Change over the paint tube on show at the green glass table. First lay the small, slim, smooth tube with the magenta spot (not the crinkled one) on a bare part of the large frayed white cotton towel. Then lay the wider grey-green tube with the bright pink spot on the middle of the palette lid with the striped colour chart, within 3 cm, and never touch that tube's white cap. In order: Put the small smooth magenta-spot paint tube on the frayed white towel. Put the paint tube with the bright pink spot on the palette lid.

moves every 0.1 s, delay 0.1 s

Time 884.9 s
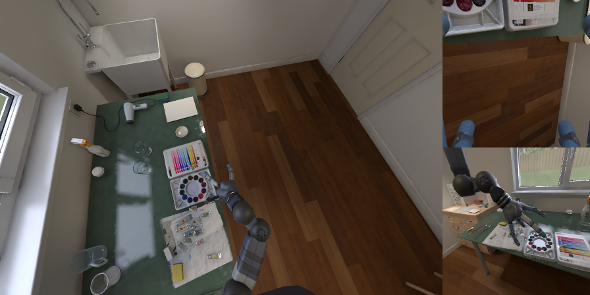C568 R502680278470578554554467578150t500414647i586500647m500586647r414500647e512634187

hold
Ri503500499r497500499
Ri511500495r489500495
Ri517500491r483500491
Ri521500487r479500487
Ri516500489r484500489
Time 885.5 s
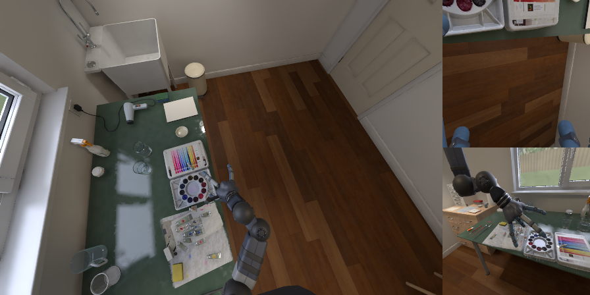C568 R502680278470578554554467578150t500414647i598500641m500586647r402500641e512634187

Ri511500492r489500492
Ri507500495r493500495
Ri505500496r495500496
hold
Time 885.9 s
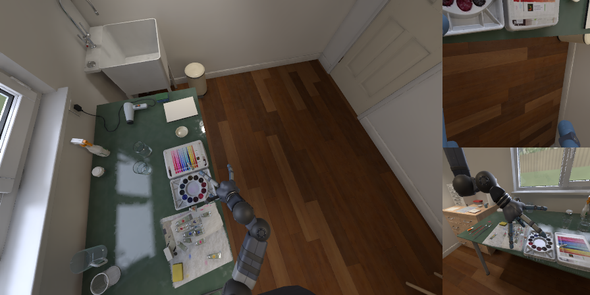C568 R502680278470578554554467578150t500414647i614500630m500586647r386500630e512634187

R497499501500502502500t500504500m500496500
R494499503501504504500t500507500i501500499m500493500r499500499
R490498505501508507500t500510500m500491500
R487498506502511510500t500510500m500490500
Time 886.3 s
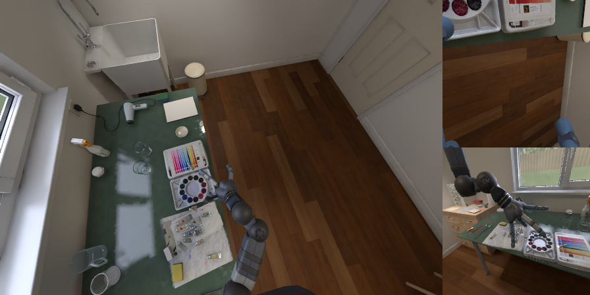C568 R500680279469576556558469575144t500420647i612500631m500580647r388500631e512634186

R488497506502513512500t500509500m500490500
R491498505502515512500t500507500m500489500
R495498505502516511500t500505500m500489500
R498500502503516510500t500505500m500489500
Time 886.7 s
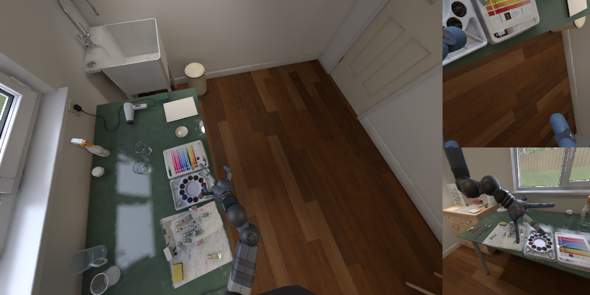C568 R496679282469570565577478560120t500431647i612500631m500567647r388500631e510634181

R503500501503516509500t500506500m500489500
R506501499503517509500t500507500m500489500
R511502498503518508500t500508500m500489500
R516503495503518506500t500508500m500489500
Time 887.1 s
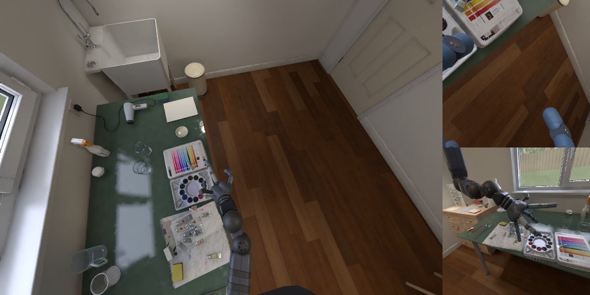C568 R497679283477563574591488539099t500439647i612500631m500554647r388500631e510633173

R520503493503518505500t500508500m500488496
R523503491503517503500t500508500m500488492
R522503490503514502500t500508499m500489488
R517502492502510501500t500509499m500490489
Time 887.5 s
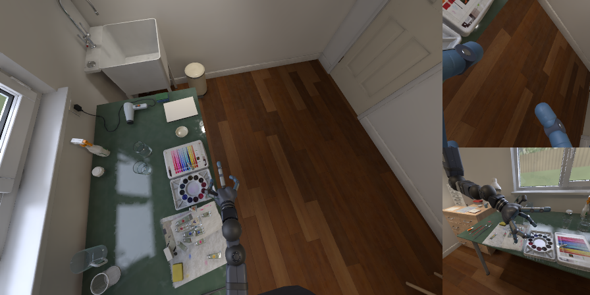C568 R506680280492559580599493515073t500449647i612500631m500538641r388500631e512631165

R511501496501506500500t500509495m500490493
Rt500510492m500490498
R501500500t500511489m500494500
Rt500510491m500495500
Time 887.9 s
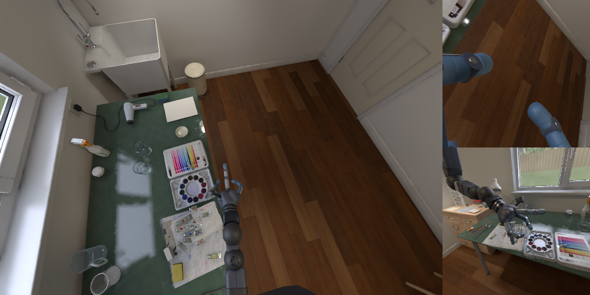C568 R510680278498557582600493507052t500460642i612500631m500528633r388500631e513630162

Rt500510494m500496499
Rt500508497 B501500501
Rt500506499 B505498507
Rt500505500 B512496518
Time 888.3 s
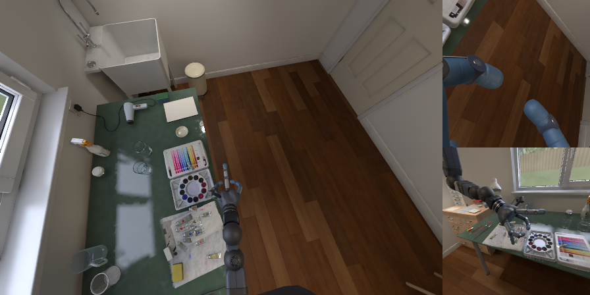C568 R510680278498558582599493508033t500474632i612500631m500522632r388500631e513630162

Rt500497500m500496498 B522493532
Rt500501498i499500501m500491496r501500501 B531491546
Rt500501500i502500498m500500501r498500498 B539489557
Rt500505499i501500499m500498499r499500499 B545488565
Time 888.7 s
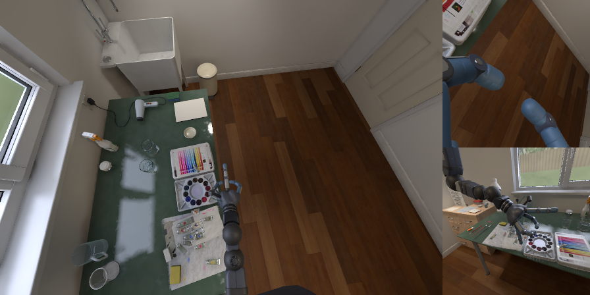C569 R506682278493557582599493513026t500475632i612500632m500517630r388500632e515631159

Rt500502501i503500497m500505502r497500497 B549487572
B552486576
B553486577
Ri504500496r496500496 B552487575
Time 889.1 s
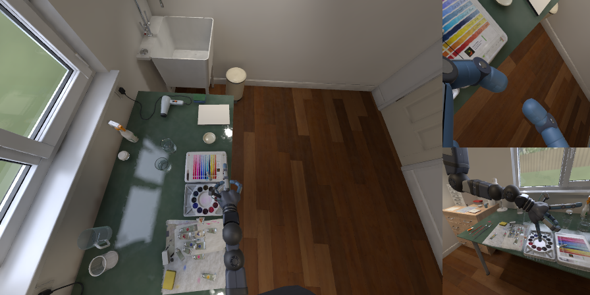C569 R506690279493557582599493513027t500478632i612500632m500521632r388500632e514639160

B549487572
Ri503500498r497500498 B545488566
B539489557
B531491546
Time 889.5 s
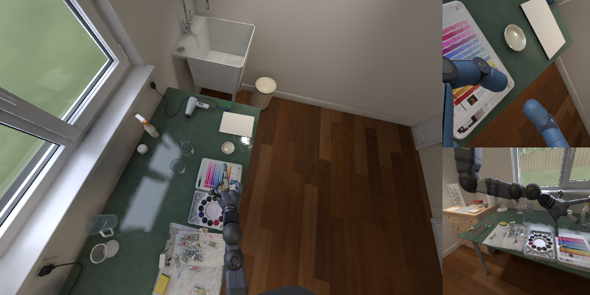C569 R506686280494557582599493512028t500478633i613500631m500522632r387500631e513635161

B522494533
B513496520
hold
hold
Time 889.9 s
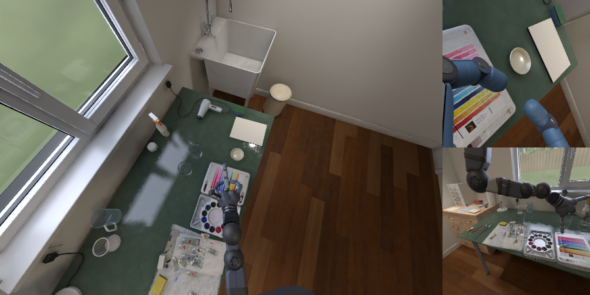C569 R505684278496558582599493510028t500478633i614500629m500522632r386500629e511634161

hold
hold
hold
R500501500
R500506500e500506500
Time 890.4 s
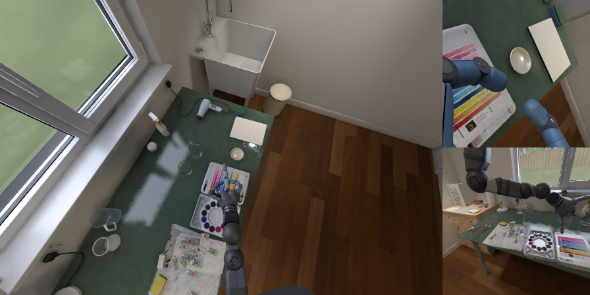C569 R505684278496558582599493510028t500478633i614500629m500522632r386500629e511634161

R500515500e500515500
R500522500e500521500
R500525500e500522501
R500524500e500521501
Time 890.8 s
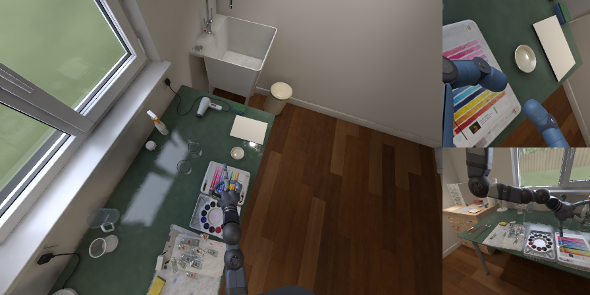C568 R510685276496558582599493509028t500478633i614500629m500522632r386500629e515633159

R500521500e500521500
R500516500e500521499
Re500513499
hold
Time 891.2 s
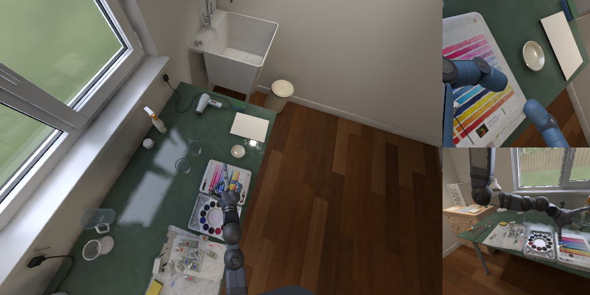C569 R507686280495558582599493510028t500478633i614500629m500522632r386500629e513634163

hold
hold
hold
R500503499496500500500
R500507497492500500500
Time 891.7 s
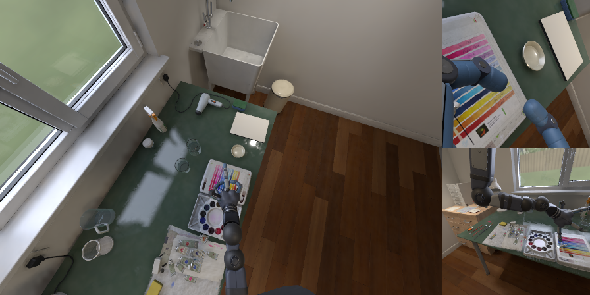C569 R507685280495558582599493510028t500478633i614500629m500522632r386500629e513634163

R500510495487500499500
R501512493483500499500
R501512493481500499500
R501514493481500499500
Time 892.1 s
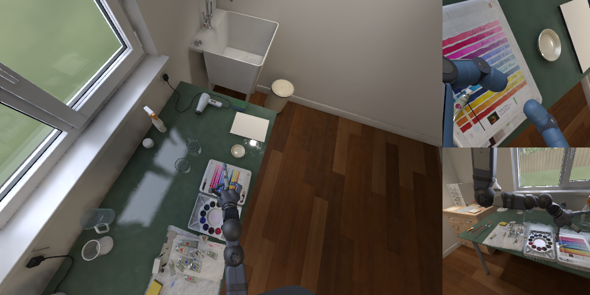C569 R507689277496571570599494511028t500478633i614500629m500522632r386500629e513635167

R501514493480500499500
R501515493480501499500
R501515493480501499500
R500515492480500499500
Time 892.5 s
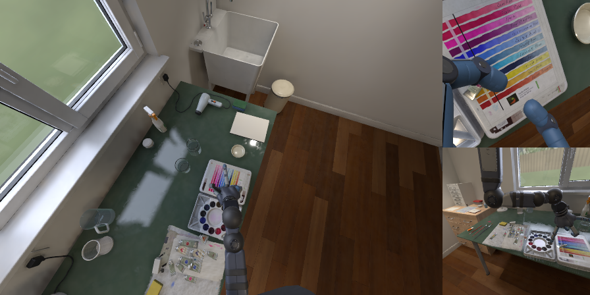C569 R508695274498588548599496512028t500478633i614500629m500522632r385500629e512637177

R501514493480500499500
R501515493480500499500
R501515493481500499500
R500513494483500499500
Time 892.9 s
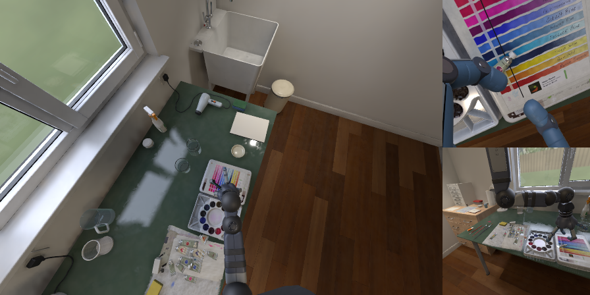C569 R508702270499598521599498513028t500478633i614500629m500522632r386500629e512638190

R500510495487500499500
R500506497491500499500
R501503498
hold
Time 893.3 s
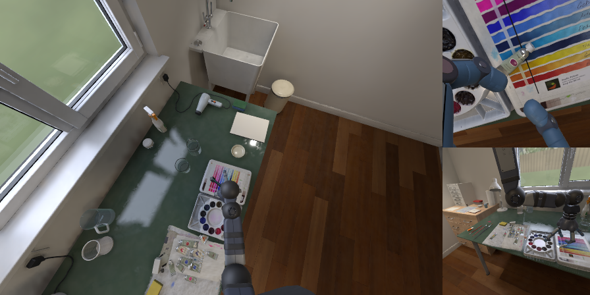C569 R508706267500600503599500513028t500478633i614500629m500522632r386500629e511638200

R500501500500500500500
hold
R500501500
R499507500
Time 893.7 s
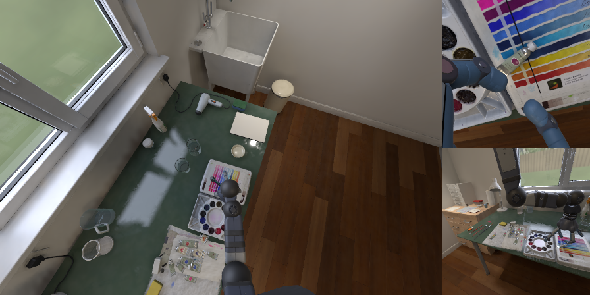C569 R508707267500600500599500513028t500478633i614500629m500522632r386500629e511638200

R498516499
R497524499
R497529499
R498527499
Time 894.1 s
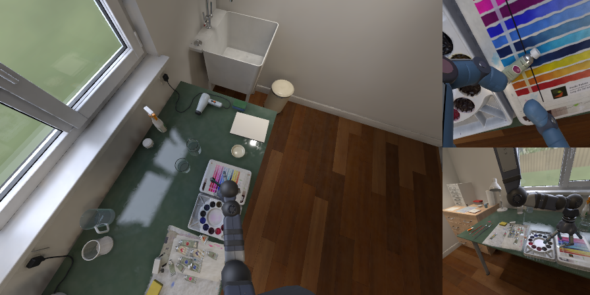C569 R508713267500600500599500513028t500478633i614500629m500522632r386500629e511638201

R500521499500500500500
R500515500
R500510501
hold
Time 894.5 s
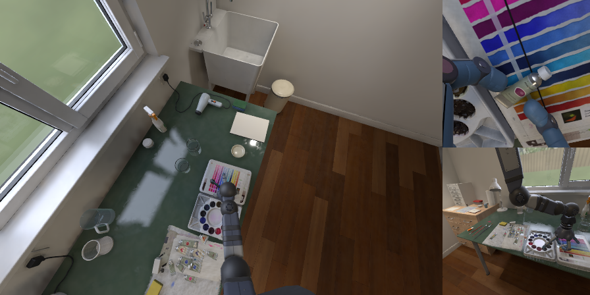C569 R507723266500600500599500513028t500478633i614500629m500522632r386500629e511637204

hold
R500502499t500501501m500499501
Rt500504501m500496501
hold
Rt500504501m501496501
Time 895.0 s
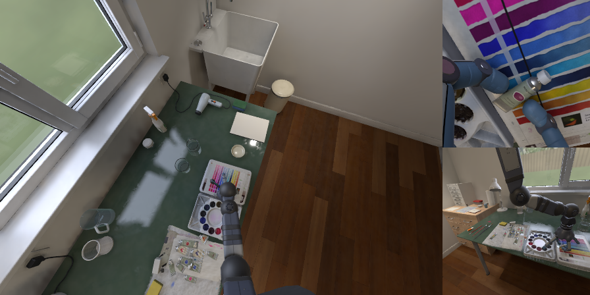C569 R507723267500600500599500513023t500481632i614500629m499520632r386500629e511637204

Rt500503501m501496501
Rt500503501m501496501
Rt500503501m500496501
Rt500504501m500496501
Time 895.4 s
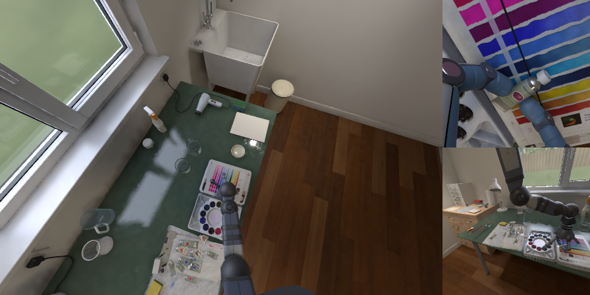C569 R507723267500600500599500513015t500485632i614500629m500516632r386500629e511637204

Rt500499500m500499500
Rt500501499i498500502m500497498r502500502
Rt500502498i494500505m500496497r506500505
R499500498t500502499
R500497498i494500505r506500505
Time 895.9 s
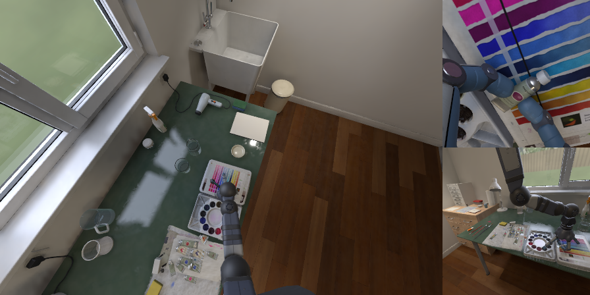C569 R507723267500600500599500513012t500486631i613500631m500514631r387500631e511637204

R500494499t500502499i494500505r506500505
R500491500i494500505r507500505
R500488500i494500504r506500504
R500485500i497500502
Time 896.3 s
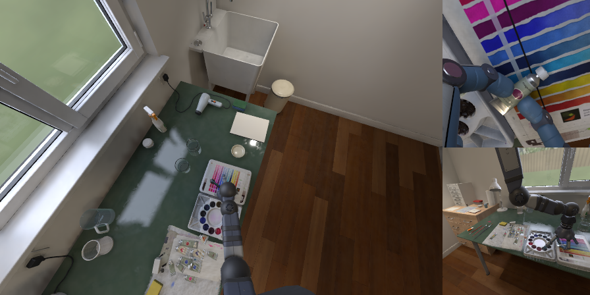C569 R507722266500600500599500513012t500486632i607500636m500513631r394500636e511637203

R500483500r504500502
R500483500t500503498i497500502m500497499r504500502
R500490500r504500502
Rr505500502
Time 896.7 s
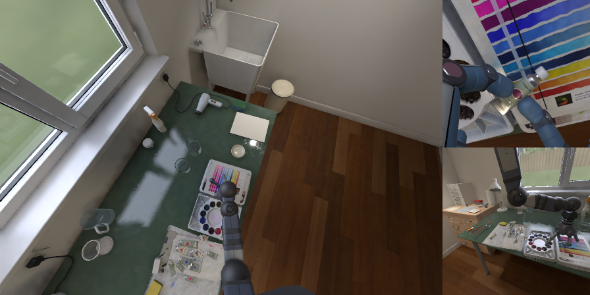C569 R507714266500600500599500513012t500486632i602500639m500513631r401500641e511638201

Rr504500502
hold
R499498500
R495492499502499500500
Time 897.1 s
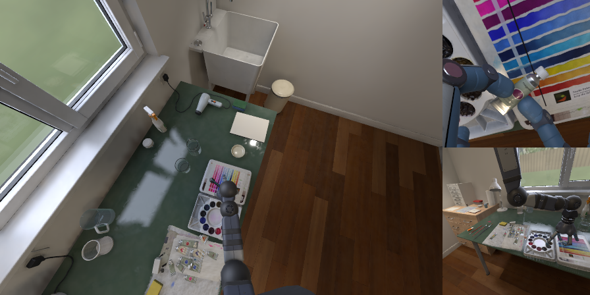C569 R507713266500600500599500513012t500486632i600500641m500514632r406500643e511638201

R490486497506497501500
R483485493510494501500
R478485491513491502500
R473486491515490503500
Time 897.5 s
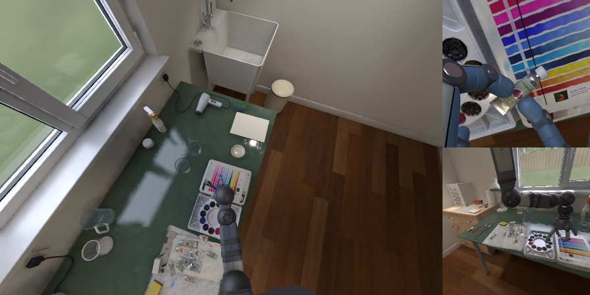C569 R502708265499599510598499519012t500486632i600500641m500514632r406500643e511638194

R473486491516490504500
R472487491516490504500
R472487491516490505500
R472487491516490506500
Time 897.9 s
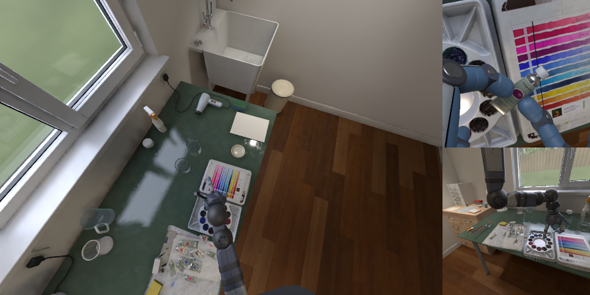C569 R492702262492595529595498532012t500486632i600500641m500514632r406500643e515638180

R473487491515490507500
R473487491515490507500
R472487490514489508500
R472488487514488508500
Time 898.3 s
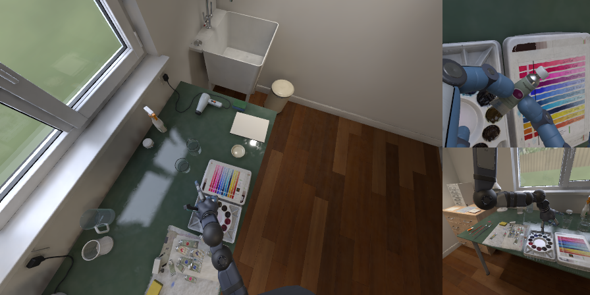C569 R479696259478585548589498545012t500486632i600500641m500514632r406500643e522635169

R471488485513488508500
R471489481512487508500
R471490477510486509500
R471492471508484508500
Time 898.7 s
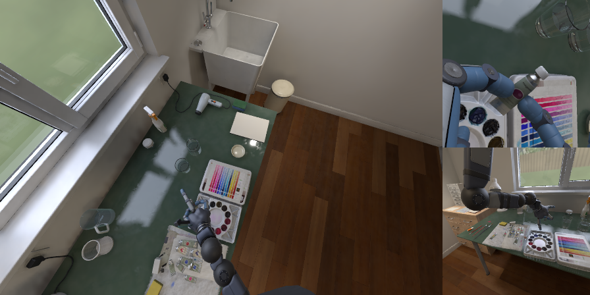C569 R465690252457570557579498562012t500486632i600500641m500514632r406500643e531632164

R470493467507483507500
R471494464505482506500
R472496460503482505500
R473497457501481504500
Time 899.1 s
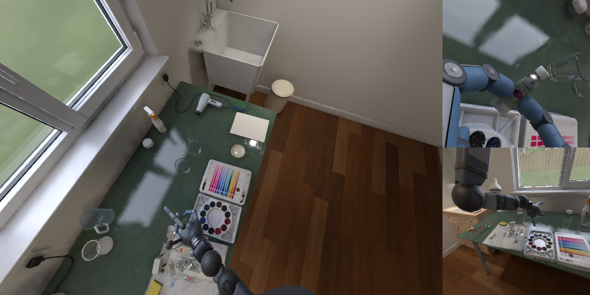C569 R453687237438560550561498579012t500486632i600500641m500514632r406500643e540630164

R475499456500481503500
R475500453498481501500
R478502453498481499500
R480503452498481498500
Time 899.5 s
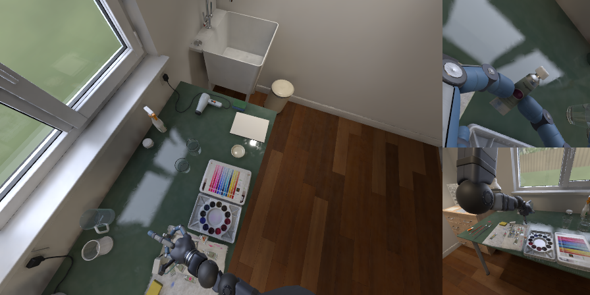C569 R442687218425559530538500593012t500486632i600500641m500514632r406500643e547629174

R483505453497481496500
R486507454497482493500
R488509455498483491500
R492511458499484489500
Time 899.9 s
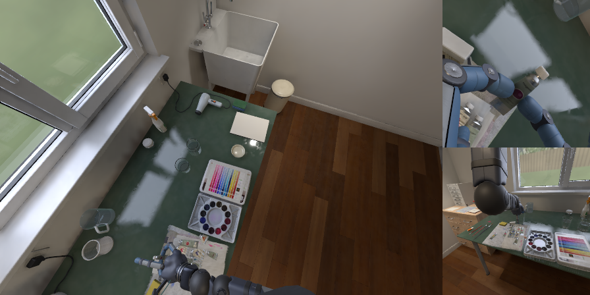C569 R435689198424565508512502599012t500486632i600500641m500514632r406500643e547630185

R496513459499485488500
R499514463500486486500
R502515466501487485500
R503516468501488485500
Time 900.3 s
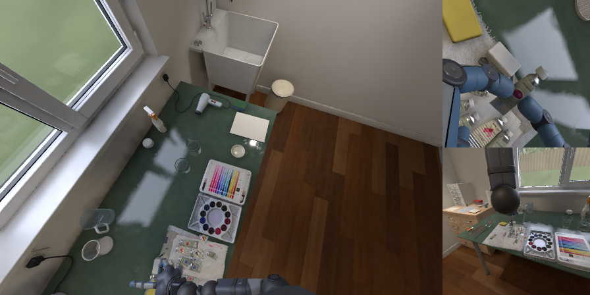C569 R434695183435576494493502600012t500486632i600500641m500514632r406500643e540634193

R506517469502489484500
R506517471503490484500
R506517471504490484500
R507517471504490484500
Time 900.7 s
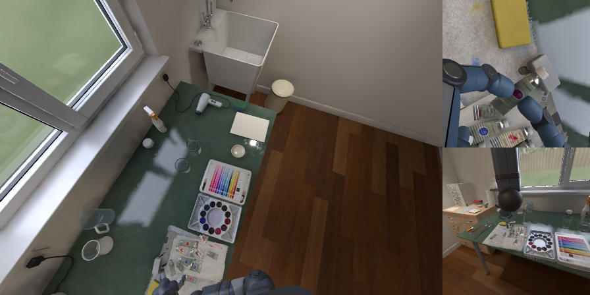C569 R437703168458590488476501597012t500486632i600500641m500514632r406500643e528637195

R507517471505490484500
R507517471506490484500
R506518470506490484500
R506522471506490485500
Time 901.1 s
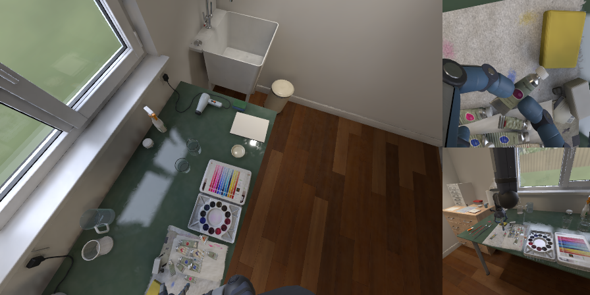C569 R441711156482598492462501593012t500486632i600500641m500514632r406500643e514638191

R506526473507491486500
R505528480505493490500
R502527488503496495500
R503522498
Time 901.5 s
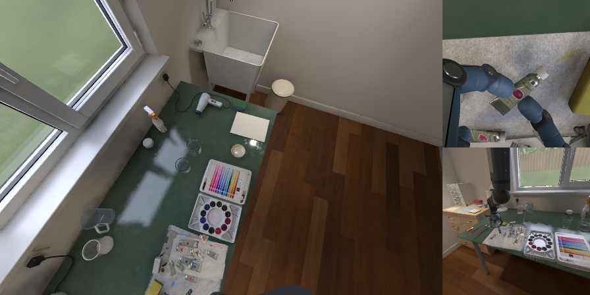C569 R443722146499600499452500587012t500486632i600500641m500514632r406500643e498637181

R501514499500500499500
hold
R500503501t500503499m500496498
hold
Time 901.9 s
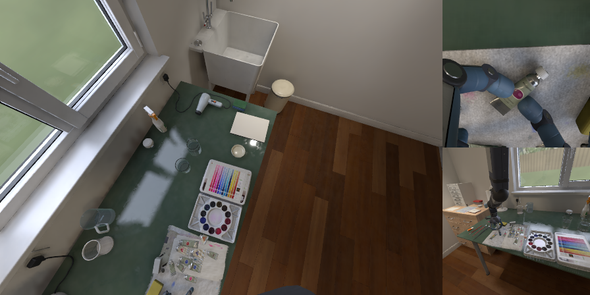C569 R444727145501600501451500587012t500486632i600500641m500514632r403500641e494636178

R501502501
Rm500496498
R501503501t500498499i502500499m500501499r498500499
Rt500490502i506500496m500510501r490500494
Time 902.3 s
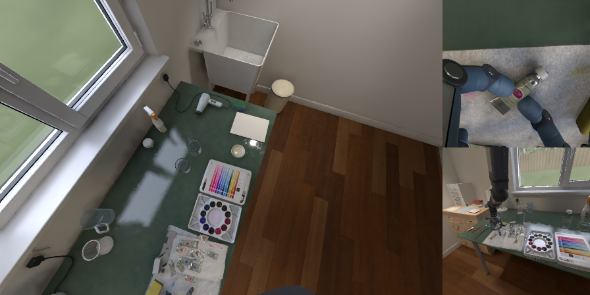C569 R444727145501600501451500587011t500486633i600500641m500513632r403500641e494636178

R501503501t500485501i513500490m500516501r484500489
Rt500487501i511500491r485500489
R500499500
R500495500t500498499i506500494m500504500r497500497
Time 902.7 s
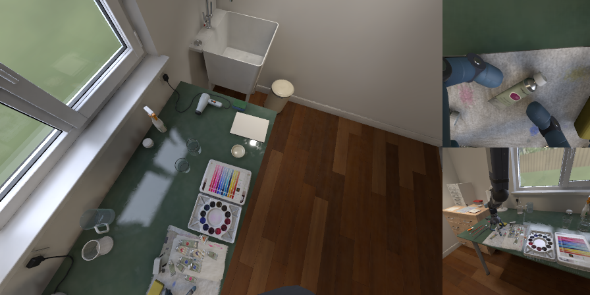C569 R444728146501600500451500587040t500471634i610500633m500527632r387500630e494636178

R500488500t500499499i504500496
R501480501
R504471504500504500500
R509467508500509500500
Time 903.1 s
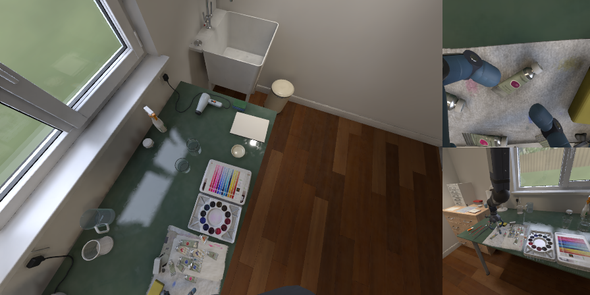C569 R444723146500600500451500587044t500470633i610500633m500530632r386500629e496636180

R513478512500515500500
R516492515500518500500
R518500517500520499500
R519502517500520499500
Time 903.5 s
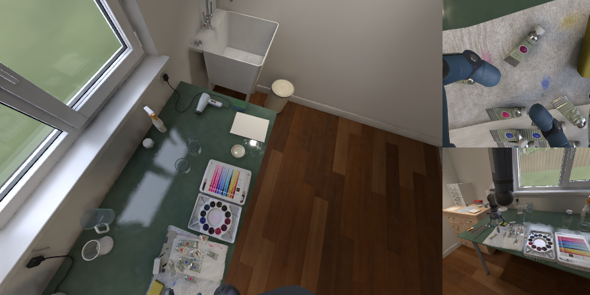C569 R450713151500600500472500596044t500470632i610500633m500530632r385500629e505638185

R518502516500520500500
R518501516500519500500
R517501516500518500500
R516501515501517500500
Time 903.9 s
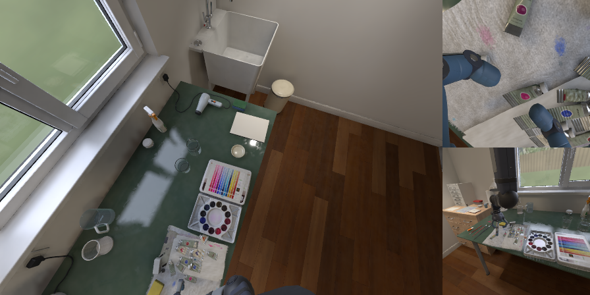C569 R457714157500600499497501600044t500470632i610500633m500530632r385500629e513638191

R513501511501513500500
R508501506500509500500
R503501503
R501500501
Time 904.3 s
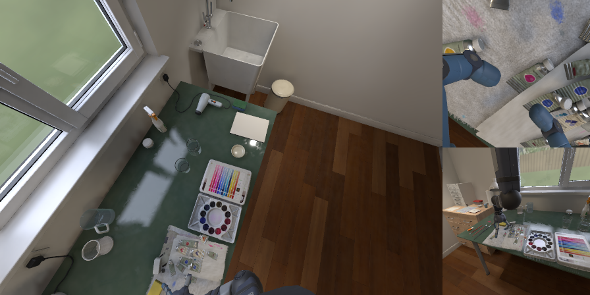C569 R462715162500600500518500598044t500470632i610500633m500530632r385500629e519638194

hold
hold
R497503499t500499500m500502500
R494507499500499500500t500495504m500505504
R492512499500498500500t500492508m500508508
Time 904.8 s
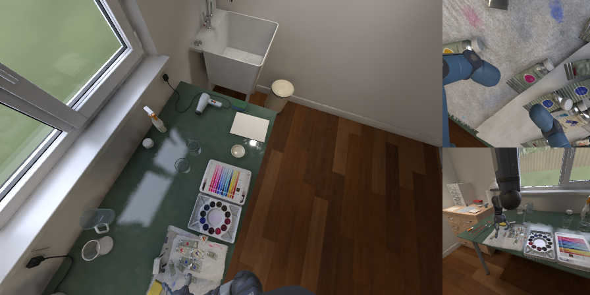C569 R462715162500600500518500598045t500470632i610500633m500530632r385500629e519638194

R494515499500498500500t500490511m500510511
R496514499t500490510m500510510
R499511499t500493506m500508506
R500508500m500504503
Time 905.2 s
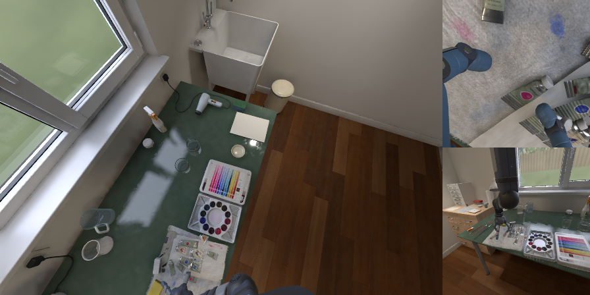C569 R459721162500600500516500599070t500457645i610500633m500543645r385500629e516638192

R500506500
R499503498t500499500
R499501496
R498500495
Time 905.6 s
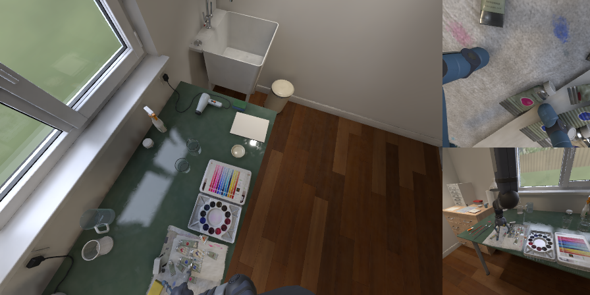C569 R459723161500600500516500599075t500455647i610500633m500546647r385500629e515638191

R497500494
R497500493
R496500492
R496500492
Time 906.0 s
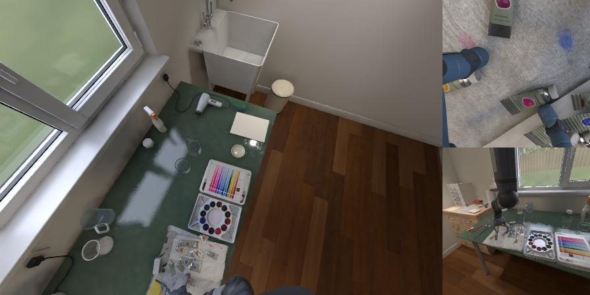C569 R458723159500600500516500599076t500454647i610500633m500546647r385500629e513638190

R495500492
R496500493
hold
R499499500
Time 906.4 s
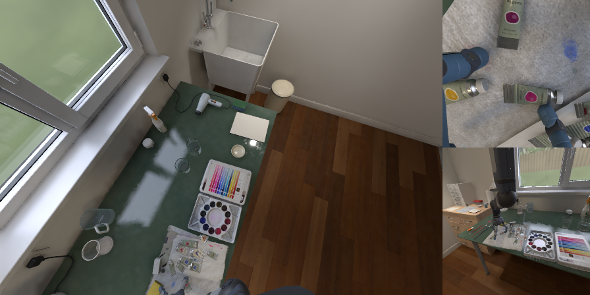C569 R456723155500600500516500599076t500454647i610500633m500546647r385500629e510638189

R501498505
hold
R501499502
hold
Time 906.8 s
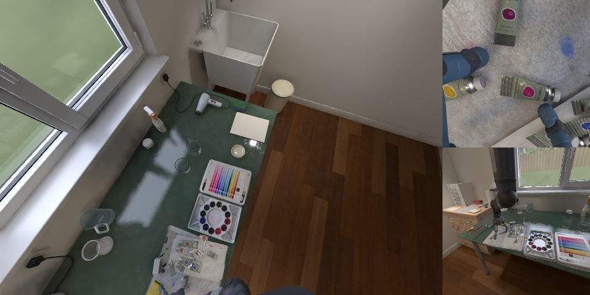C569 R456723157500600500516500599076t500454647i610500633m500546647r385500629e511638189

hold
R500499501500502500500t500502500m500498500
R500497502500504500500t500505496m500495496
R501495503500507500500t500509492m500491492
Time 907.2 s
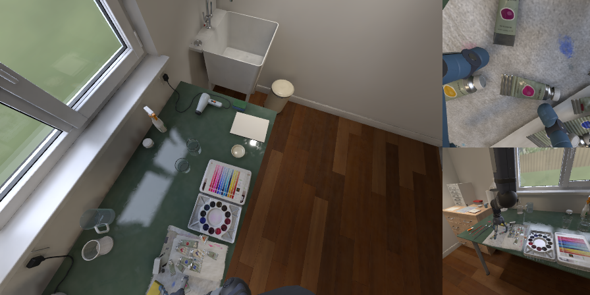C569 R456722157500600500517500599075t500455647i610500633m500546647r385500629e511638189

R501494504500509500500t500510489m500490489
R501495504500511500500t500510490m500490490
R500497504500512500500t500508495m500500501
R500501505500513500500t500503501i503500497m500494499r502500502
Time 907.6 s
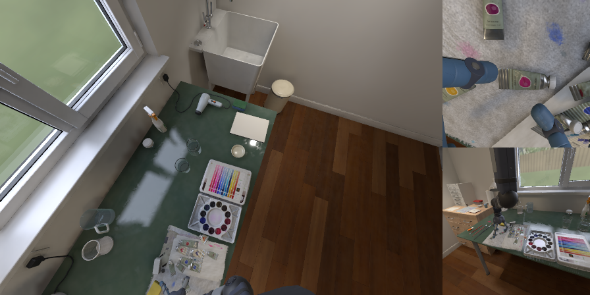C569 R457720158500600500532500595048t500468634i610500633m500532635r385500629e513638190

R501504505500513500500t500493505i505500496m500500498r500500501
R501504504500511500500t500496500m500498495
R501503503500509500500t500502496m500499497
R500502502500506500500t500506496m500497499
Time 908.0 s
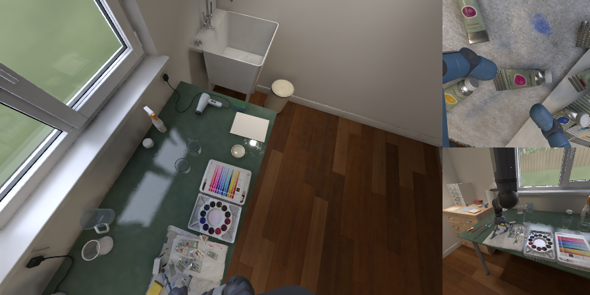C569 R457721160500600500548500588049t500466636i612500631m500531633r386500630e513638191

R501502502500504500500r499500499
R500501501t500502499
hold
Rt500499500i501500499m500495498
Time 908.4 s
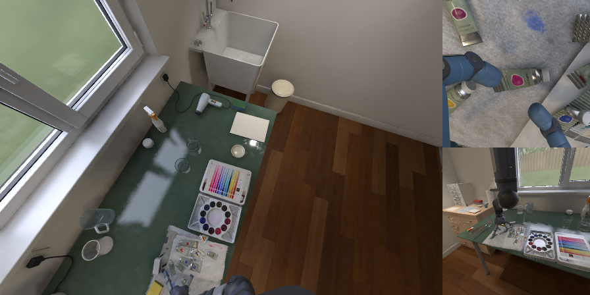C569 R457722161500600500552500585041t500471633i614500630m500528633r387500631e514638191

Rt500501500m500499500r498500498
R500501500
R500506499i502500498m500502501
R499512499r497500497
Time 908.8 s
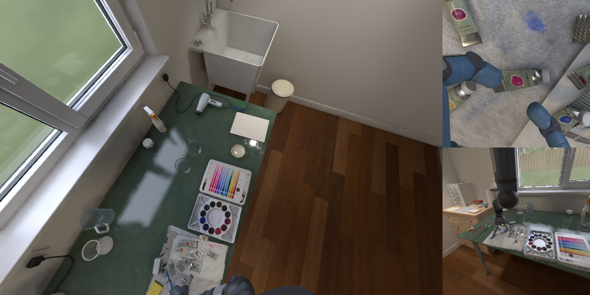C569 R457722161500600500552500585039t500472633i613500631m500527632r387500631e514638191

R500513499
R500512500
R500509500
R500506500
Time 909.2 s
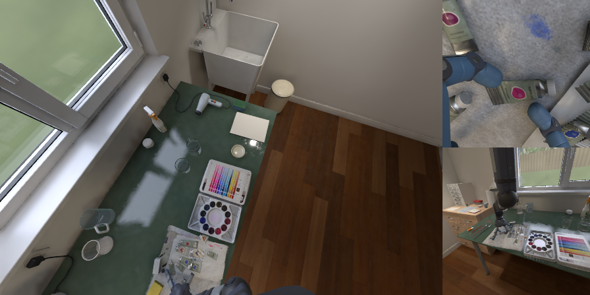C569 R457728161500600500552500585040t500472633i613500631m500528633r387500631e512638190

R500503500
R500502500
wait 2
R501501500t500501500i502500498m500499500r498500498
Rt500505500m500496500
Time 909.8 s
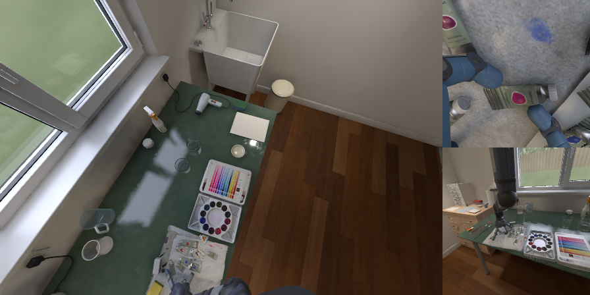C569 R457729161500600500552500585039t500473632i613500631m500527632r387500631e511638189

hold
Ri502500498m500496501
Rt500503501m500496501
Rm500496501
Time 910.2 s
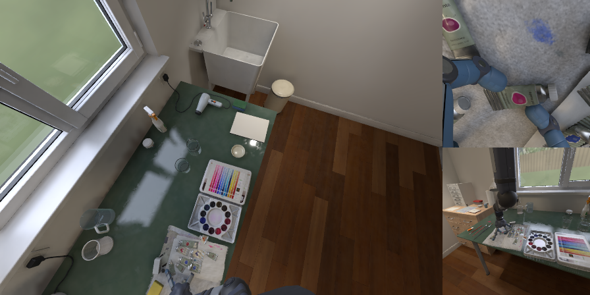C569 R457729161500600500552501585030t500477632i613500631m500524632r388500631e511638189

Rt500503500m500495500
Rt500500499i502500498m500498499r498500498
Rt500503498i499500500m500494497r501500500
Ri496500503r504500503
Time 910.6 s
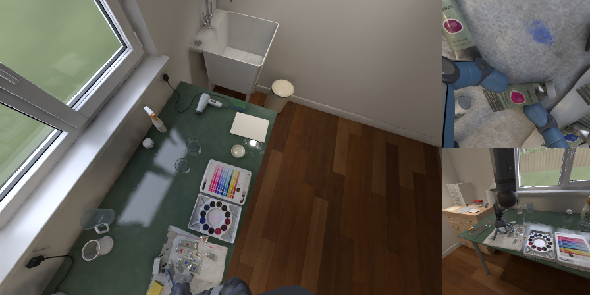C569 R457728161500600500552501585027t500479632i612500632m500522632r388500632e511638189

Ri495500504r505500504
R501499500i495500504r505500504
R501497501i495500504r505500504
R501495501t500503499r504500503
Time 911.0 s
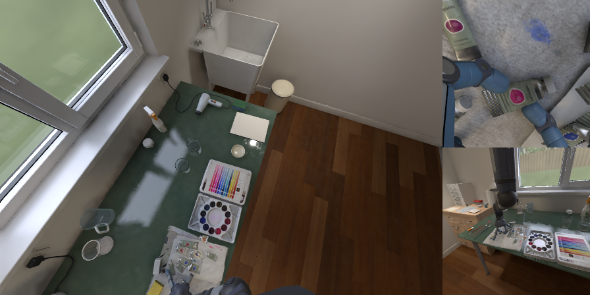C569 R457728160500600499552501585021t500481632i607500636m500518631r393500636e511638189

R501492500i497500502m500498500
R501488500t500502500m500498500
R500485500t500499502i511500491m500502503r488500490
R500483500t500502502m500499503
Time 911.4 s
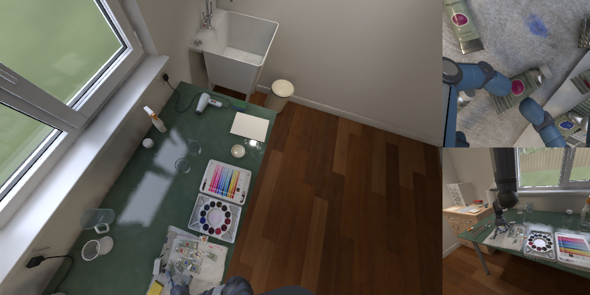C569 R457724161500600499552501585016t500483631i601500640m500515630r398500639e513638190

R500484500t500504501m500497502
R500490500t500505500m500495500
Rt500505500m500495500
Rt500505500m500495500
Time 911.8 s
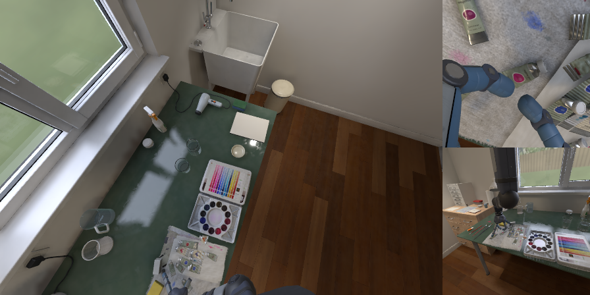C569 R457718161500600499552501585010t500487633i613500631m500513633r389500632e514638191

Rt500505500i502500498m500495500
Rt500505500m500495500
Rt500497500m500503500
R500502500t500492500i503500497m500508500
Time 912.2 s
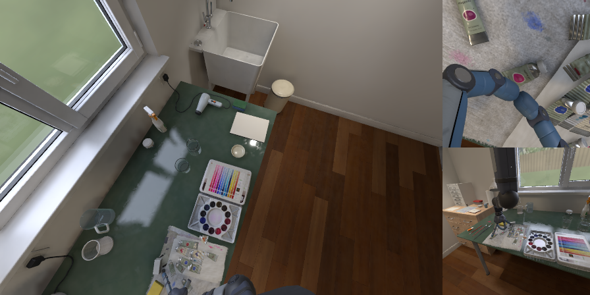C569 R457718161500600500552500585000t500493633i612500631m500508633r389500632e514638191

R501504501500499500500t500489500m500511500
R501505502t500488500m500512500
R501506502500499500500t500489500m500511500r496500496
R500507501t500493500
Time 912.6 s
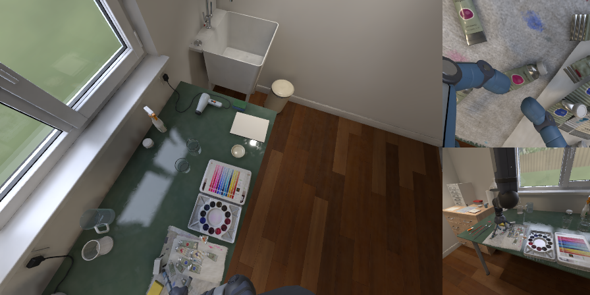C569 R457720161500600500551500586024t500479633i613500631m500520633r389500632e514638191

R500507501500499500500r497500498
R501506501
R501504501500499500500r497500497
R501503501
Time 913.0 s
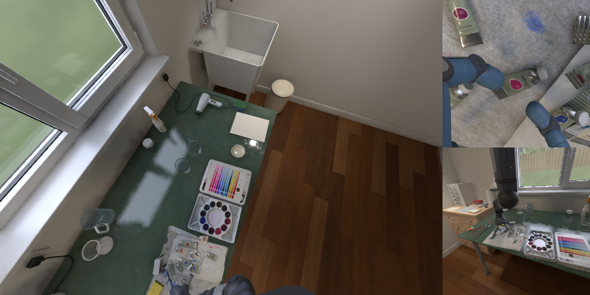C569 R457723161500600500550500586035t500474633i613500631m500525633r387500630e514638191

R500504501r499500499
R500506501
R500508500
R500510500
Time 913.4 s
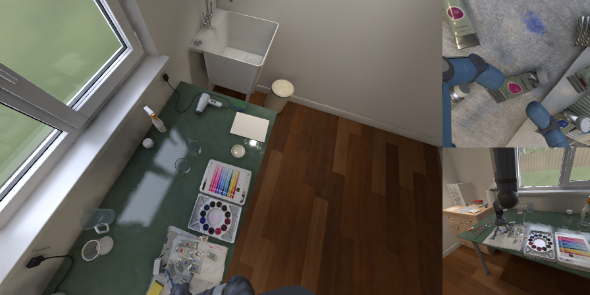C569 R458724162500600500550500587035t500474633i613500631m500525633r386500629e513638191

R500510500
R500508500
R500505500
hold
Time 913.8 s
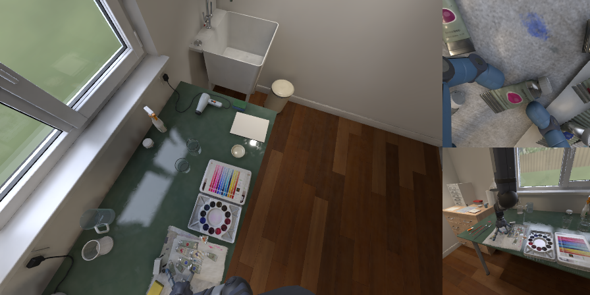C569 R458728162500600500550500587035t500474632i613500631m500525632r385500629e512638190

R500502500
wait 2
Rt500502501i502500498m500499501
Rt500504501m500496501
hold
Rt500504501m500496501
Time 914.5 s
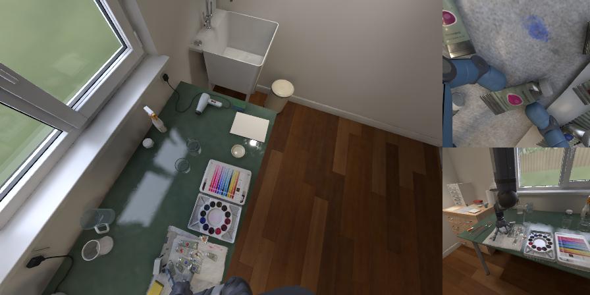C569 R457729162500600500550500587031t500477632i612500631m500524632r385500629e512638190

Rt500503500m500496500
Rt500503500m500496500
Rt500503500m500496500
Rt500503501m500496501
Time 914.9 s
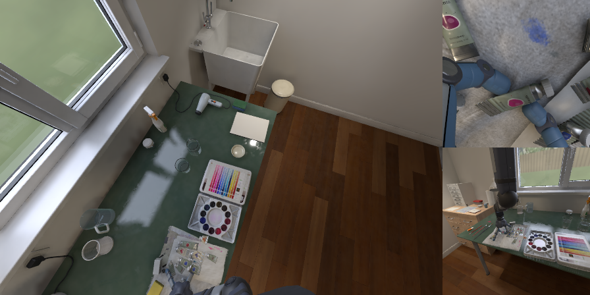C569 R457729162500600500550500587022t500482632i612500631m500519632r385500629e512638190

Rt500503501m500496501
Rt500503501m500496501
Rt500504501m500496501
Rt500504501m500496501
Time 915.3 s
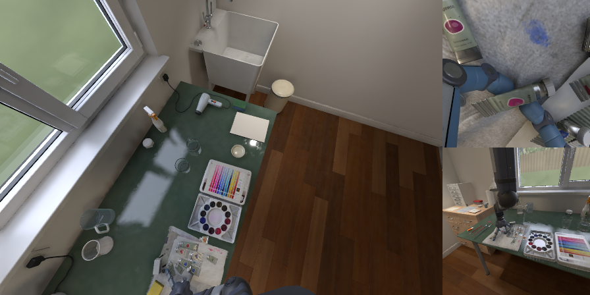C569 R457729162500600500550500587014t500485632i612500631m500516632r385500629e512638190

Rt500504501m500495501
Rt500504500m500495500
Rt500504500m500501500
Rt500500501m500499499
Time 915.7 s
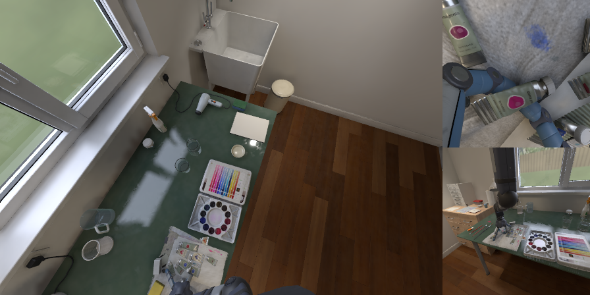C569 R457728162500600500550500587005t500490632i612500631m500512633r385500629e512638190

Rt500502499i501500499m500495498r502500502
R502502501t500499500i502500498m500498500r499500500
Rt500501500
Rt500503498i501500499m500496497r502500502
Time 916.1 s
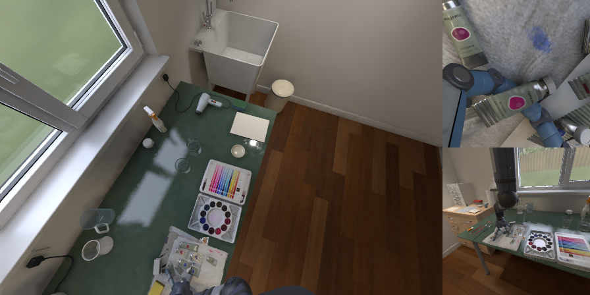C569 R457729162500600500550500587004t500492632i612500632m500512632r386500630e512638190

Rt500504498i497500502r506500505
Ri495500504r507500506
Ri494500505r507500506
Ri494500505
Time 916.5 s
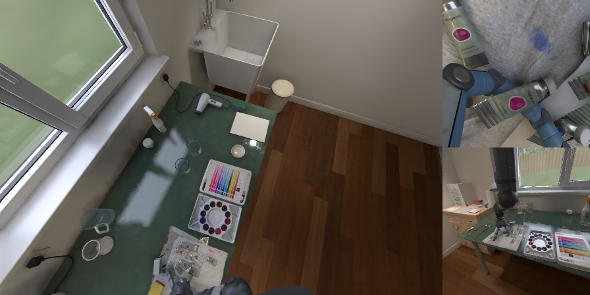C569 R457728162499600500550501587003t500492632i610500633m500512632r389500632e512638190

Rr507500505
R502500501r507500505
R502498501i494500505r507500505
R501496500r507500505
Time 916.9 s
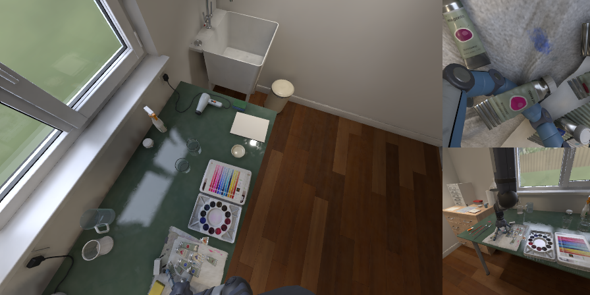C569 R457728162500600500550501587003t500492632i609500634m500512632r391500634e512638190

R501493500r507500504
R501491500r507500504
R501490501r506500504
R500489500i499500501r506500503
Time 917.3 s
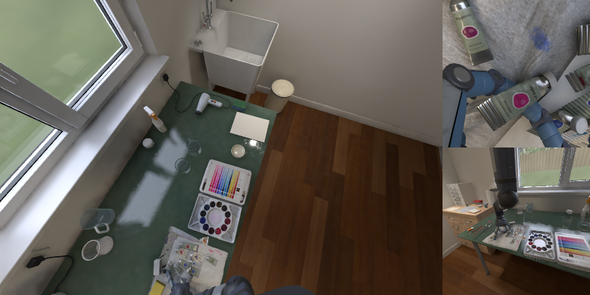C569 R458725162500600500550500587003t500492632i604500638m500512632r400500640e513638191

R500488500
R500487500
R500488500
R500492500m500495497
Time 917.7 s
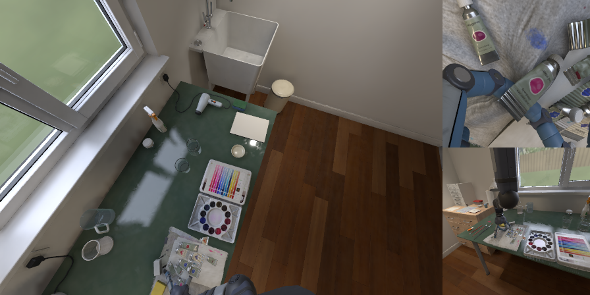C569 R458721162500600500550500587003t500492632i603500639m500512632r406500643e515638191

hold
hold
hold
hold
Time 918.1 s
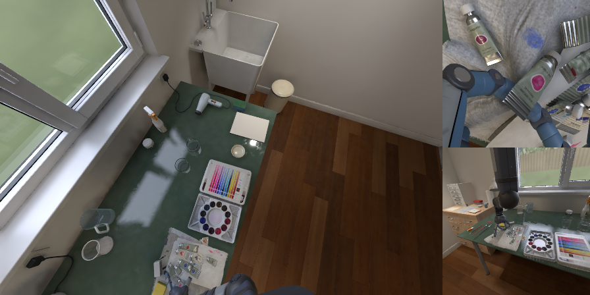C569 R458718162500600500550500587003t500492632i602500639m500512632r406500643e515638192

hold
R500509499
R500517499
R499517500
R499513500
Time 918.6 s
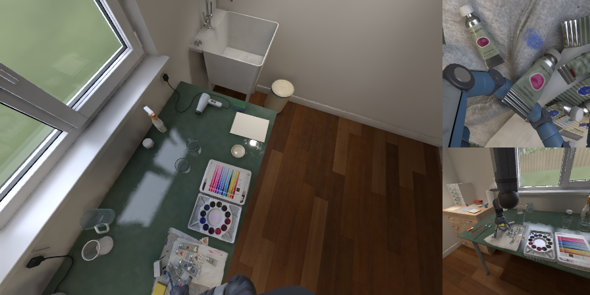C569 R458721162500600500550500587003t500492632i602500639m500512632r406500643e514638191

R500510500
R501508500
R500505500
Rr501500501
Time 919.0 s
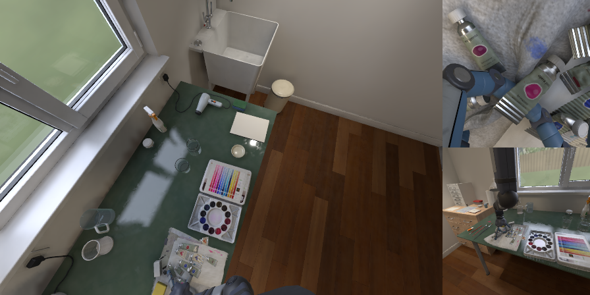C569 R458726162500600500550500587003t500492632i602500639m500512632r405500642e513638190

hold
hold
hold
hold
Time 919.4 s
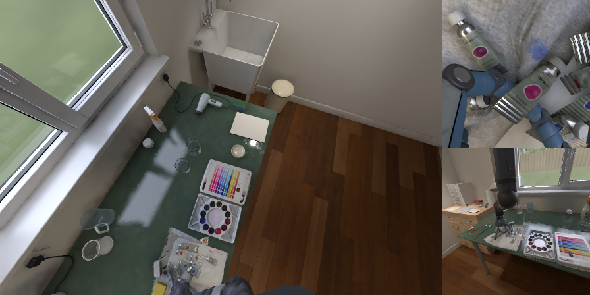C569 R457727162500600499550500587003t500492632i603500639m500512632r403500641e512638190

hold
hold
hold
hold
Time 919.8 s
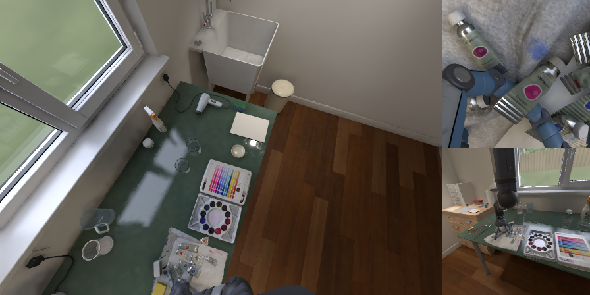C569 R457727162501600499550500587003t500492632i603500639m500512632r403500641e512638190

hold
hold
hold
hold
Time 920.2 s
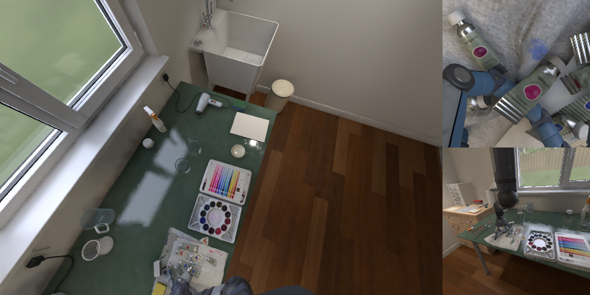C569 R457727162501600499550500587003t500492632i603500639m500512632r403500642e512638190

hold
hold
hold
hold
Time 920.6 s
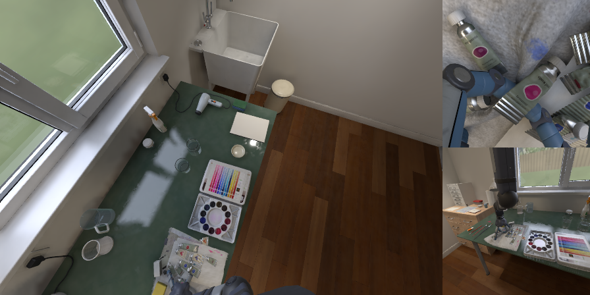C569 R457727162501600499550500587003t500492632i603500639m500512632r403500642e512638190

hold
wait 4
Rt500499499i502500498m500498498r500499500
Rt500491501i507500495m500506500r491500495
Rt500483501i508500494m500514501r484500489
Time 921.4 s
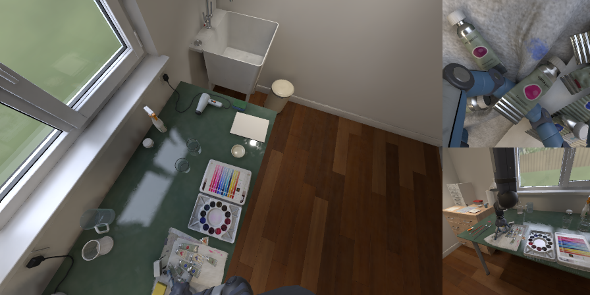C569 R457727162501600499550500587004t500491632i603500639m500511631r402500641e512638190

Rt500483501m500515501r486500490
Ri506500495r490500492
Ri505500495
Rr498500498
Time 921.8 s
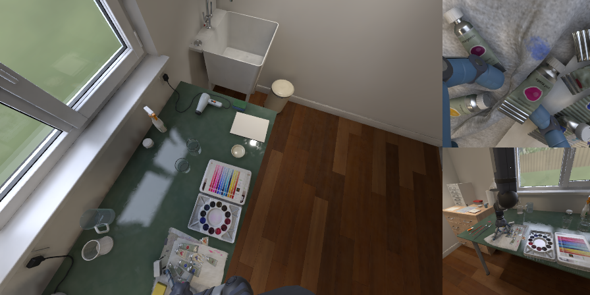C569 R458727162500600500550500587036t500474633i610500633m500526632r386500630e512638190

Ri504500496
Ri502500498
Ri505500496
hold
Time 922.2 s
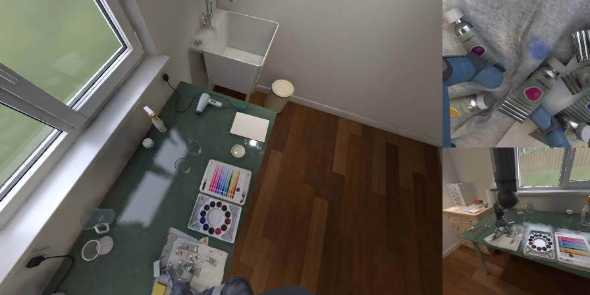C569 R458727162500600500550500587038t500473633i609500634m500527632r385500629e512638190

Ri503500497
Ri503500497
Ri503500497
Ri503500498
hold
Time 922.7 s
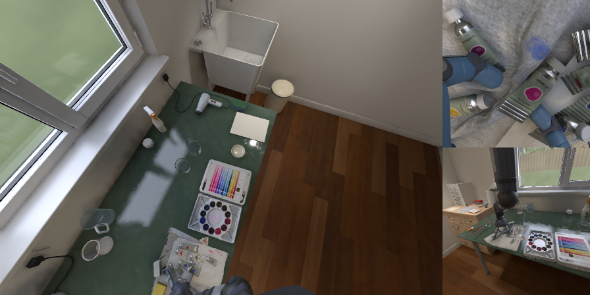C569 R458727162500600500550500587038t500473633i611500633m500527632r385500629e512638190

Ri503500497
hold
hold
hold
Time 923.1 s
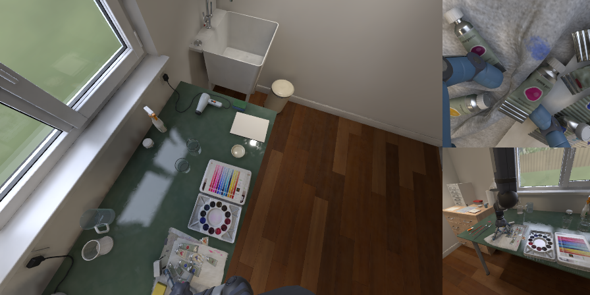C569 R458727162500600500550500587038t500473633i614500629m500527632r385500629e512638190

hold
hold
hold
hold
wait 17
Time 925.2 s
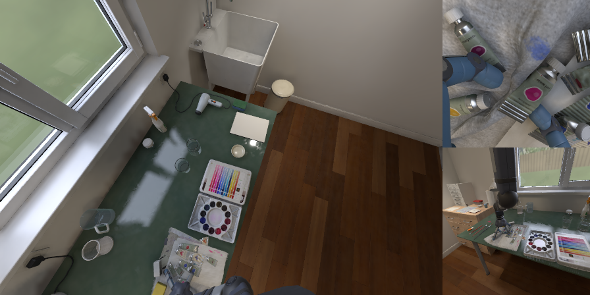C569 R458727162500600500550500587038t500473633i615500629m500527632r385500629e512638190

hold
hold
hold
hold
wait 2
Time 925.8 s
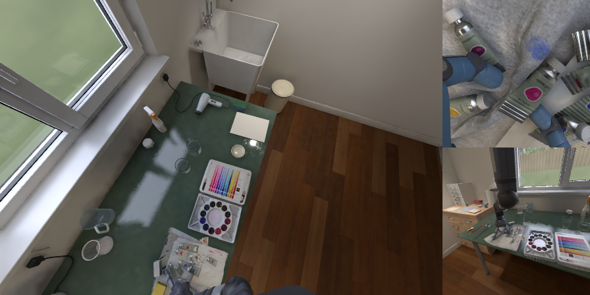C569 R458727162500600500550500587038t500473633i615500629m500527632r385500629e512638190

hold
hold
hold
hold
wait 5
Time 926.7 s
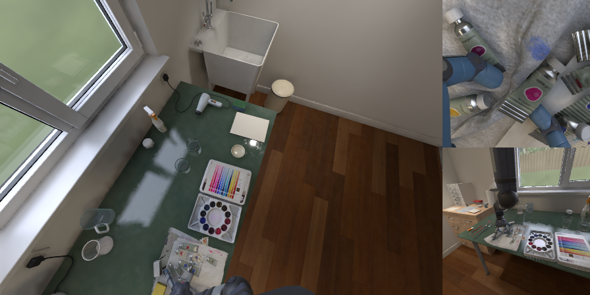C569 R458727162500600500550500587038t500473633i615500629m500527632r385500629e512638190

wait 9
R501500501
R501500502
R501500503
R501500503
R501498503m500500501
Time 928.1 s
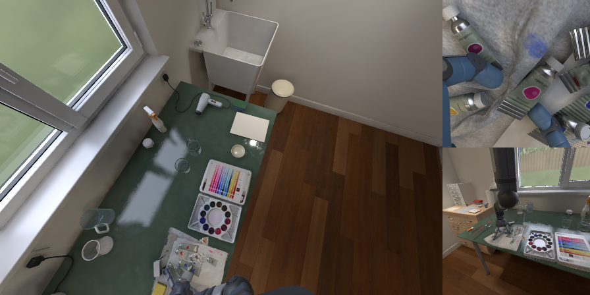C569 R458727162500600500550500587038t500473633i615500629m500527632r385500629e513638190

R501495502
R501491501
R500488500
R499485500
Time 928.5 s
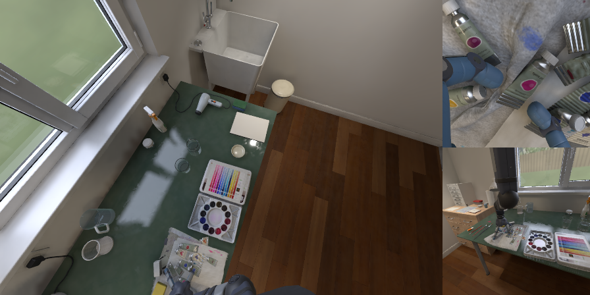C569 R458724163500600500550500587038t500473633i615500629m500527633r385500629e514638191

R497482499
R497483499
R496485499
R496488499
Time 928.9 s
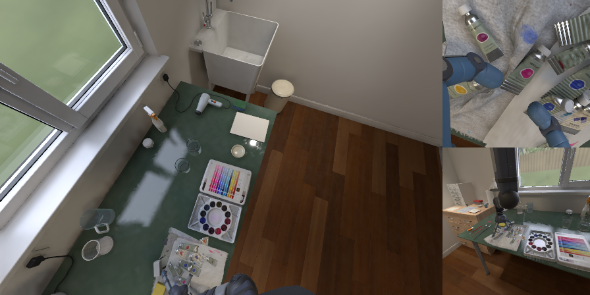C569 R457717163500600500550500587038t500473633i615500629m500527633r385500629e516638192

R496492498
R498496499
hold
hold
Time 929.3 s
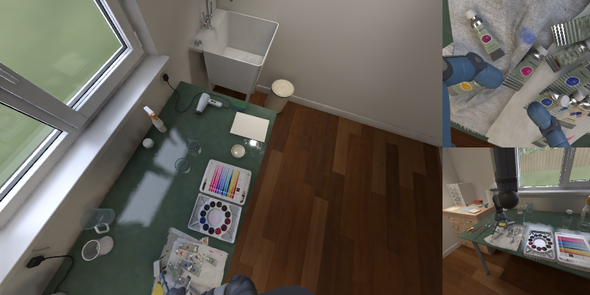C569 R456714162500600500550500587038t500473633i615500629m500527633r385500629e515638191

hold
R499500494500499502500t500499500m500502500
R498500487499497503500t500495500m500505500
R498500479497496504500t500492504m500508504
R497500475495495506500t500490508m500510508
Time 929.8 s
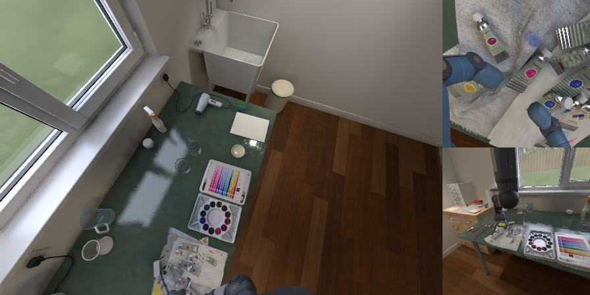C569 R456714160498600499548502588041t500471633i615500629m500529633r385500629e515638191

R497500469495494507500t500491510m500510510
R496501466494493508500t500493508m500509508
R495505466494494508500m500505505
R497509472495495507500
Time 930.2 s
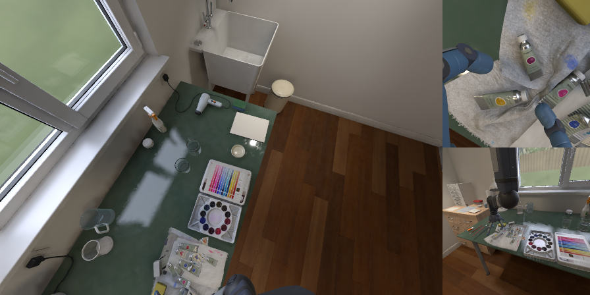C569 R454714147489599491540512591066t500459643i615500629m500541643r385500629e514638191

R499513483496496504500
R499516493
R500514500t500499500
R500509500
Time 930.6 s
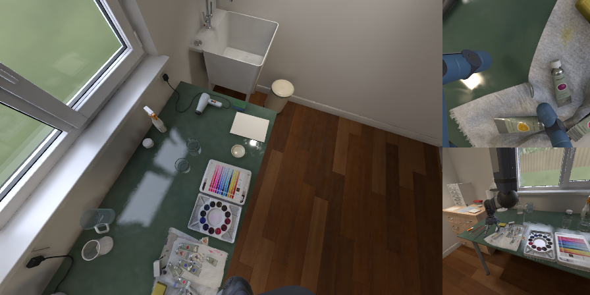C569 R453720139483597486534519592069t500458645i615500629m500543646r385500629e512638190

R500507501
R499506500
R499503498
R500502496
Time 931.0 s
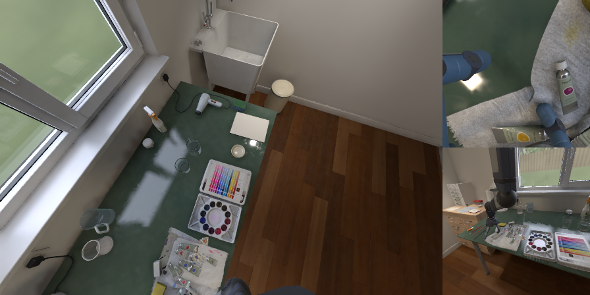C569 R453723139483597485534520592069t500457645i615500629m500542645r385500629e511638189

R499502493
R497502491
R496501489m498502501
R497501489499500500500
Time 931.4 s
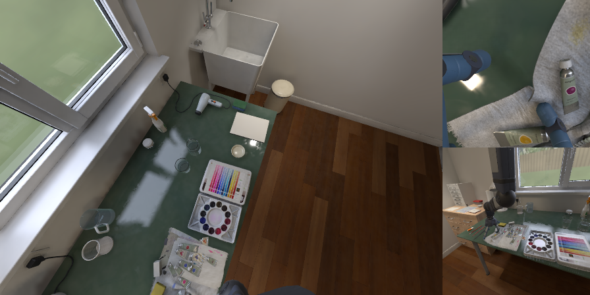C569 R452723136483598486534519592069t500457645i615500629m501542645r385500629e509638187

R497501489
R497501489499500499500m498503501
R497502491
R498502493
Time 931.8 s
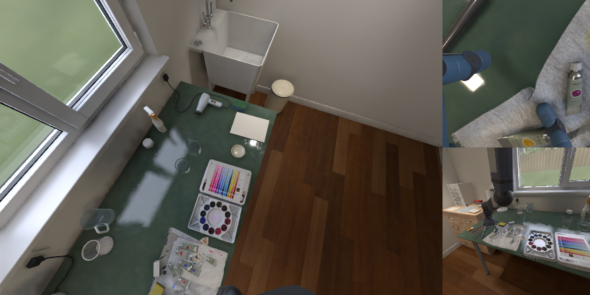C569 R450723132484598485534519592069t500457645i615500629m500542645r385500629e506638184

Rm499502502
hold
Rm499502502
hold
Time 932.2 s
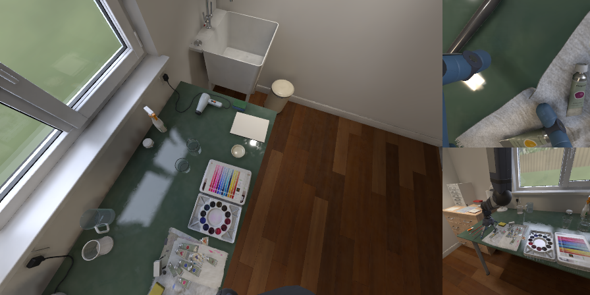C569 R450723130484598486534519592070t500457645i615500629m500543645r385500629e505638183

hold
hold
hold
Rm499503501
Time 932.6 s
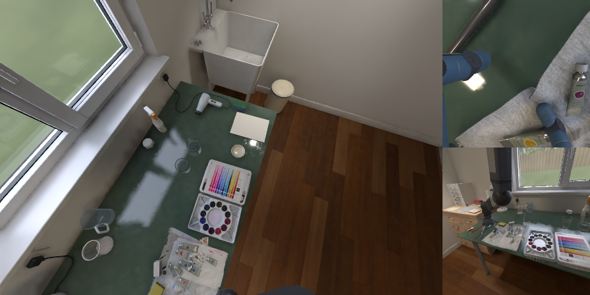C569 R450723130484598486534519592070t500457645i615500629m500543645r385500629e505638183

hold
hold
R500502500
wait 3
Rm499503502
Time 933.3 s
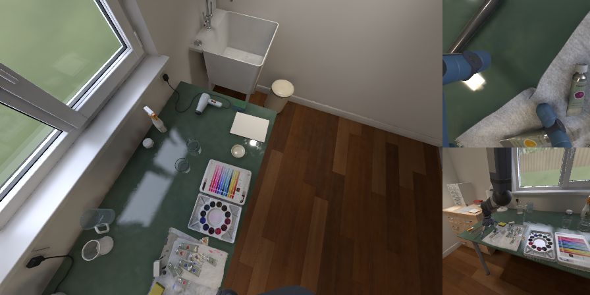C569 R450723130484598486534519592070t500457645i615500629m500543645r385500629e505638183

hold
hold
hold
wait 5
Rm500503501
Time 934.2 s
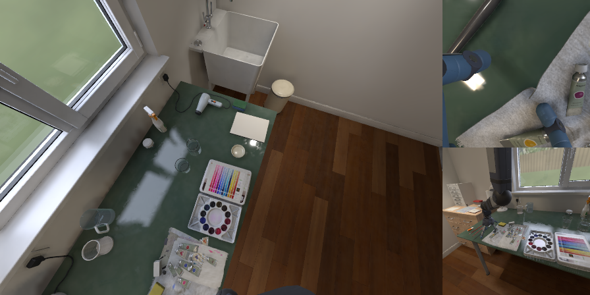C569 R450723130484598486534519592070t500457645i615500629m500543646r385500629e505638183

hold
hold
hold
hold
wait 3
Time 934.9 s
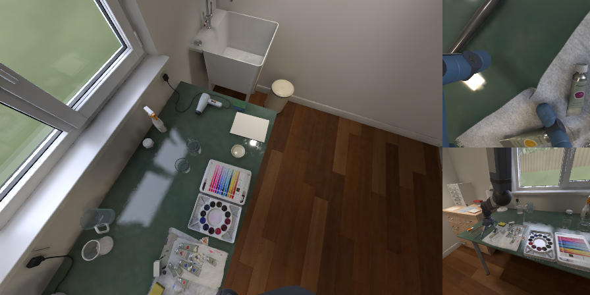C569 R450723130484598486534519592070t500457645i615500629m500543646r385500629e505638183

hold
hold
hold
Rm500503500
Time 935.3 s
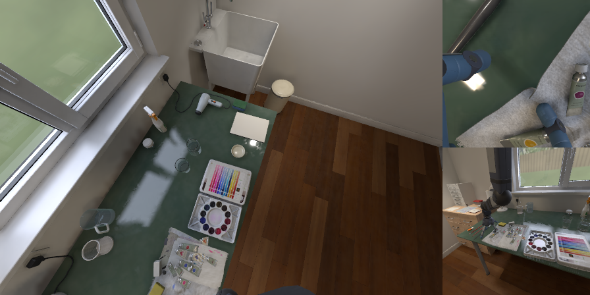C569 R450723130484598486534519592070t500457645i615500629m500543646r385500629e505638183

hold
hold
hold
hold
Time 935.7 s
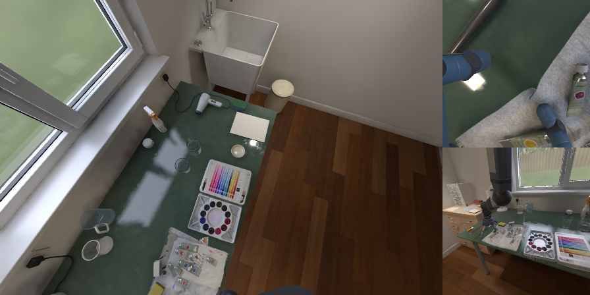C569 R450723130484598485534519592070t500457645i615500629m500543645r385500629e505638183

hold
Rm500502502
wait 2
R500502498
R499502495
R498502493
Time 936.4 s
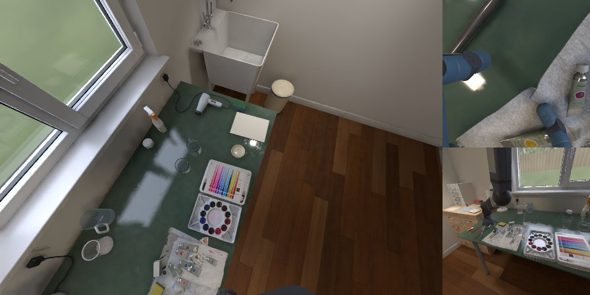C569 R450723130484598486534519592070t500457645i615500629m501543645r385500629e504638183

R498502494
R499502496
R500501497m499502501
R500494498m498502501
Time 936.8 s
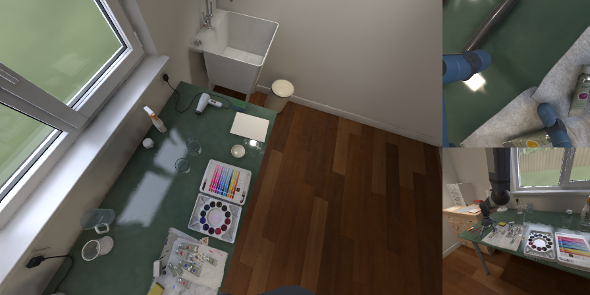C569 R449723127484598486534519592071t500457645i615500629m501544646r385500629e503637181

R500486501
R501478511m499500500
R503475524m501498499
R505483538502500501500
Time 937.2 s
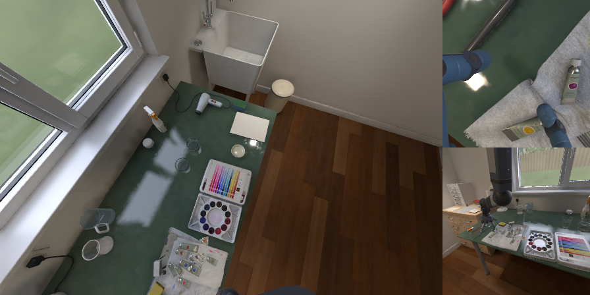C569 R449716130484597485534520592072t500457645i615500629m499545646r385500629e505638183

R506493547503500501500
R507498548503501501500
R505498544503501501500
R504499533
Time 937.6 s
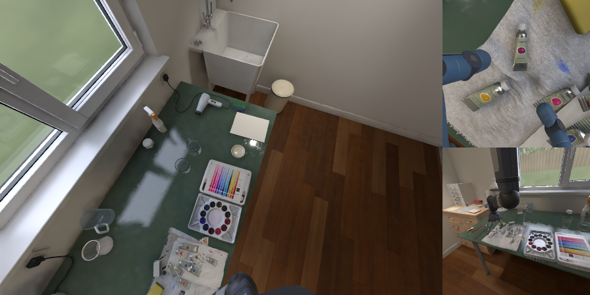C569 R451712149482598488534517592070t500457645i615500629m500543645r385500629e515638192

R502500522
R501500510
R500500503501500501500
hold
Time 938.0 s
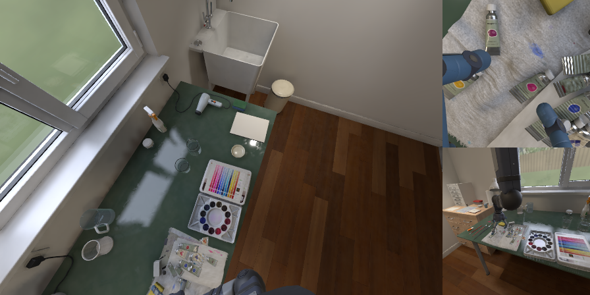C569 R452712157482598489534516593070t500457645i615500629m500543645r385500629e521638195

hold
hold
Rt500499501m500501501
Rt500490504m500509503
Rt500477505m500524504
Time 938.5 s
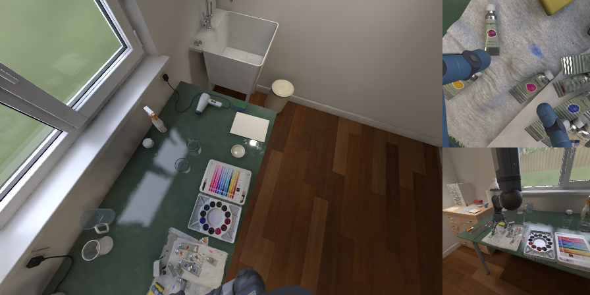C569 R452712157481598490534516593072t500456646i615500629m500544646r385500629e521638195

Rt500466501m500535501
Rt500471498m500532498
Rm500521497
Rt500490498
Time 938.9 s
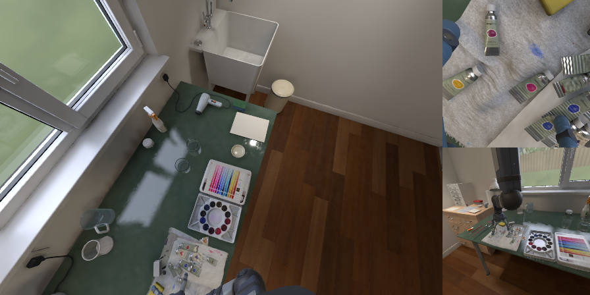C569 R452712157481598490534516593137t500423649i615500629m500577649r385500629e521638195

Rt500494499m500503499
hold
Rt500502500m500499500
Rt500507500m500496500
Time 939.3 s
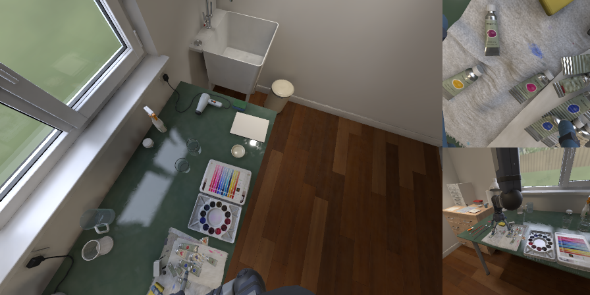C569 R452712157481598490534516593150t500413647i615500629m500585647r385500629e521638195

R499501500500500499500t500510500m500493500
R498502500t500510500m500491500
R498503500t500510499m500490499
R499504501500501500500m500490499
R499504501t500506500m500490500
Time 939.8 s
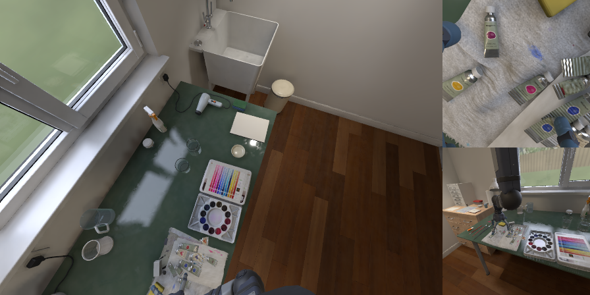C569 R452713157482598490534516593132t500426647i615500629m500575647r385500629e520638194

R498504500501501499500t500505500m500490500
R498505500t500506500m500489500
R498505500t500507500m500488500
R499506501t500507500m500495500
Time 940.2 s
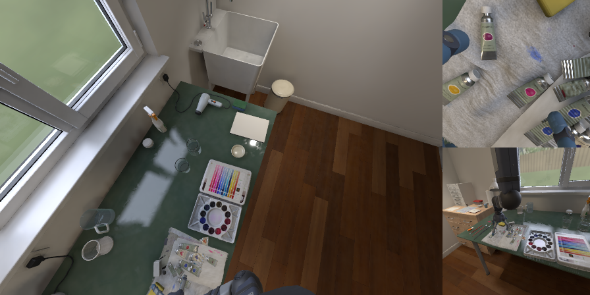C569 R451715157483598491535515592112t500434647i615500629m500562647r385500629e519638194

R499505500t500508500m500495500
R500505500t500507500m500497500
R500505500t500499500i499500501m500493500r501500501
R500505500t500496500i500500501m500499500r500499500
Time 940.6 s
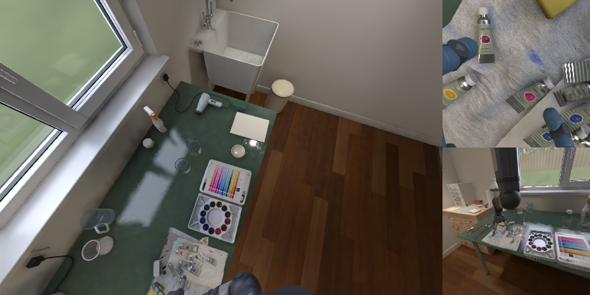C569 R450717157483598491535515592097t500442647i615500629m500555647r385500629e518638193

R500504500t500499500m500499500r500499500
R500503500t500505500m500501500r500500499
R500503500r500501500
Rt500503500m500496500
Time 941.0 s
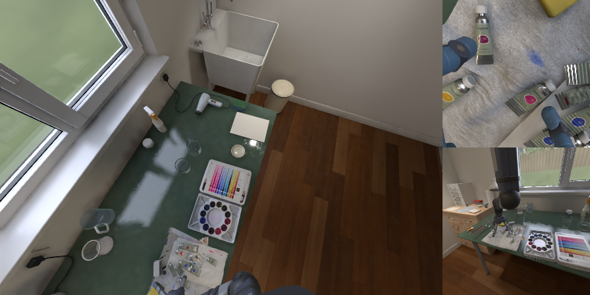C569 R451719157483598491535515592094t500443647i614500630m500552647r386499629e518638193

R500502500t500502500m500501500
R500502500i502500498m500501500
hold
hold
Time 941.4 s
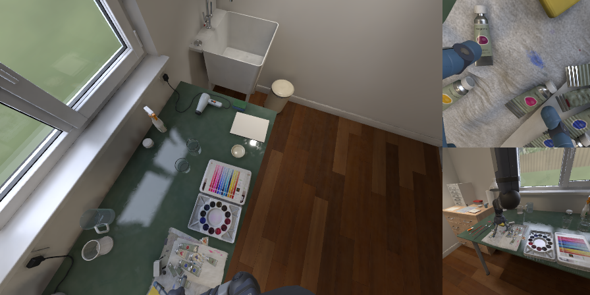C569 R451720157483598491535515592089t500446647i613500631m500551647r385500629e518638193

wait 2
R500503500
R499505500
R499504499
R498502497
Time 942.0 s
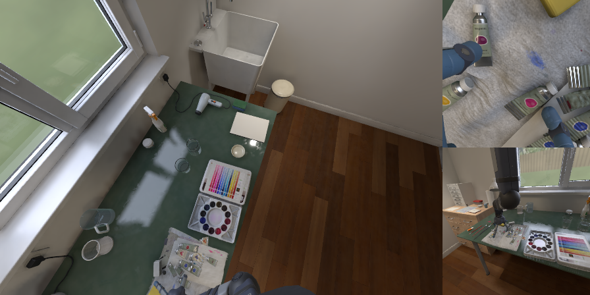C569 R450721157483598491535515592090t500447647i613500631m500553647r385500629e517638193

R497500495
R496499494
R496500494
R496501494
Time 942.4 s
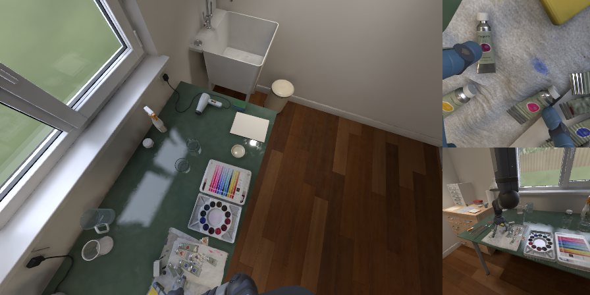C569 R449721156483598491535515592090t500447647i613500631m500553647r385500629e515638192

R495500494499500499500
R496499495
R499499499500500500500
R502498503
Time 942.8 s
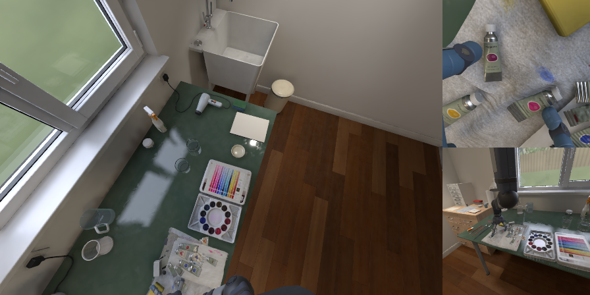C569 R447721153484598490536515592090t500447647i613500631m500553647r385500629e513638190

R502498504
hold
hold
hold
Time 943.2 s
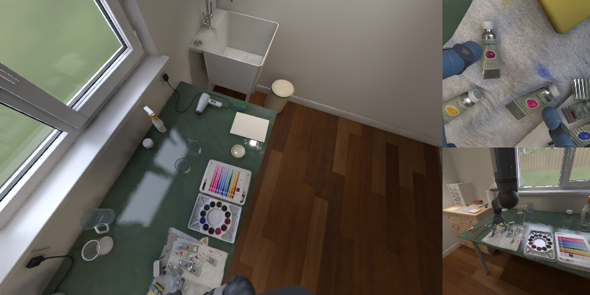C569 R448720154483598491535515592090t500447647i613500631m500553647r385500629e514638191

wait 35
R501498501500501500500t500502500i502500498m500498500
R501496502500502499500t500506500m500494500
R501494502501502498500t500509500m500491500
R500493502501502498500t500510500i502500498m500489500
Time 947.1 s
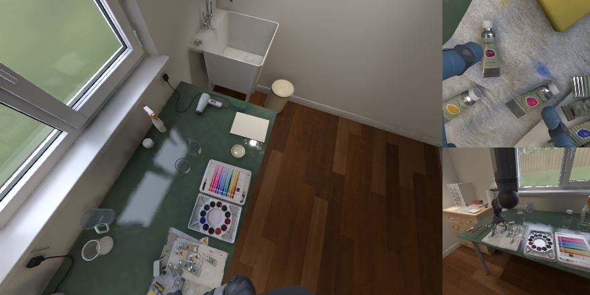C569 R448720154484598491537515592086t500449647i613500631m500551647r385500629e514638191

R501494503501503498500t500511500m500489500
R502496504502503498500t500511500m500488500
R502497504502504497500t500511500m500488500
R501499504501504497500t500511500m500488500
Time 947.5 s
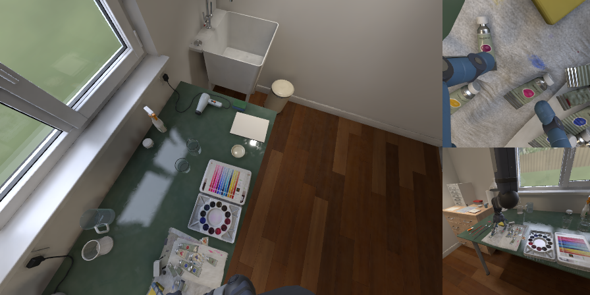C569 R449717156486599493541512591060t500463647i612500631m500538647r385500629e514638191

R502501505501505496500t500511500m500488500
R502501505502505496500t500503499m500496499
R502501505502505496500t500512495i500500499m500483493r504500503
R502502505502504496500t500503500i503500498m500497500r500499500
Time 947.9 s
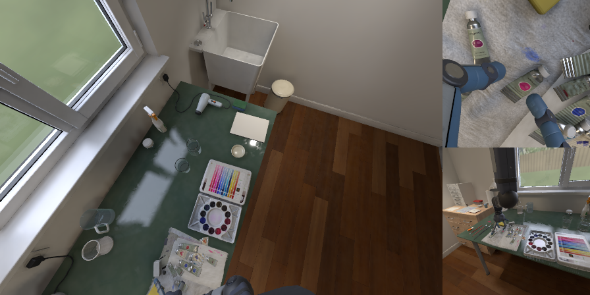C569 R450717158491600496547507588035t500475647i612500631m500526647r385500629e513638190

R502503505501504496500t500501500m500497499r499500500
R501504504501504497500t500509496i501500499m500486494r502500502
R502504504501504498500t500500501i503500497m500502502r500500499
R502504503501503498500t500504499i501500499m500494498r501500501
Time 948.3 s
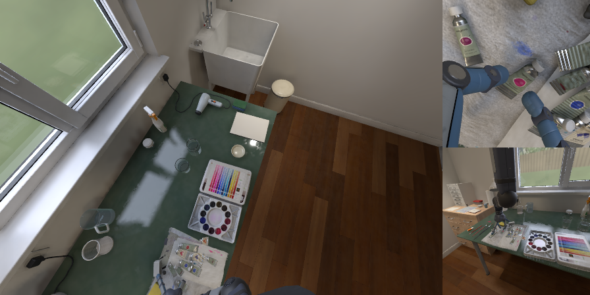C569 R451718160496600499553503585020t500481644i612500632m500517643r386500630e511638189

R501503503501502498500t500494503i504500496m500509504r497500497
R500502502501502498500t500496502
R501502502r496500496
R501502501500501499500i502500498
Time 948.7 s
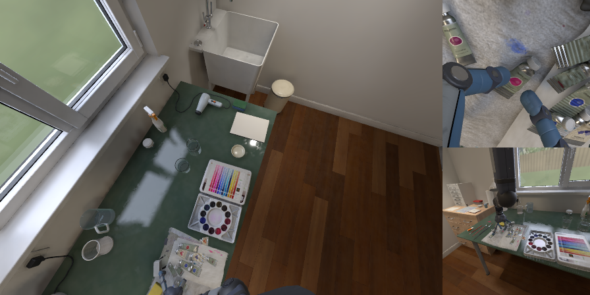C569 R451720161499600500556500583023t500480646i611500633m500519645r389500632e510638189

R500501501m500501501r496500496
R499500500
Ri505500496
hold
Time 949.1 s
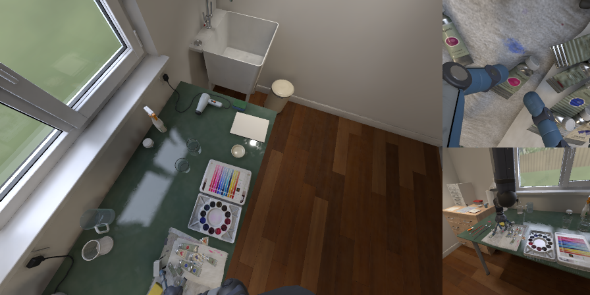C569 R451720161500600500557500582027t500478647i609500634m500522647r389500632e509638189

Ri504500496
Ri503500497
Ri503500497
hold
hold
hold
Ri504500496
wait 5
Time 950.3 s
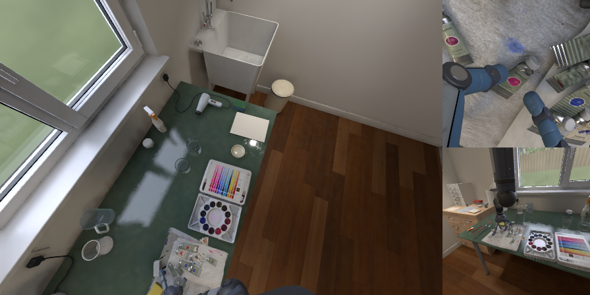C569 R451720161500600500557500582027t500478647i612500631m500522647r389500632e509638189

hold
hold
hold
hold
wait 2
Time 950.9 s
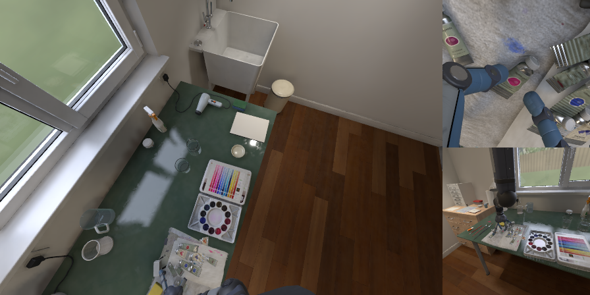C569 R451720161500600500557500582027t500478647i612500631m500522647r389500632e509638189

hold
hold
hold
hold
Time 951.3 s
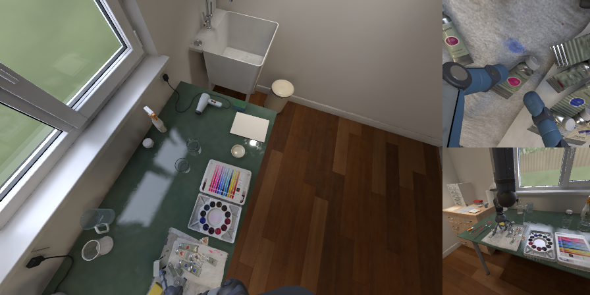C569 R451720161500600500557500582027t500478647i612500631m500522647r389500632e509638189

hold
hold
hold
hold
hold
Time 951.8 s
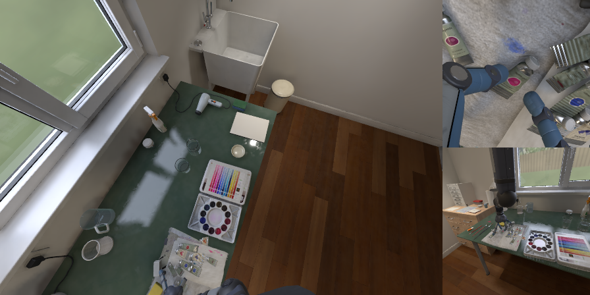C569 R451720161500600500557500582027t500478647i612500631m500522647r389500632e509638189

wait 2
R500503500
R500507500
R500509500
R501509500
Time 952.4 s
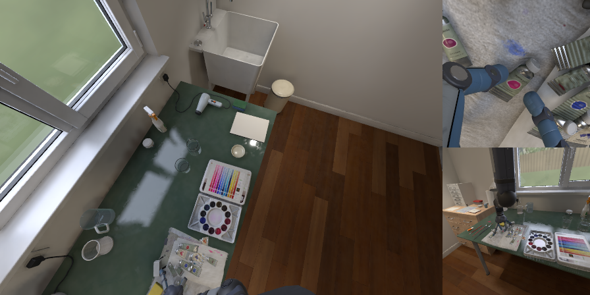C569 R451722161500600500557500582027t500478647i612500631m500522647r389500632e509638188

R501508500
R500506500
R499504500
hold
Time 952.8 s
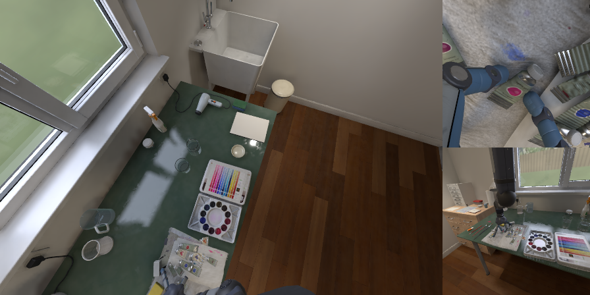C569 R451725161500600500557500582026t500479646i612500631m500521646r389500632e508638188

hold
hold
hold
hold
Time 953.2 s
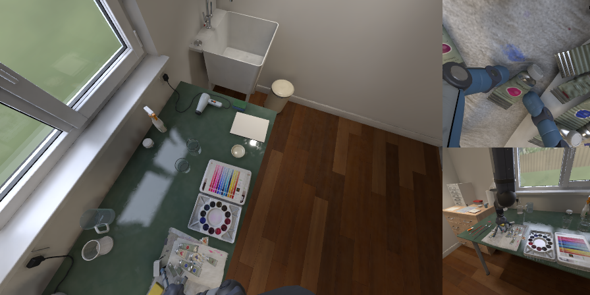C569 R451725161500600500557500582026t500479646i612500631m500521646r389500632e508638188

Rt500498501
hold
Rm500501501
hold
Rt500498502
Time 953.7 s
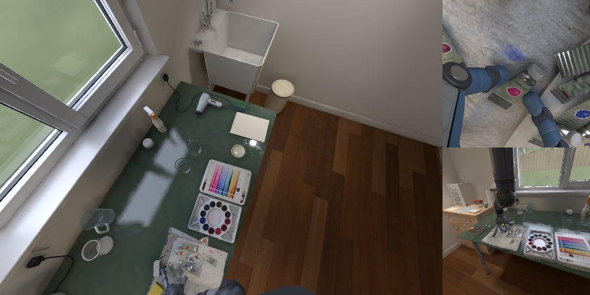C569 R451725161500600500557500582026t500479646i612500631m500521646r389500632e508638188

hold
Rm501502501
Rt500497501
hold
Rt500496501m501501501
hold
hold
hold
Rm501502501
hold
Rt500496502
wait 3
Rm501502501
hold
Rm501503501
hold
hold
Rt500503500i502500498m501497500r496500497
Rt500505500m500495500
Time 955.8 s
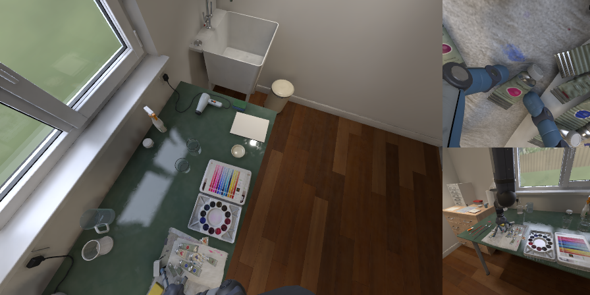C569 R451725161500600500557500582027t500479647i612500631m500522646r389500632e508638188

Rt500505500
Rt500501500i503500497m500499500
Rt500504498i502500498m500494497r501500500
Rt500507496i499500501m500489495r505500504
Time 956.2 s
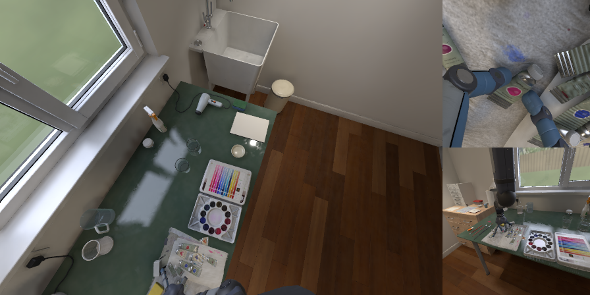C569 R451725161500600500557500582021t500482647i611500632m500520647r386500630e508638188

Rt500507497i496500503r506500505
Ri494500504r506500505
R501501500i494500505r506500505
R501499500i493500504r507500505
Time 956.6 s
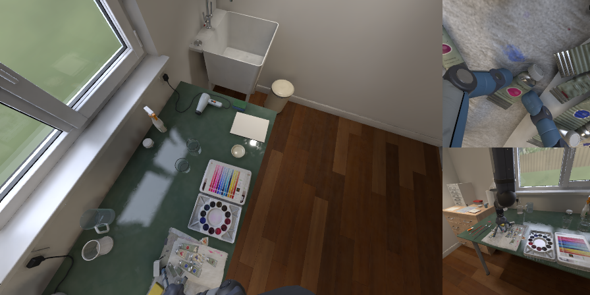C569 R451725161500600500557500582019t500484646i605500637m500519646r392500635e508638188

R501496500i493500504r507500504
R501494500i493500504r507500504
R500492500i493500504r507500504
R500491500i493500504r507500504
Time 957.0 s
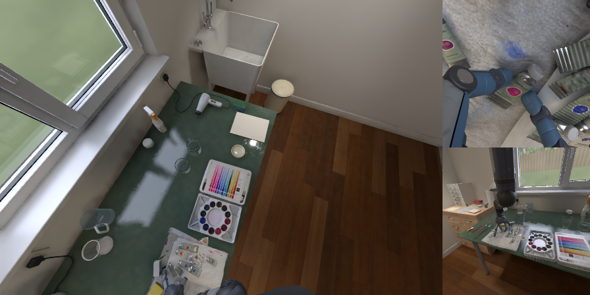C569 R451723161500600500557500582019t500483646i597500641m500519646r401500640e508638188

R500491500r507500504
R500490500r506500503
R500492500
R500496500
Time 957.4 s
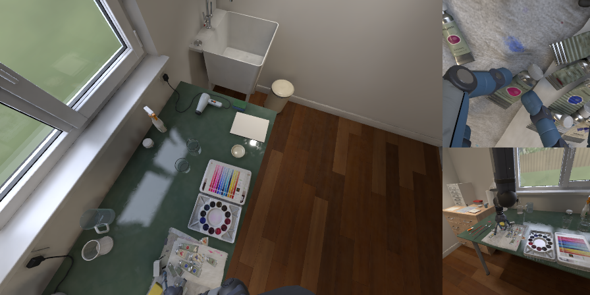C569 R451719161500600500557500582019t500483646i592500644m500519646r408500644e510638189

hold
hold
hold
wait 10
R499489502500500501500
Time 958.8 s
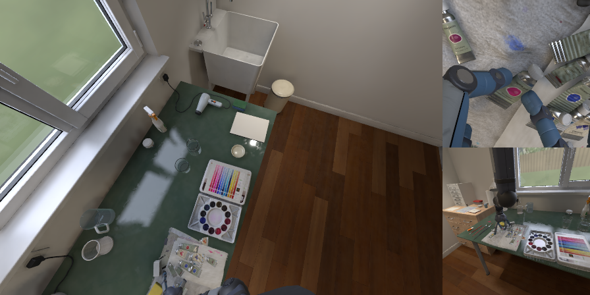C569 R451718161500600500557500582019t500483646i592500645m500518646r409500645e510638189

R498478505499500503500
R494474513497499508500
R491475522495499514500
R489478528496499518500
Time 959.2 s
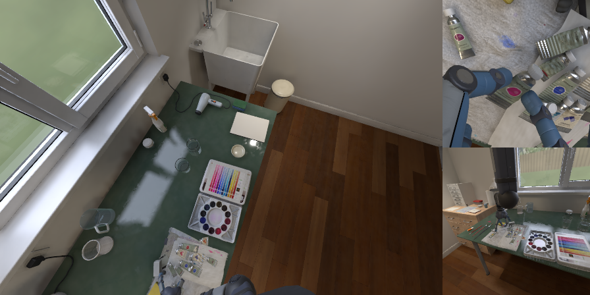C569 R449710165492600497556507583019t500483646i592500645m500518646r409500645e514638191

R488481528498499519500
R486482528500499519500
R487482528501499520500
R488483528502500520500
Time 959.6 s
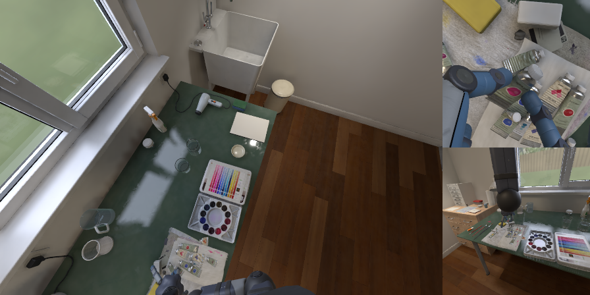C569 R443701177465594494550524583019t500483646i592500645m500518646r409500645e529637194

R488483527504500519500
R488483528506501519500
R490484530508501518500
R494485533510502517500
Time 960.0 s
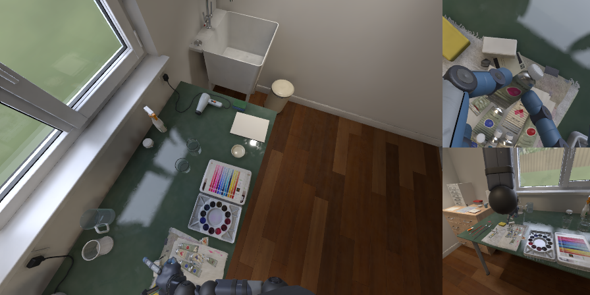C569 R437693188441581499543532585019t500483646i592500645m500518646r409500645e540634191

R497486535512502516500
R503488540514503513500
R507490543516504510500
R511491545517505506500
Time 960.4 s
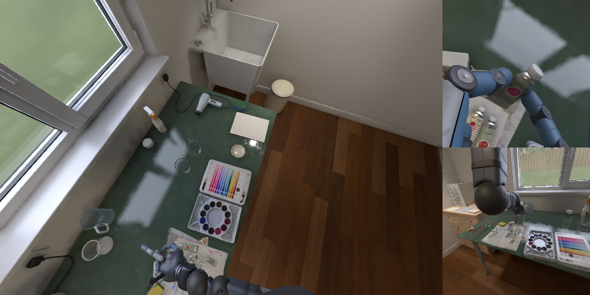C569 R436687205426565515539525589019t500483646i592500645m500518646r409500645e547631184

R517494546518506502500
R520496546518507498500
R524499545517508494500
R525500545515507491500
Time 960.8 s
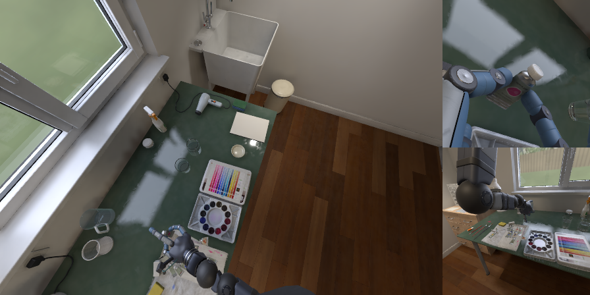C569 R442685222426558534545505589019t500483646i592500645m500518646r409500645e547629173

R527501544514507489500
R528502543512507487500
R531505543509507484500
R531507541505506482500
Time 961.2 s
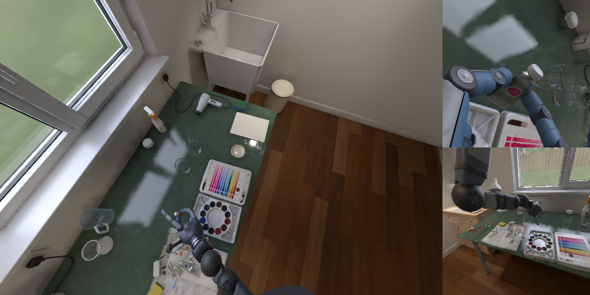C569 R456685243442560555553477582019t500483646i592500645m500518646r409500645e539630164

R531508540502505482500
R531510537498505482500
R531512533495504482500
R531513530492503482500
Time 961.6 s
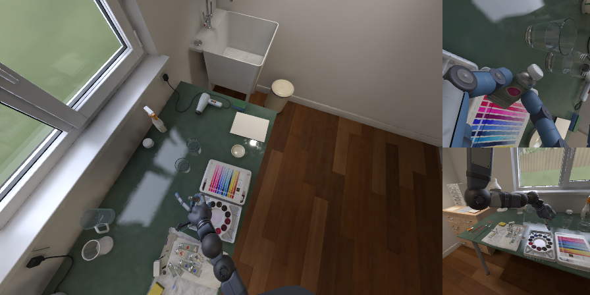C569 R468689258461570559551463578019t500483646i592500645m500518646r409500645e527633165

R530514527489502484500
R529515525487501486500
R528515523485501487500
R528516522484500488500
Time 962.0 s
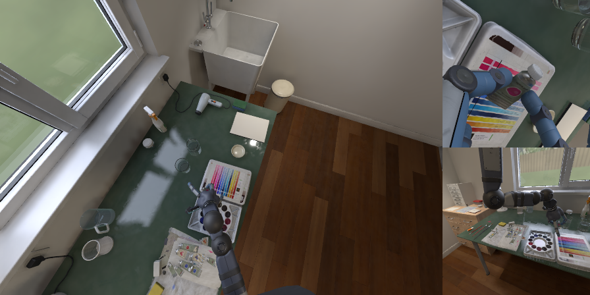C569 R481695269480585548544464582019t500483646i592500645m500518646r409500645e517637176

R529516523483500489500
R530516523483500491500
R529517523482499493500
R530521523481499495500
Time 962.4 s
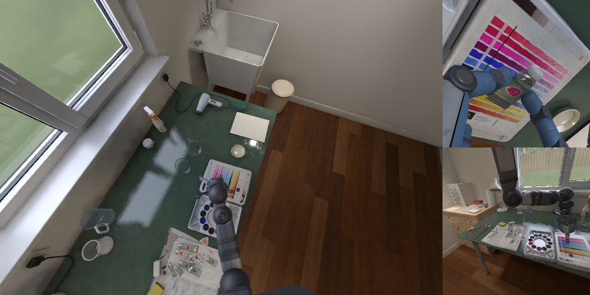C569 R495704279495597523539480590019t500483646i592500645m500518646r409500645e511638196

R528523522482499496500
R520526515487499497500
R511527507493500499500
R504523501
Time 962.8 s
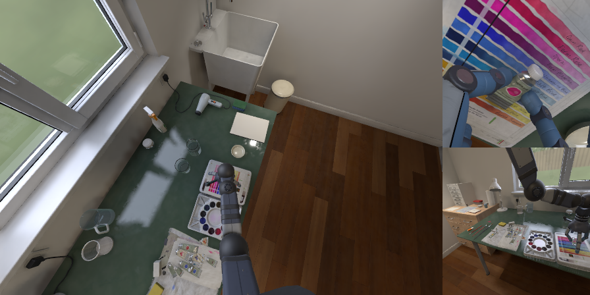C569 R505714286500600501537499593019t500483646i592500645m500518646r409500645e510633220

R501515500
R499507499
hold
hold
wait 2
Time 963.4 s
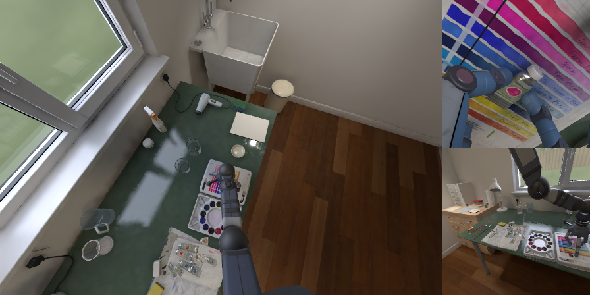C569 R506719287500600500537500593019t500483646i592500645m500518646r409500645e510631225

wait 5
Rt500504499m500494498
R500501500t500501500m500499500
Rt500499500m500501500
hold
Rt500499500m500501500
Rt500498500m500501500
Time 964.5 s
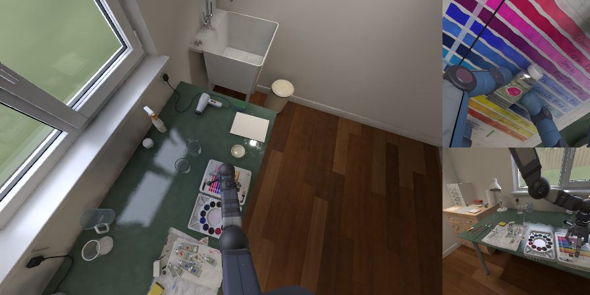C569 R506719287500600500537500593021t500483646i592500645m500520646r409500645e510631225

Rt500495500m500505500
Rt500489500i510500494m500510500r489500494
Rt500485500i514500492m500514500r484500491
Rt500485500i514500492m500514500r484500490
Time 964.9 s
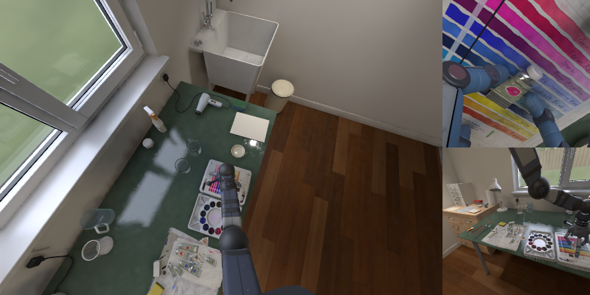C569 R506719287500600500537500593033t500476646i596500642m500525646r404500642e510631225

Rt500489500i513500491m500511500r487500491
Rt500493501i510500492r490500492
Rt500501501m500499501
hold
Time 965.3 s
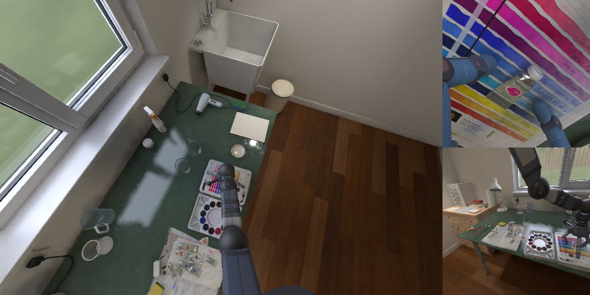C569 R506719287500600500537500593057t500464646i612500632m500536646r387500631e510631225

Rt500503501
Rt500505500m500495500
Rt500505498m500493498
Rt500514495i498500502m500481493r500499500
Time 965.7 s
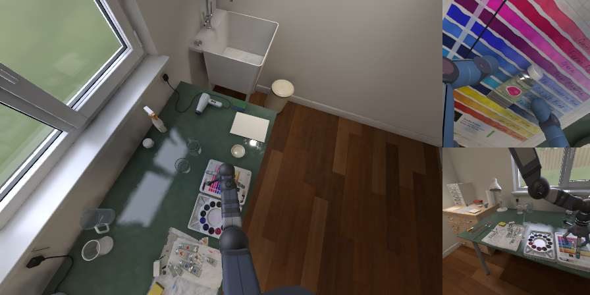C569 R506719286500600500537500593050t500467647i614500630m500533646r388500632e510631225

Rt500521491i494500505m500471486r503500503
Rt500516494i492500506m500478490r506500505
Rt500490505i503500497m500514507r496500496
Rt500483508i506500495m500525512r495500495
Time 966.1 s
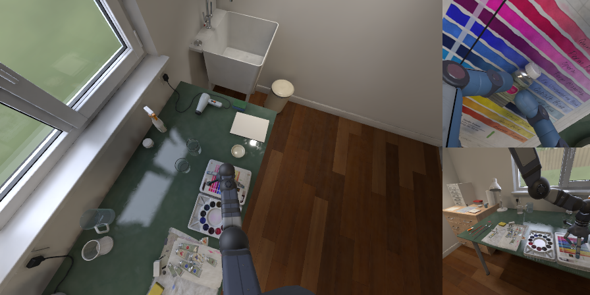C569 R506719287500600500537500593006t500485640i608500635m500508636r392500635e510631225

R500500500t500485506m500526511r496500497
R500499499t500495501m500512503
R500496499m500503500r496500496
R500489499t500499499m500499500r497500497
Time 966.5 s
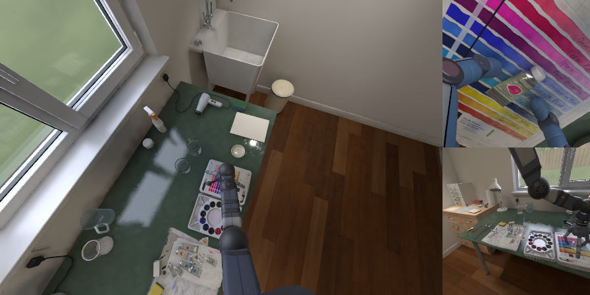C569 R506719287500600500537500593047t500469647i615500629m500533647r388500632e510631224

R502478500501500500500t500500499
R506467497505500500500m500498500
R512463495509500500500
R517468491514500500500
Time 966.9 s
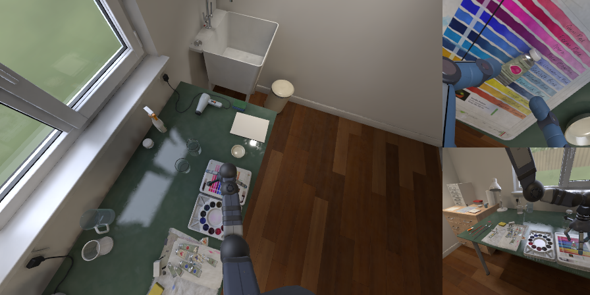C569 R507708286500600505537495593046t500469646i615500629m500531647r386500629e510633219

R521475490517500499500
R523481487518500498500
R523482489519500497500
R523482490519501496500
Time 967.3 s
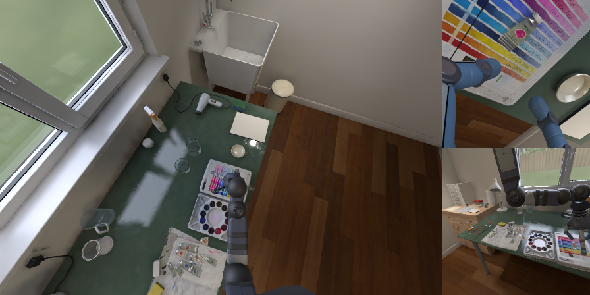C569 R516698282501596529537473589045t500469646i615500629m500530647r386500629e512638200

R522483490519501495500
R522483490518501494500
R522484489518501493500
R522484490518501492500
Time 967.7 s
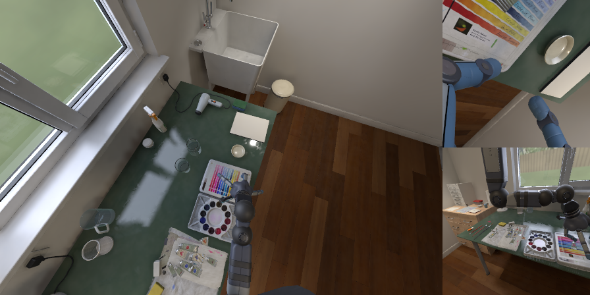C569 R525690279508584553535448578045t500469646i615500629m500530647r386500629e511638181

R521484490517502492500
R519485491515502491500
R516488492513502492500
R512491494510502494500
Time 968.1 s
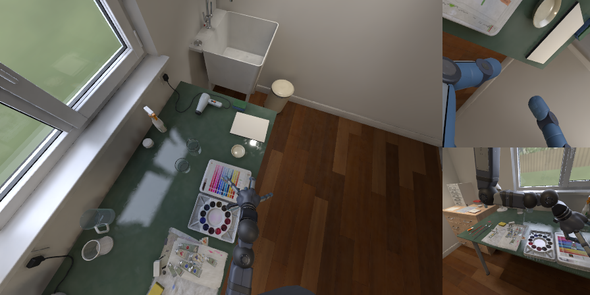C569 R534683275519568571529427563045t500469646i615500629m500530647r386500629e506635167

R508494497506501496500
R504497499
hold
hold
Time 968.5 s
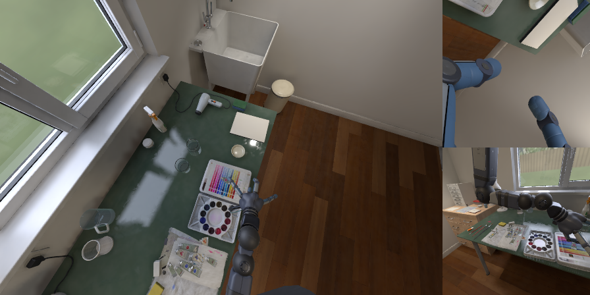C569 R537680274522562575526422557045t500469646i615500629m500530647r386500629e504634163

hold
hold
hold
hold
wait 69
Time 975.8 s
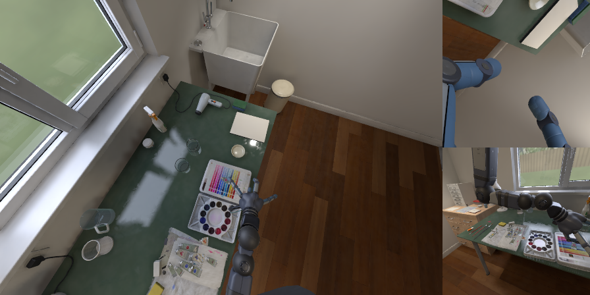C569 R537681274522562575526422557045t500469646i615500629m500530647r386500629e504634163

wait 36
R490501499501499502500
R478502498501498505500
R466502496501496509500
R456502497502494512500
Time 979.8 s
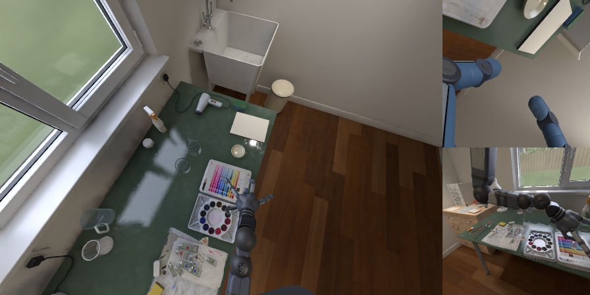C569 R531681274518562576529423557045t500469646i615500629m500530647r386500629e505633161

R450503496501493514500
R448504495500493514500
R448503494498493514500
R448504491497493514500
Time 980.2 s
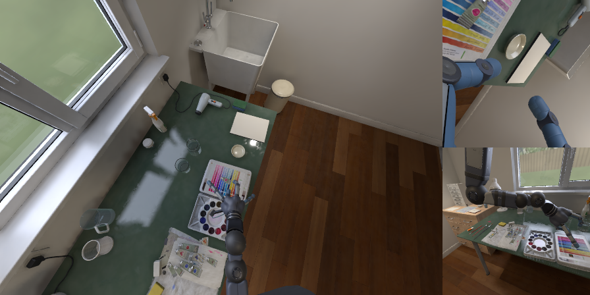C569 R509682272498563578538429559045t500469646i615500629m500530647r386500629e512632157

R449504486496493515500
R450505482494493514500
R452505478492493513500
R454505475492493512500
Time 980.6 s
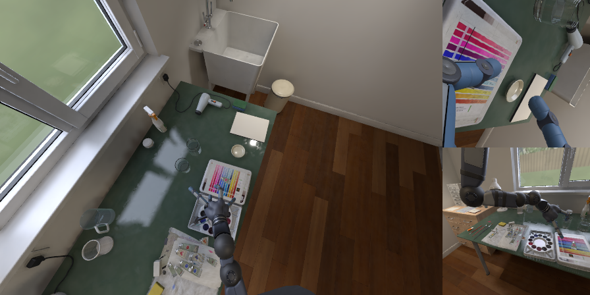C569 R490684266480566573545440566045t500469646i615500629m500530647r386500629e522631158

R456506470490493512500
R459507468489493511500
R461507465488493509500
R463508462487494508500
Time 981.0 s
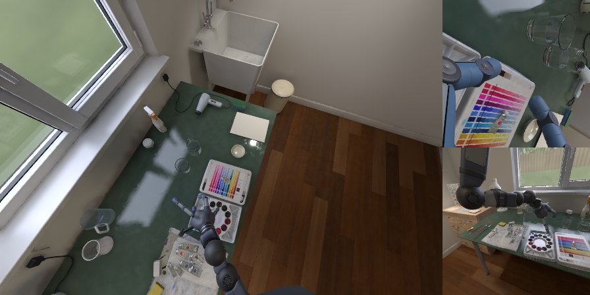C569 R470687252461571559547460579045t500469646i615500629m500530647r386500629e531631160

R466509460487494507500
R468510459486494506500
R473512456486494505500
R478514454486495503500
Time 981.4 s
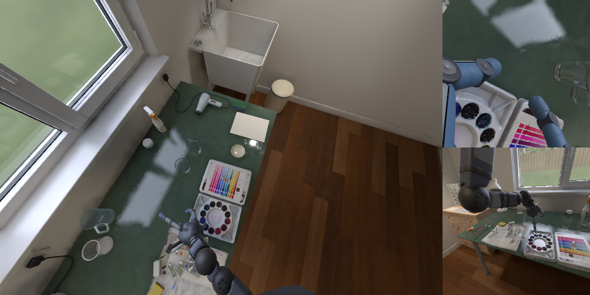C569 R455691235450576540543481588045t500469646i615500629m500530647r386500629e538631168

R484519453486495501500
R487523457487496501500
R492527468491497501500
R496528481495498500500
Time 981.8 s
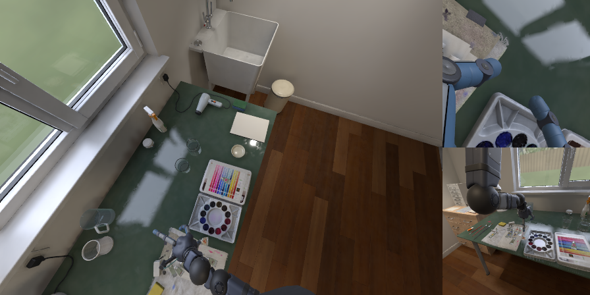C569 R449699218446581524538497592045t500469646i615500629m500530647r386500629e543631177

R498523492497499500500
R499515497
R500507499
hold
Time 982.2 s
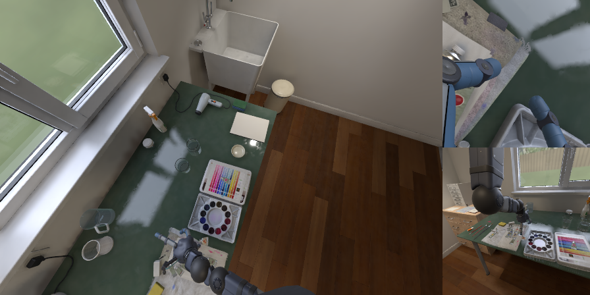C569 R448709212446582519537502593045t500469646i615500629m500530647r386500629e541633179

hold
hold
hold
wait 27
R501503500
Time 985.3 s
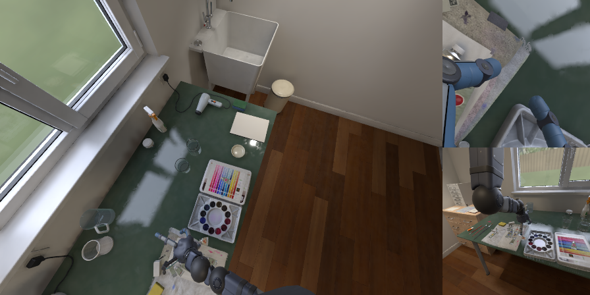C569 R448709212446582519536502593045t500469646i615500629m500530647r386500629e541633179

R501505501
R501504503501500499500
R501502505
R502501506502501499500
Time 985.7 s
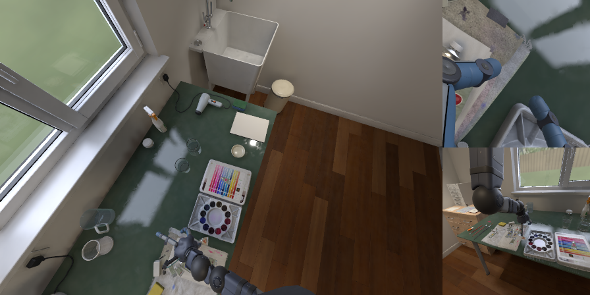C569 R449710213446582520536501593045t500469646i615500629m500530647r386500629e540633179

R502501506
R502501506502500500500
R501501506
R502501505501501499500
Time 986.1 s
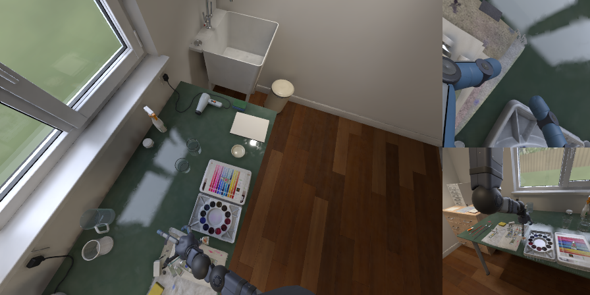C569 R449710216447582522537499593045t500469646i615500629m500530647r385499629e540633178

R501500504r500501500
R500498501
R499497498500499501500
hold
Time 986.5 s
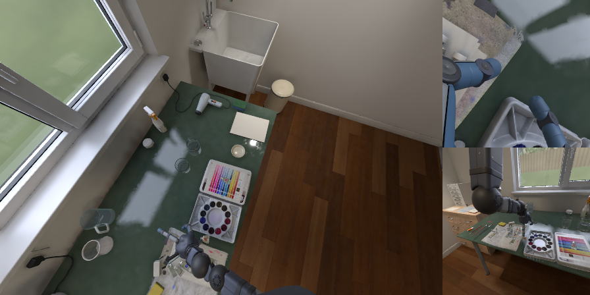C569 R450710217448582523538498593045t500469646i615500629m500530647r385500629e539633178

hold
hold
hold
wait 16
R499503499
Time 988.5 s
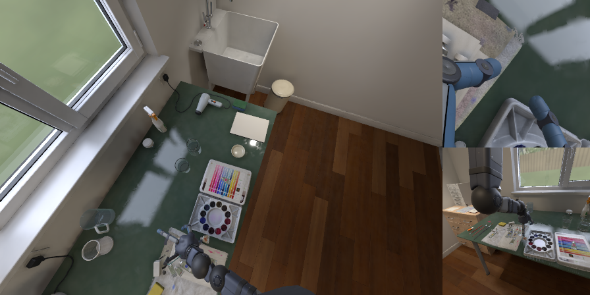C569 R450710216447582522537499593045t500469646i615500629m500530647r385500629e539633178

R499505498
R499505499
R499504500
R498502503
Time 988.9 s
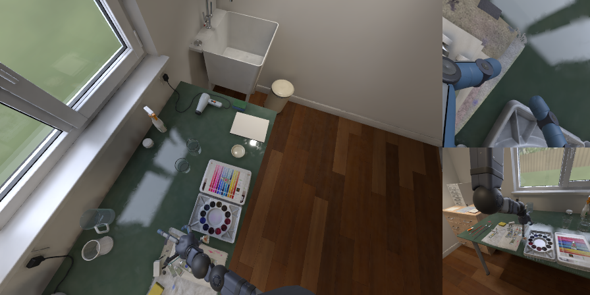C569 R449712216447582522537498593045t500469646i615500629m500530647r385500629e539633179

R498500505
R498500506501501499500
R499500506
R499500505501500500500
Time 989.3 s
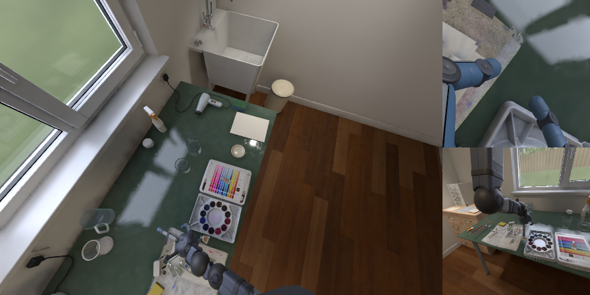C569 R448712218448582523538497593045t500469646i615500629m500530647r385500629e537634178

R499500503501500500500
R499499500
R499498498500500500500
R500498497499500500500
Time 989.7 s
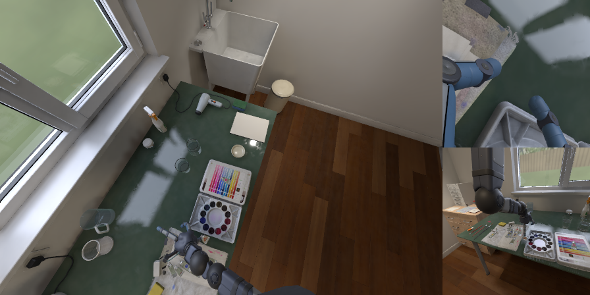C569 R448712219448582524538497593045t500469646i615500629m500530647r385500629e537634179

hold
hold
hold
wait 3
R499492499
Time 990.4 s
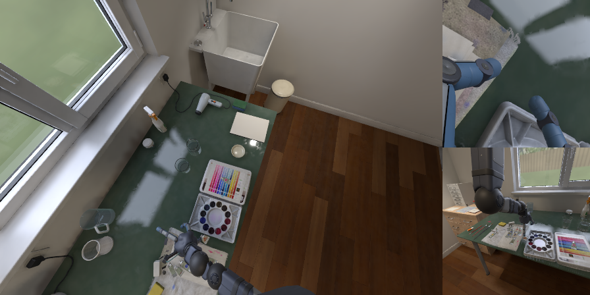C569 R448711218448582524538497593045t500469646i615500629m500530647r385500629e537634179

R499482499500500501500
R497471501501500502500
R494462505502500504500
R489457511505500507500
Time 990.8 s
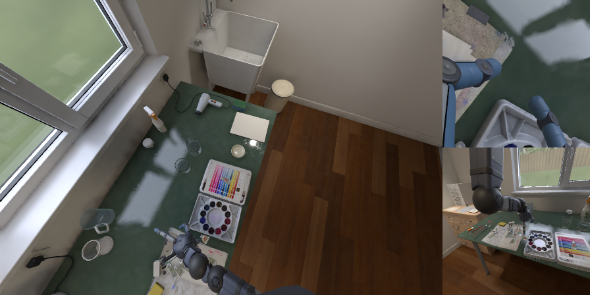C569 R447704218447581524538497592045t500469646i615500629m500530647r385500629e539633178

R487458515507501510500
R486462517508501511500
R487466516507501510500
R490474512506501507500
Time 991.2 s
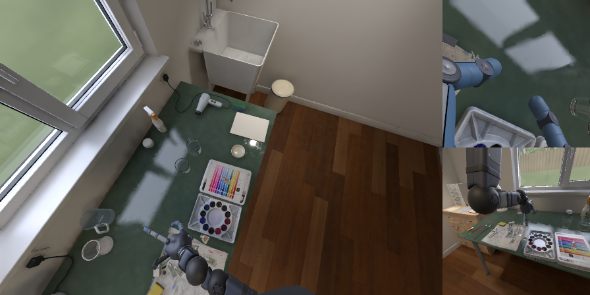C569 R442686224437572531539494592045t500469646i615500629m500530647r385500629e541632176

R493483508504500505500
R496492505
hold
R500500500
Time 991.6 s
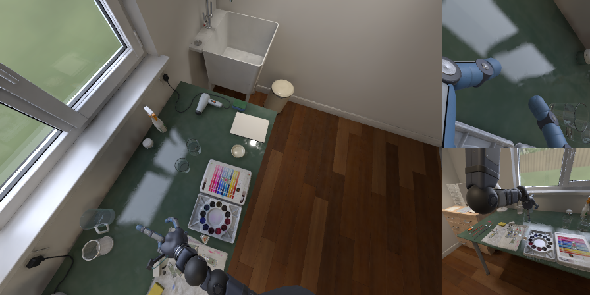C569 R439678228432565535540492591045t500469646i615500629m500530647r385500629e540632174

hold
hold
hold
hold
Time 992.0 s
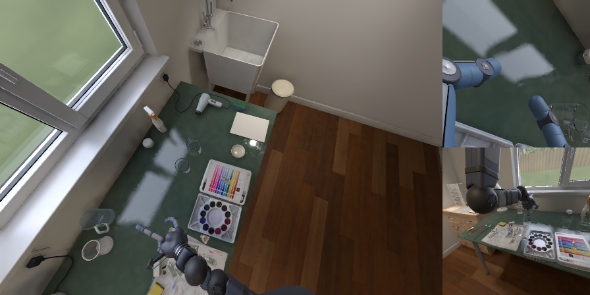C569 R439678228432564535540492591045t500469646i615500629m500530647r385500629e540632174

hold
hold
hold
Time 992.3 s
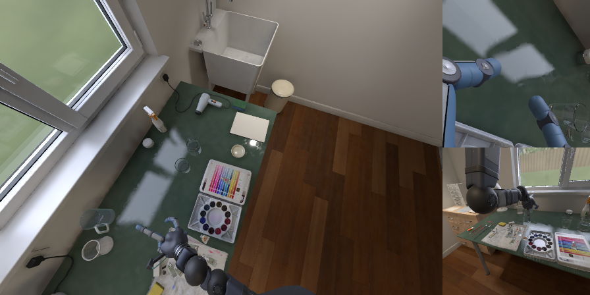C569 R439678228432564535540492591045t500469646i615500629m500530647r385500629e540632174

hold
hold
hold
hold
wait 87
done
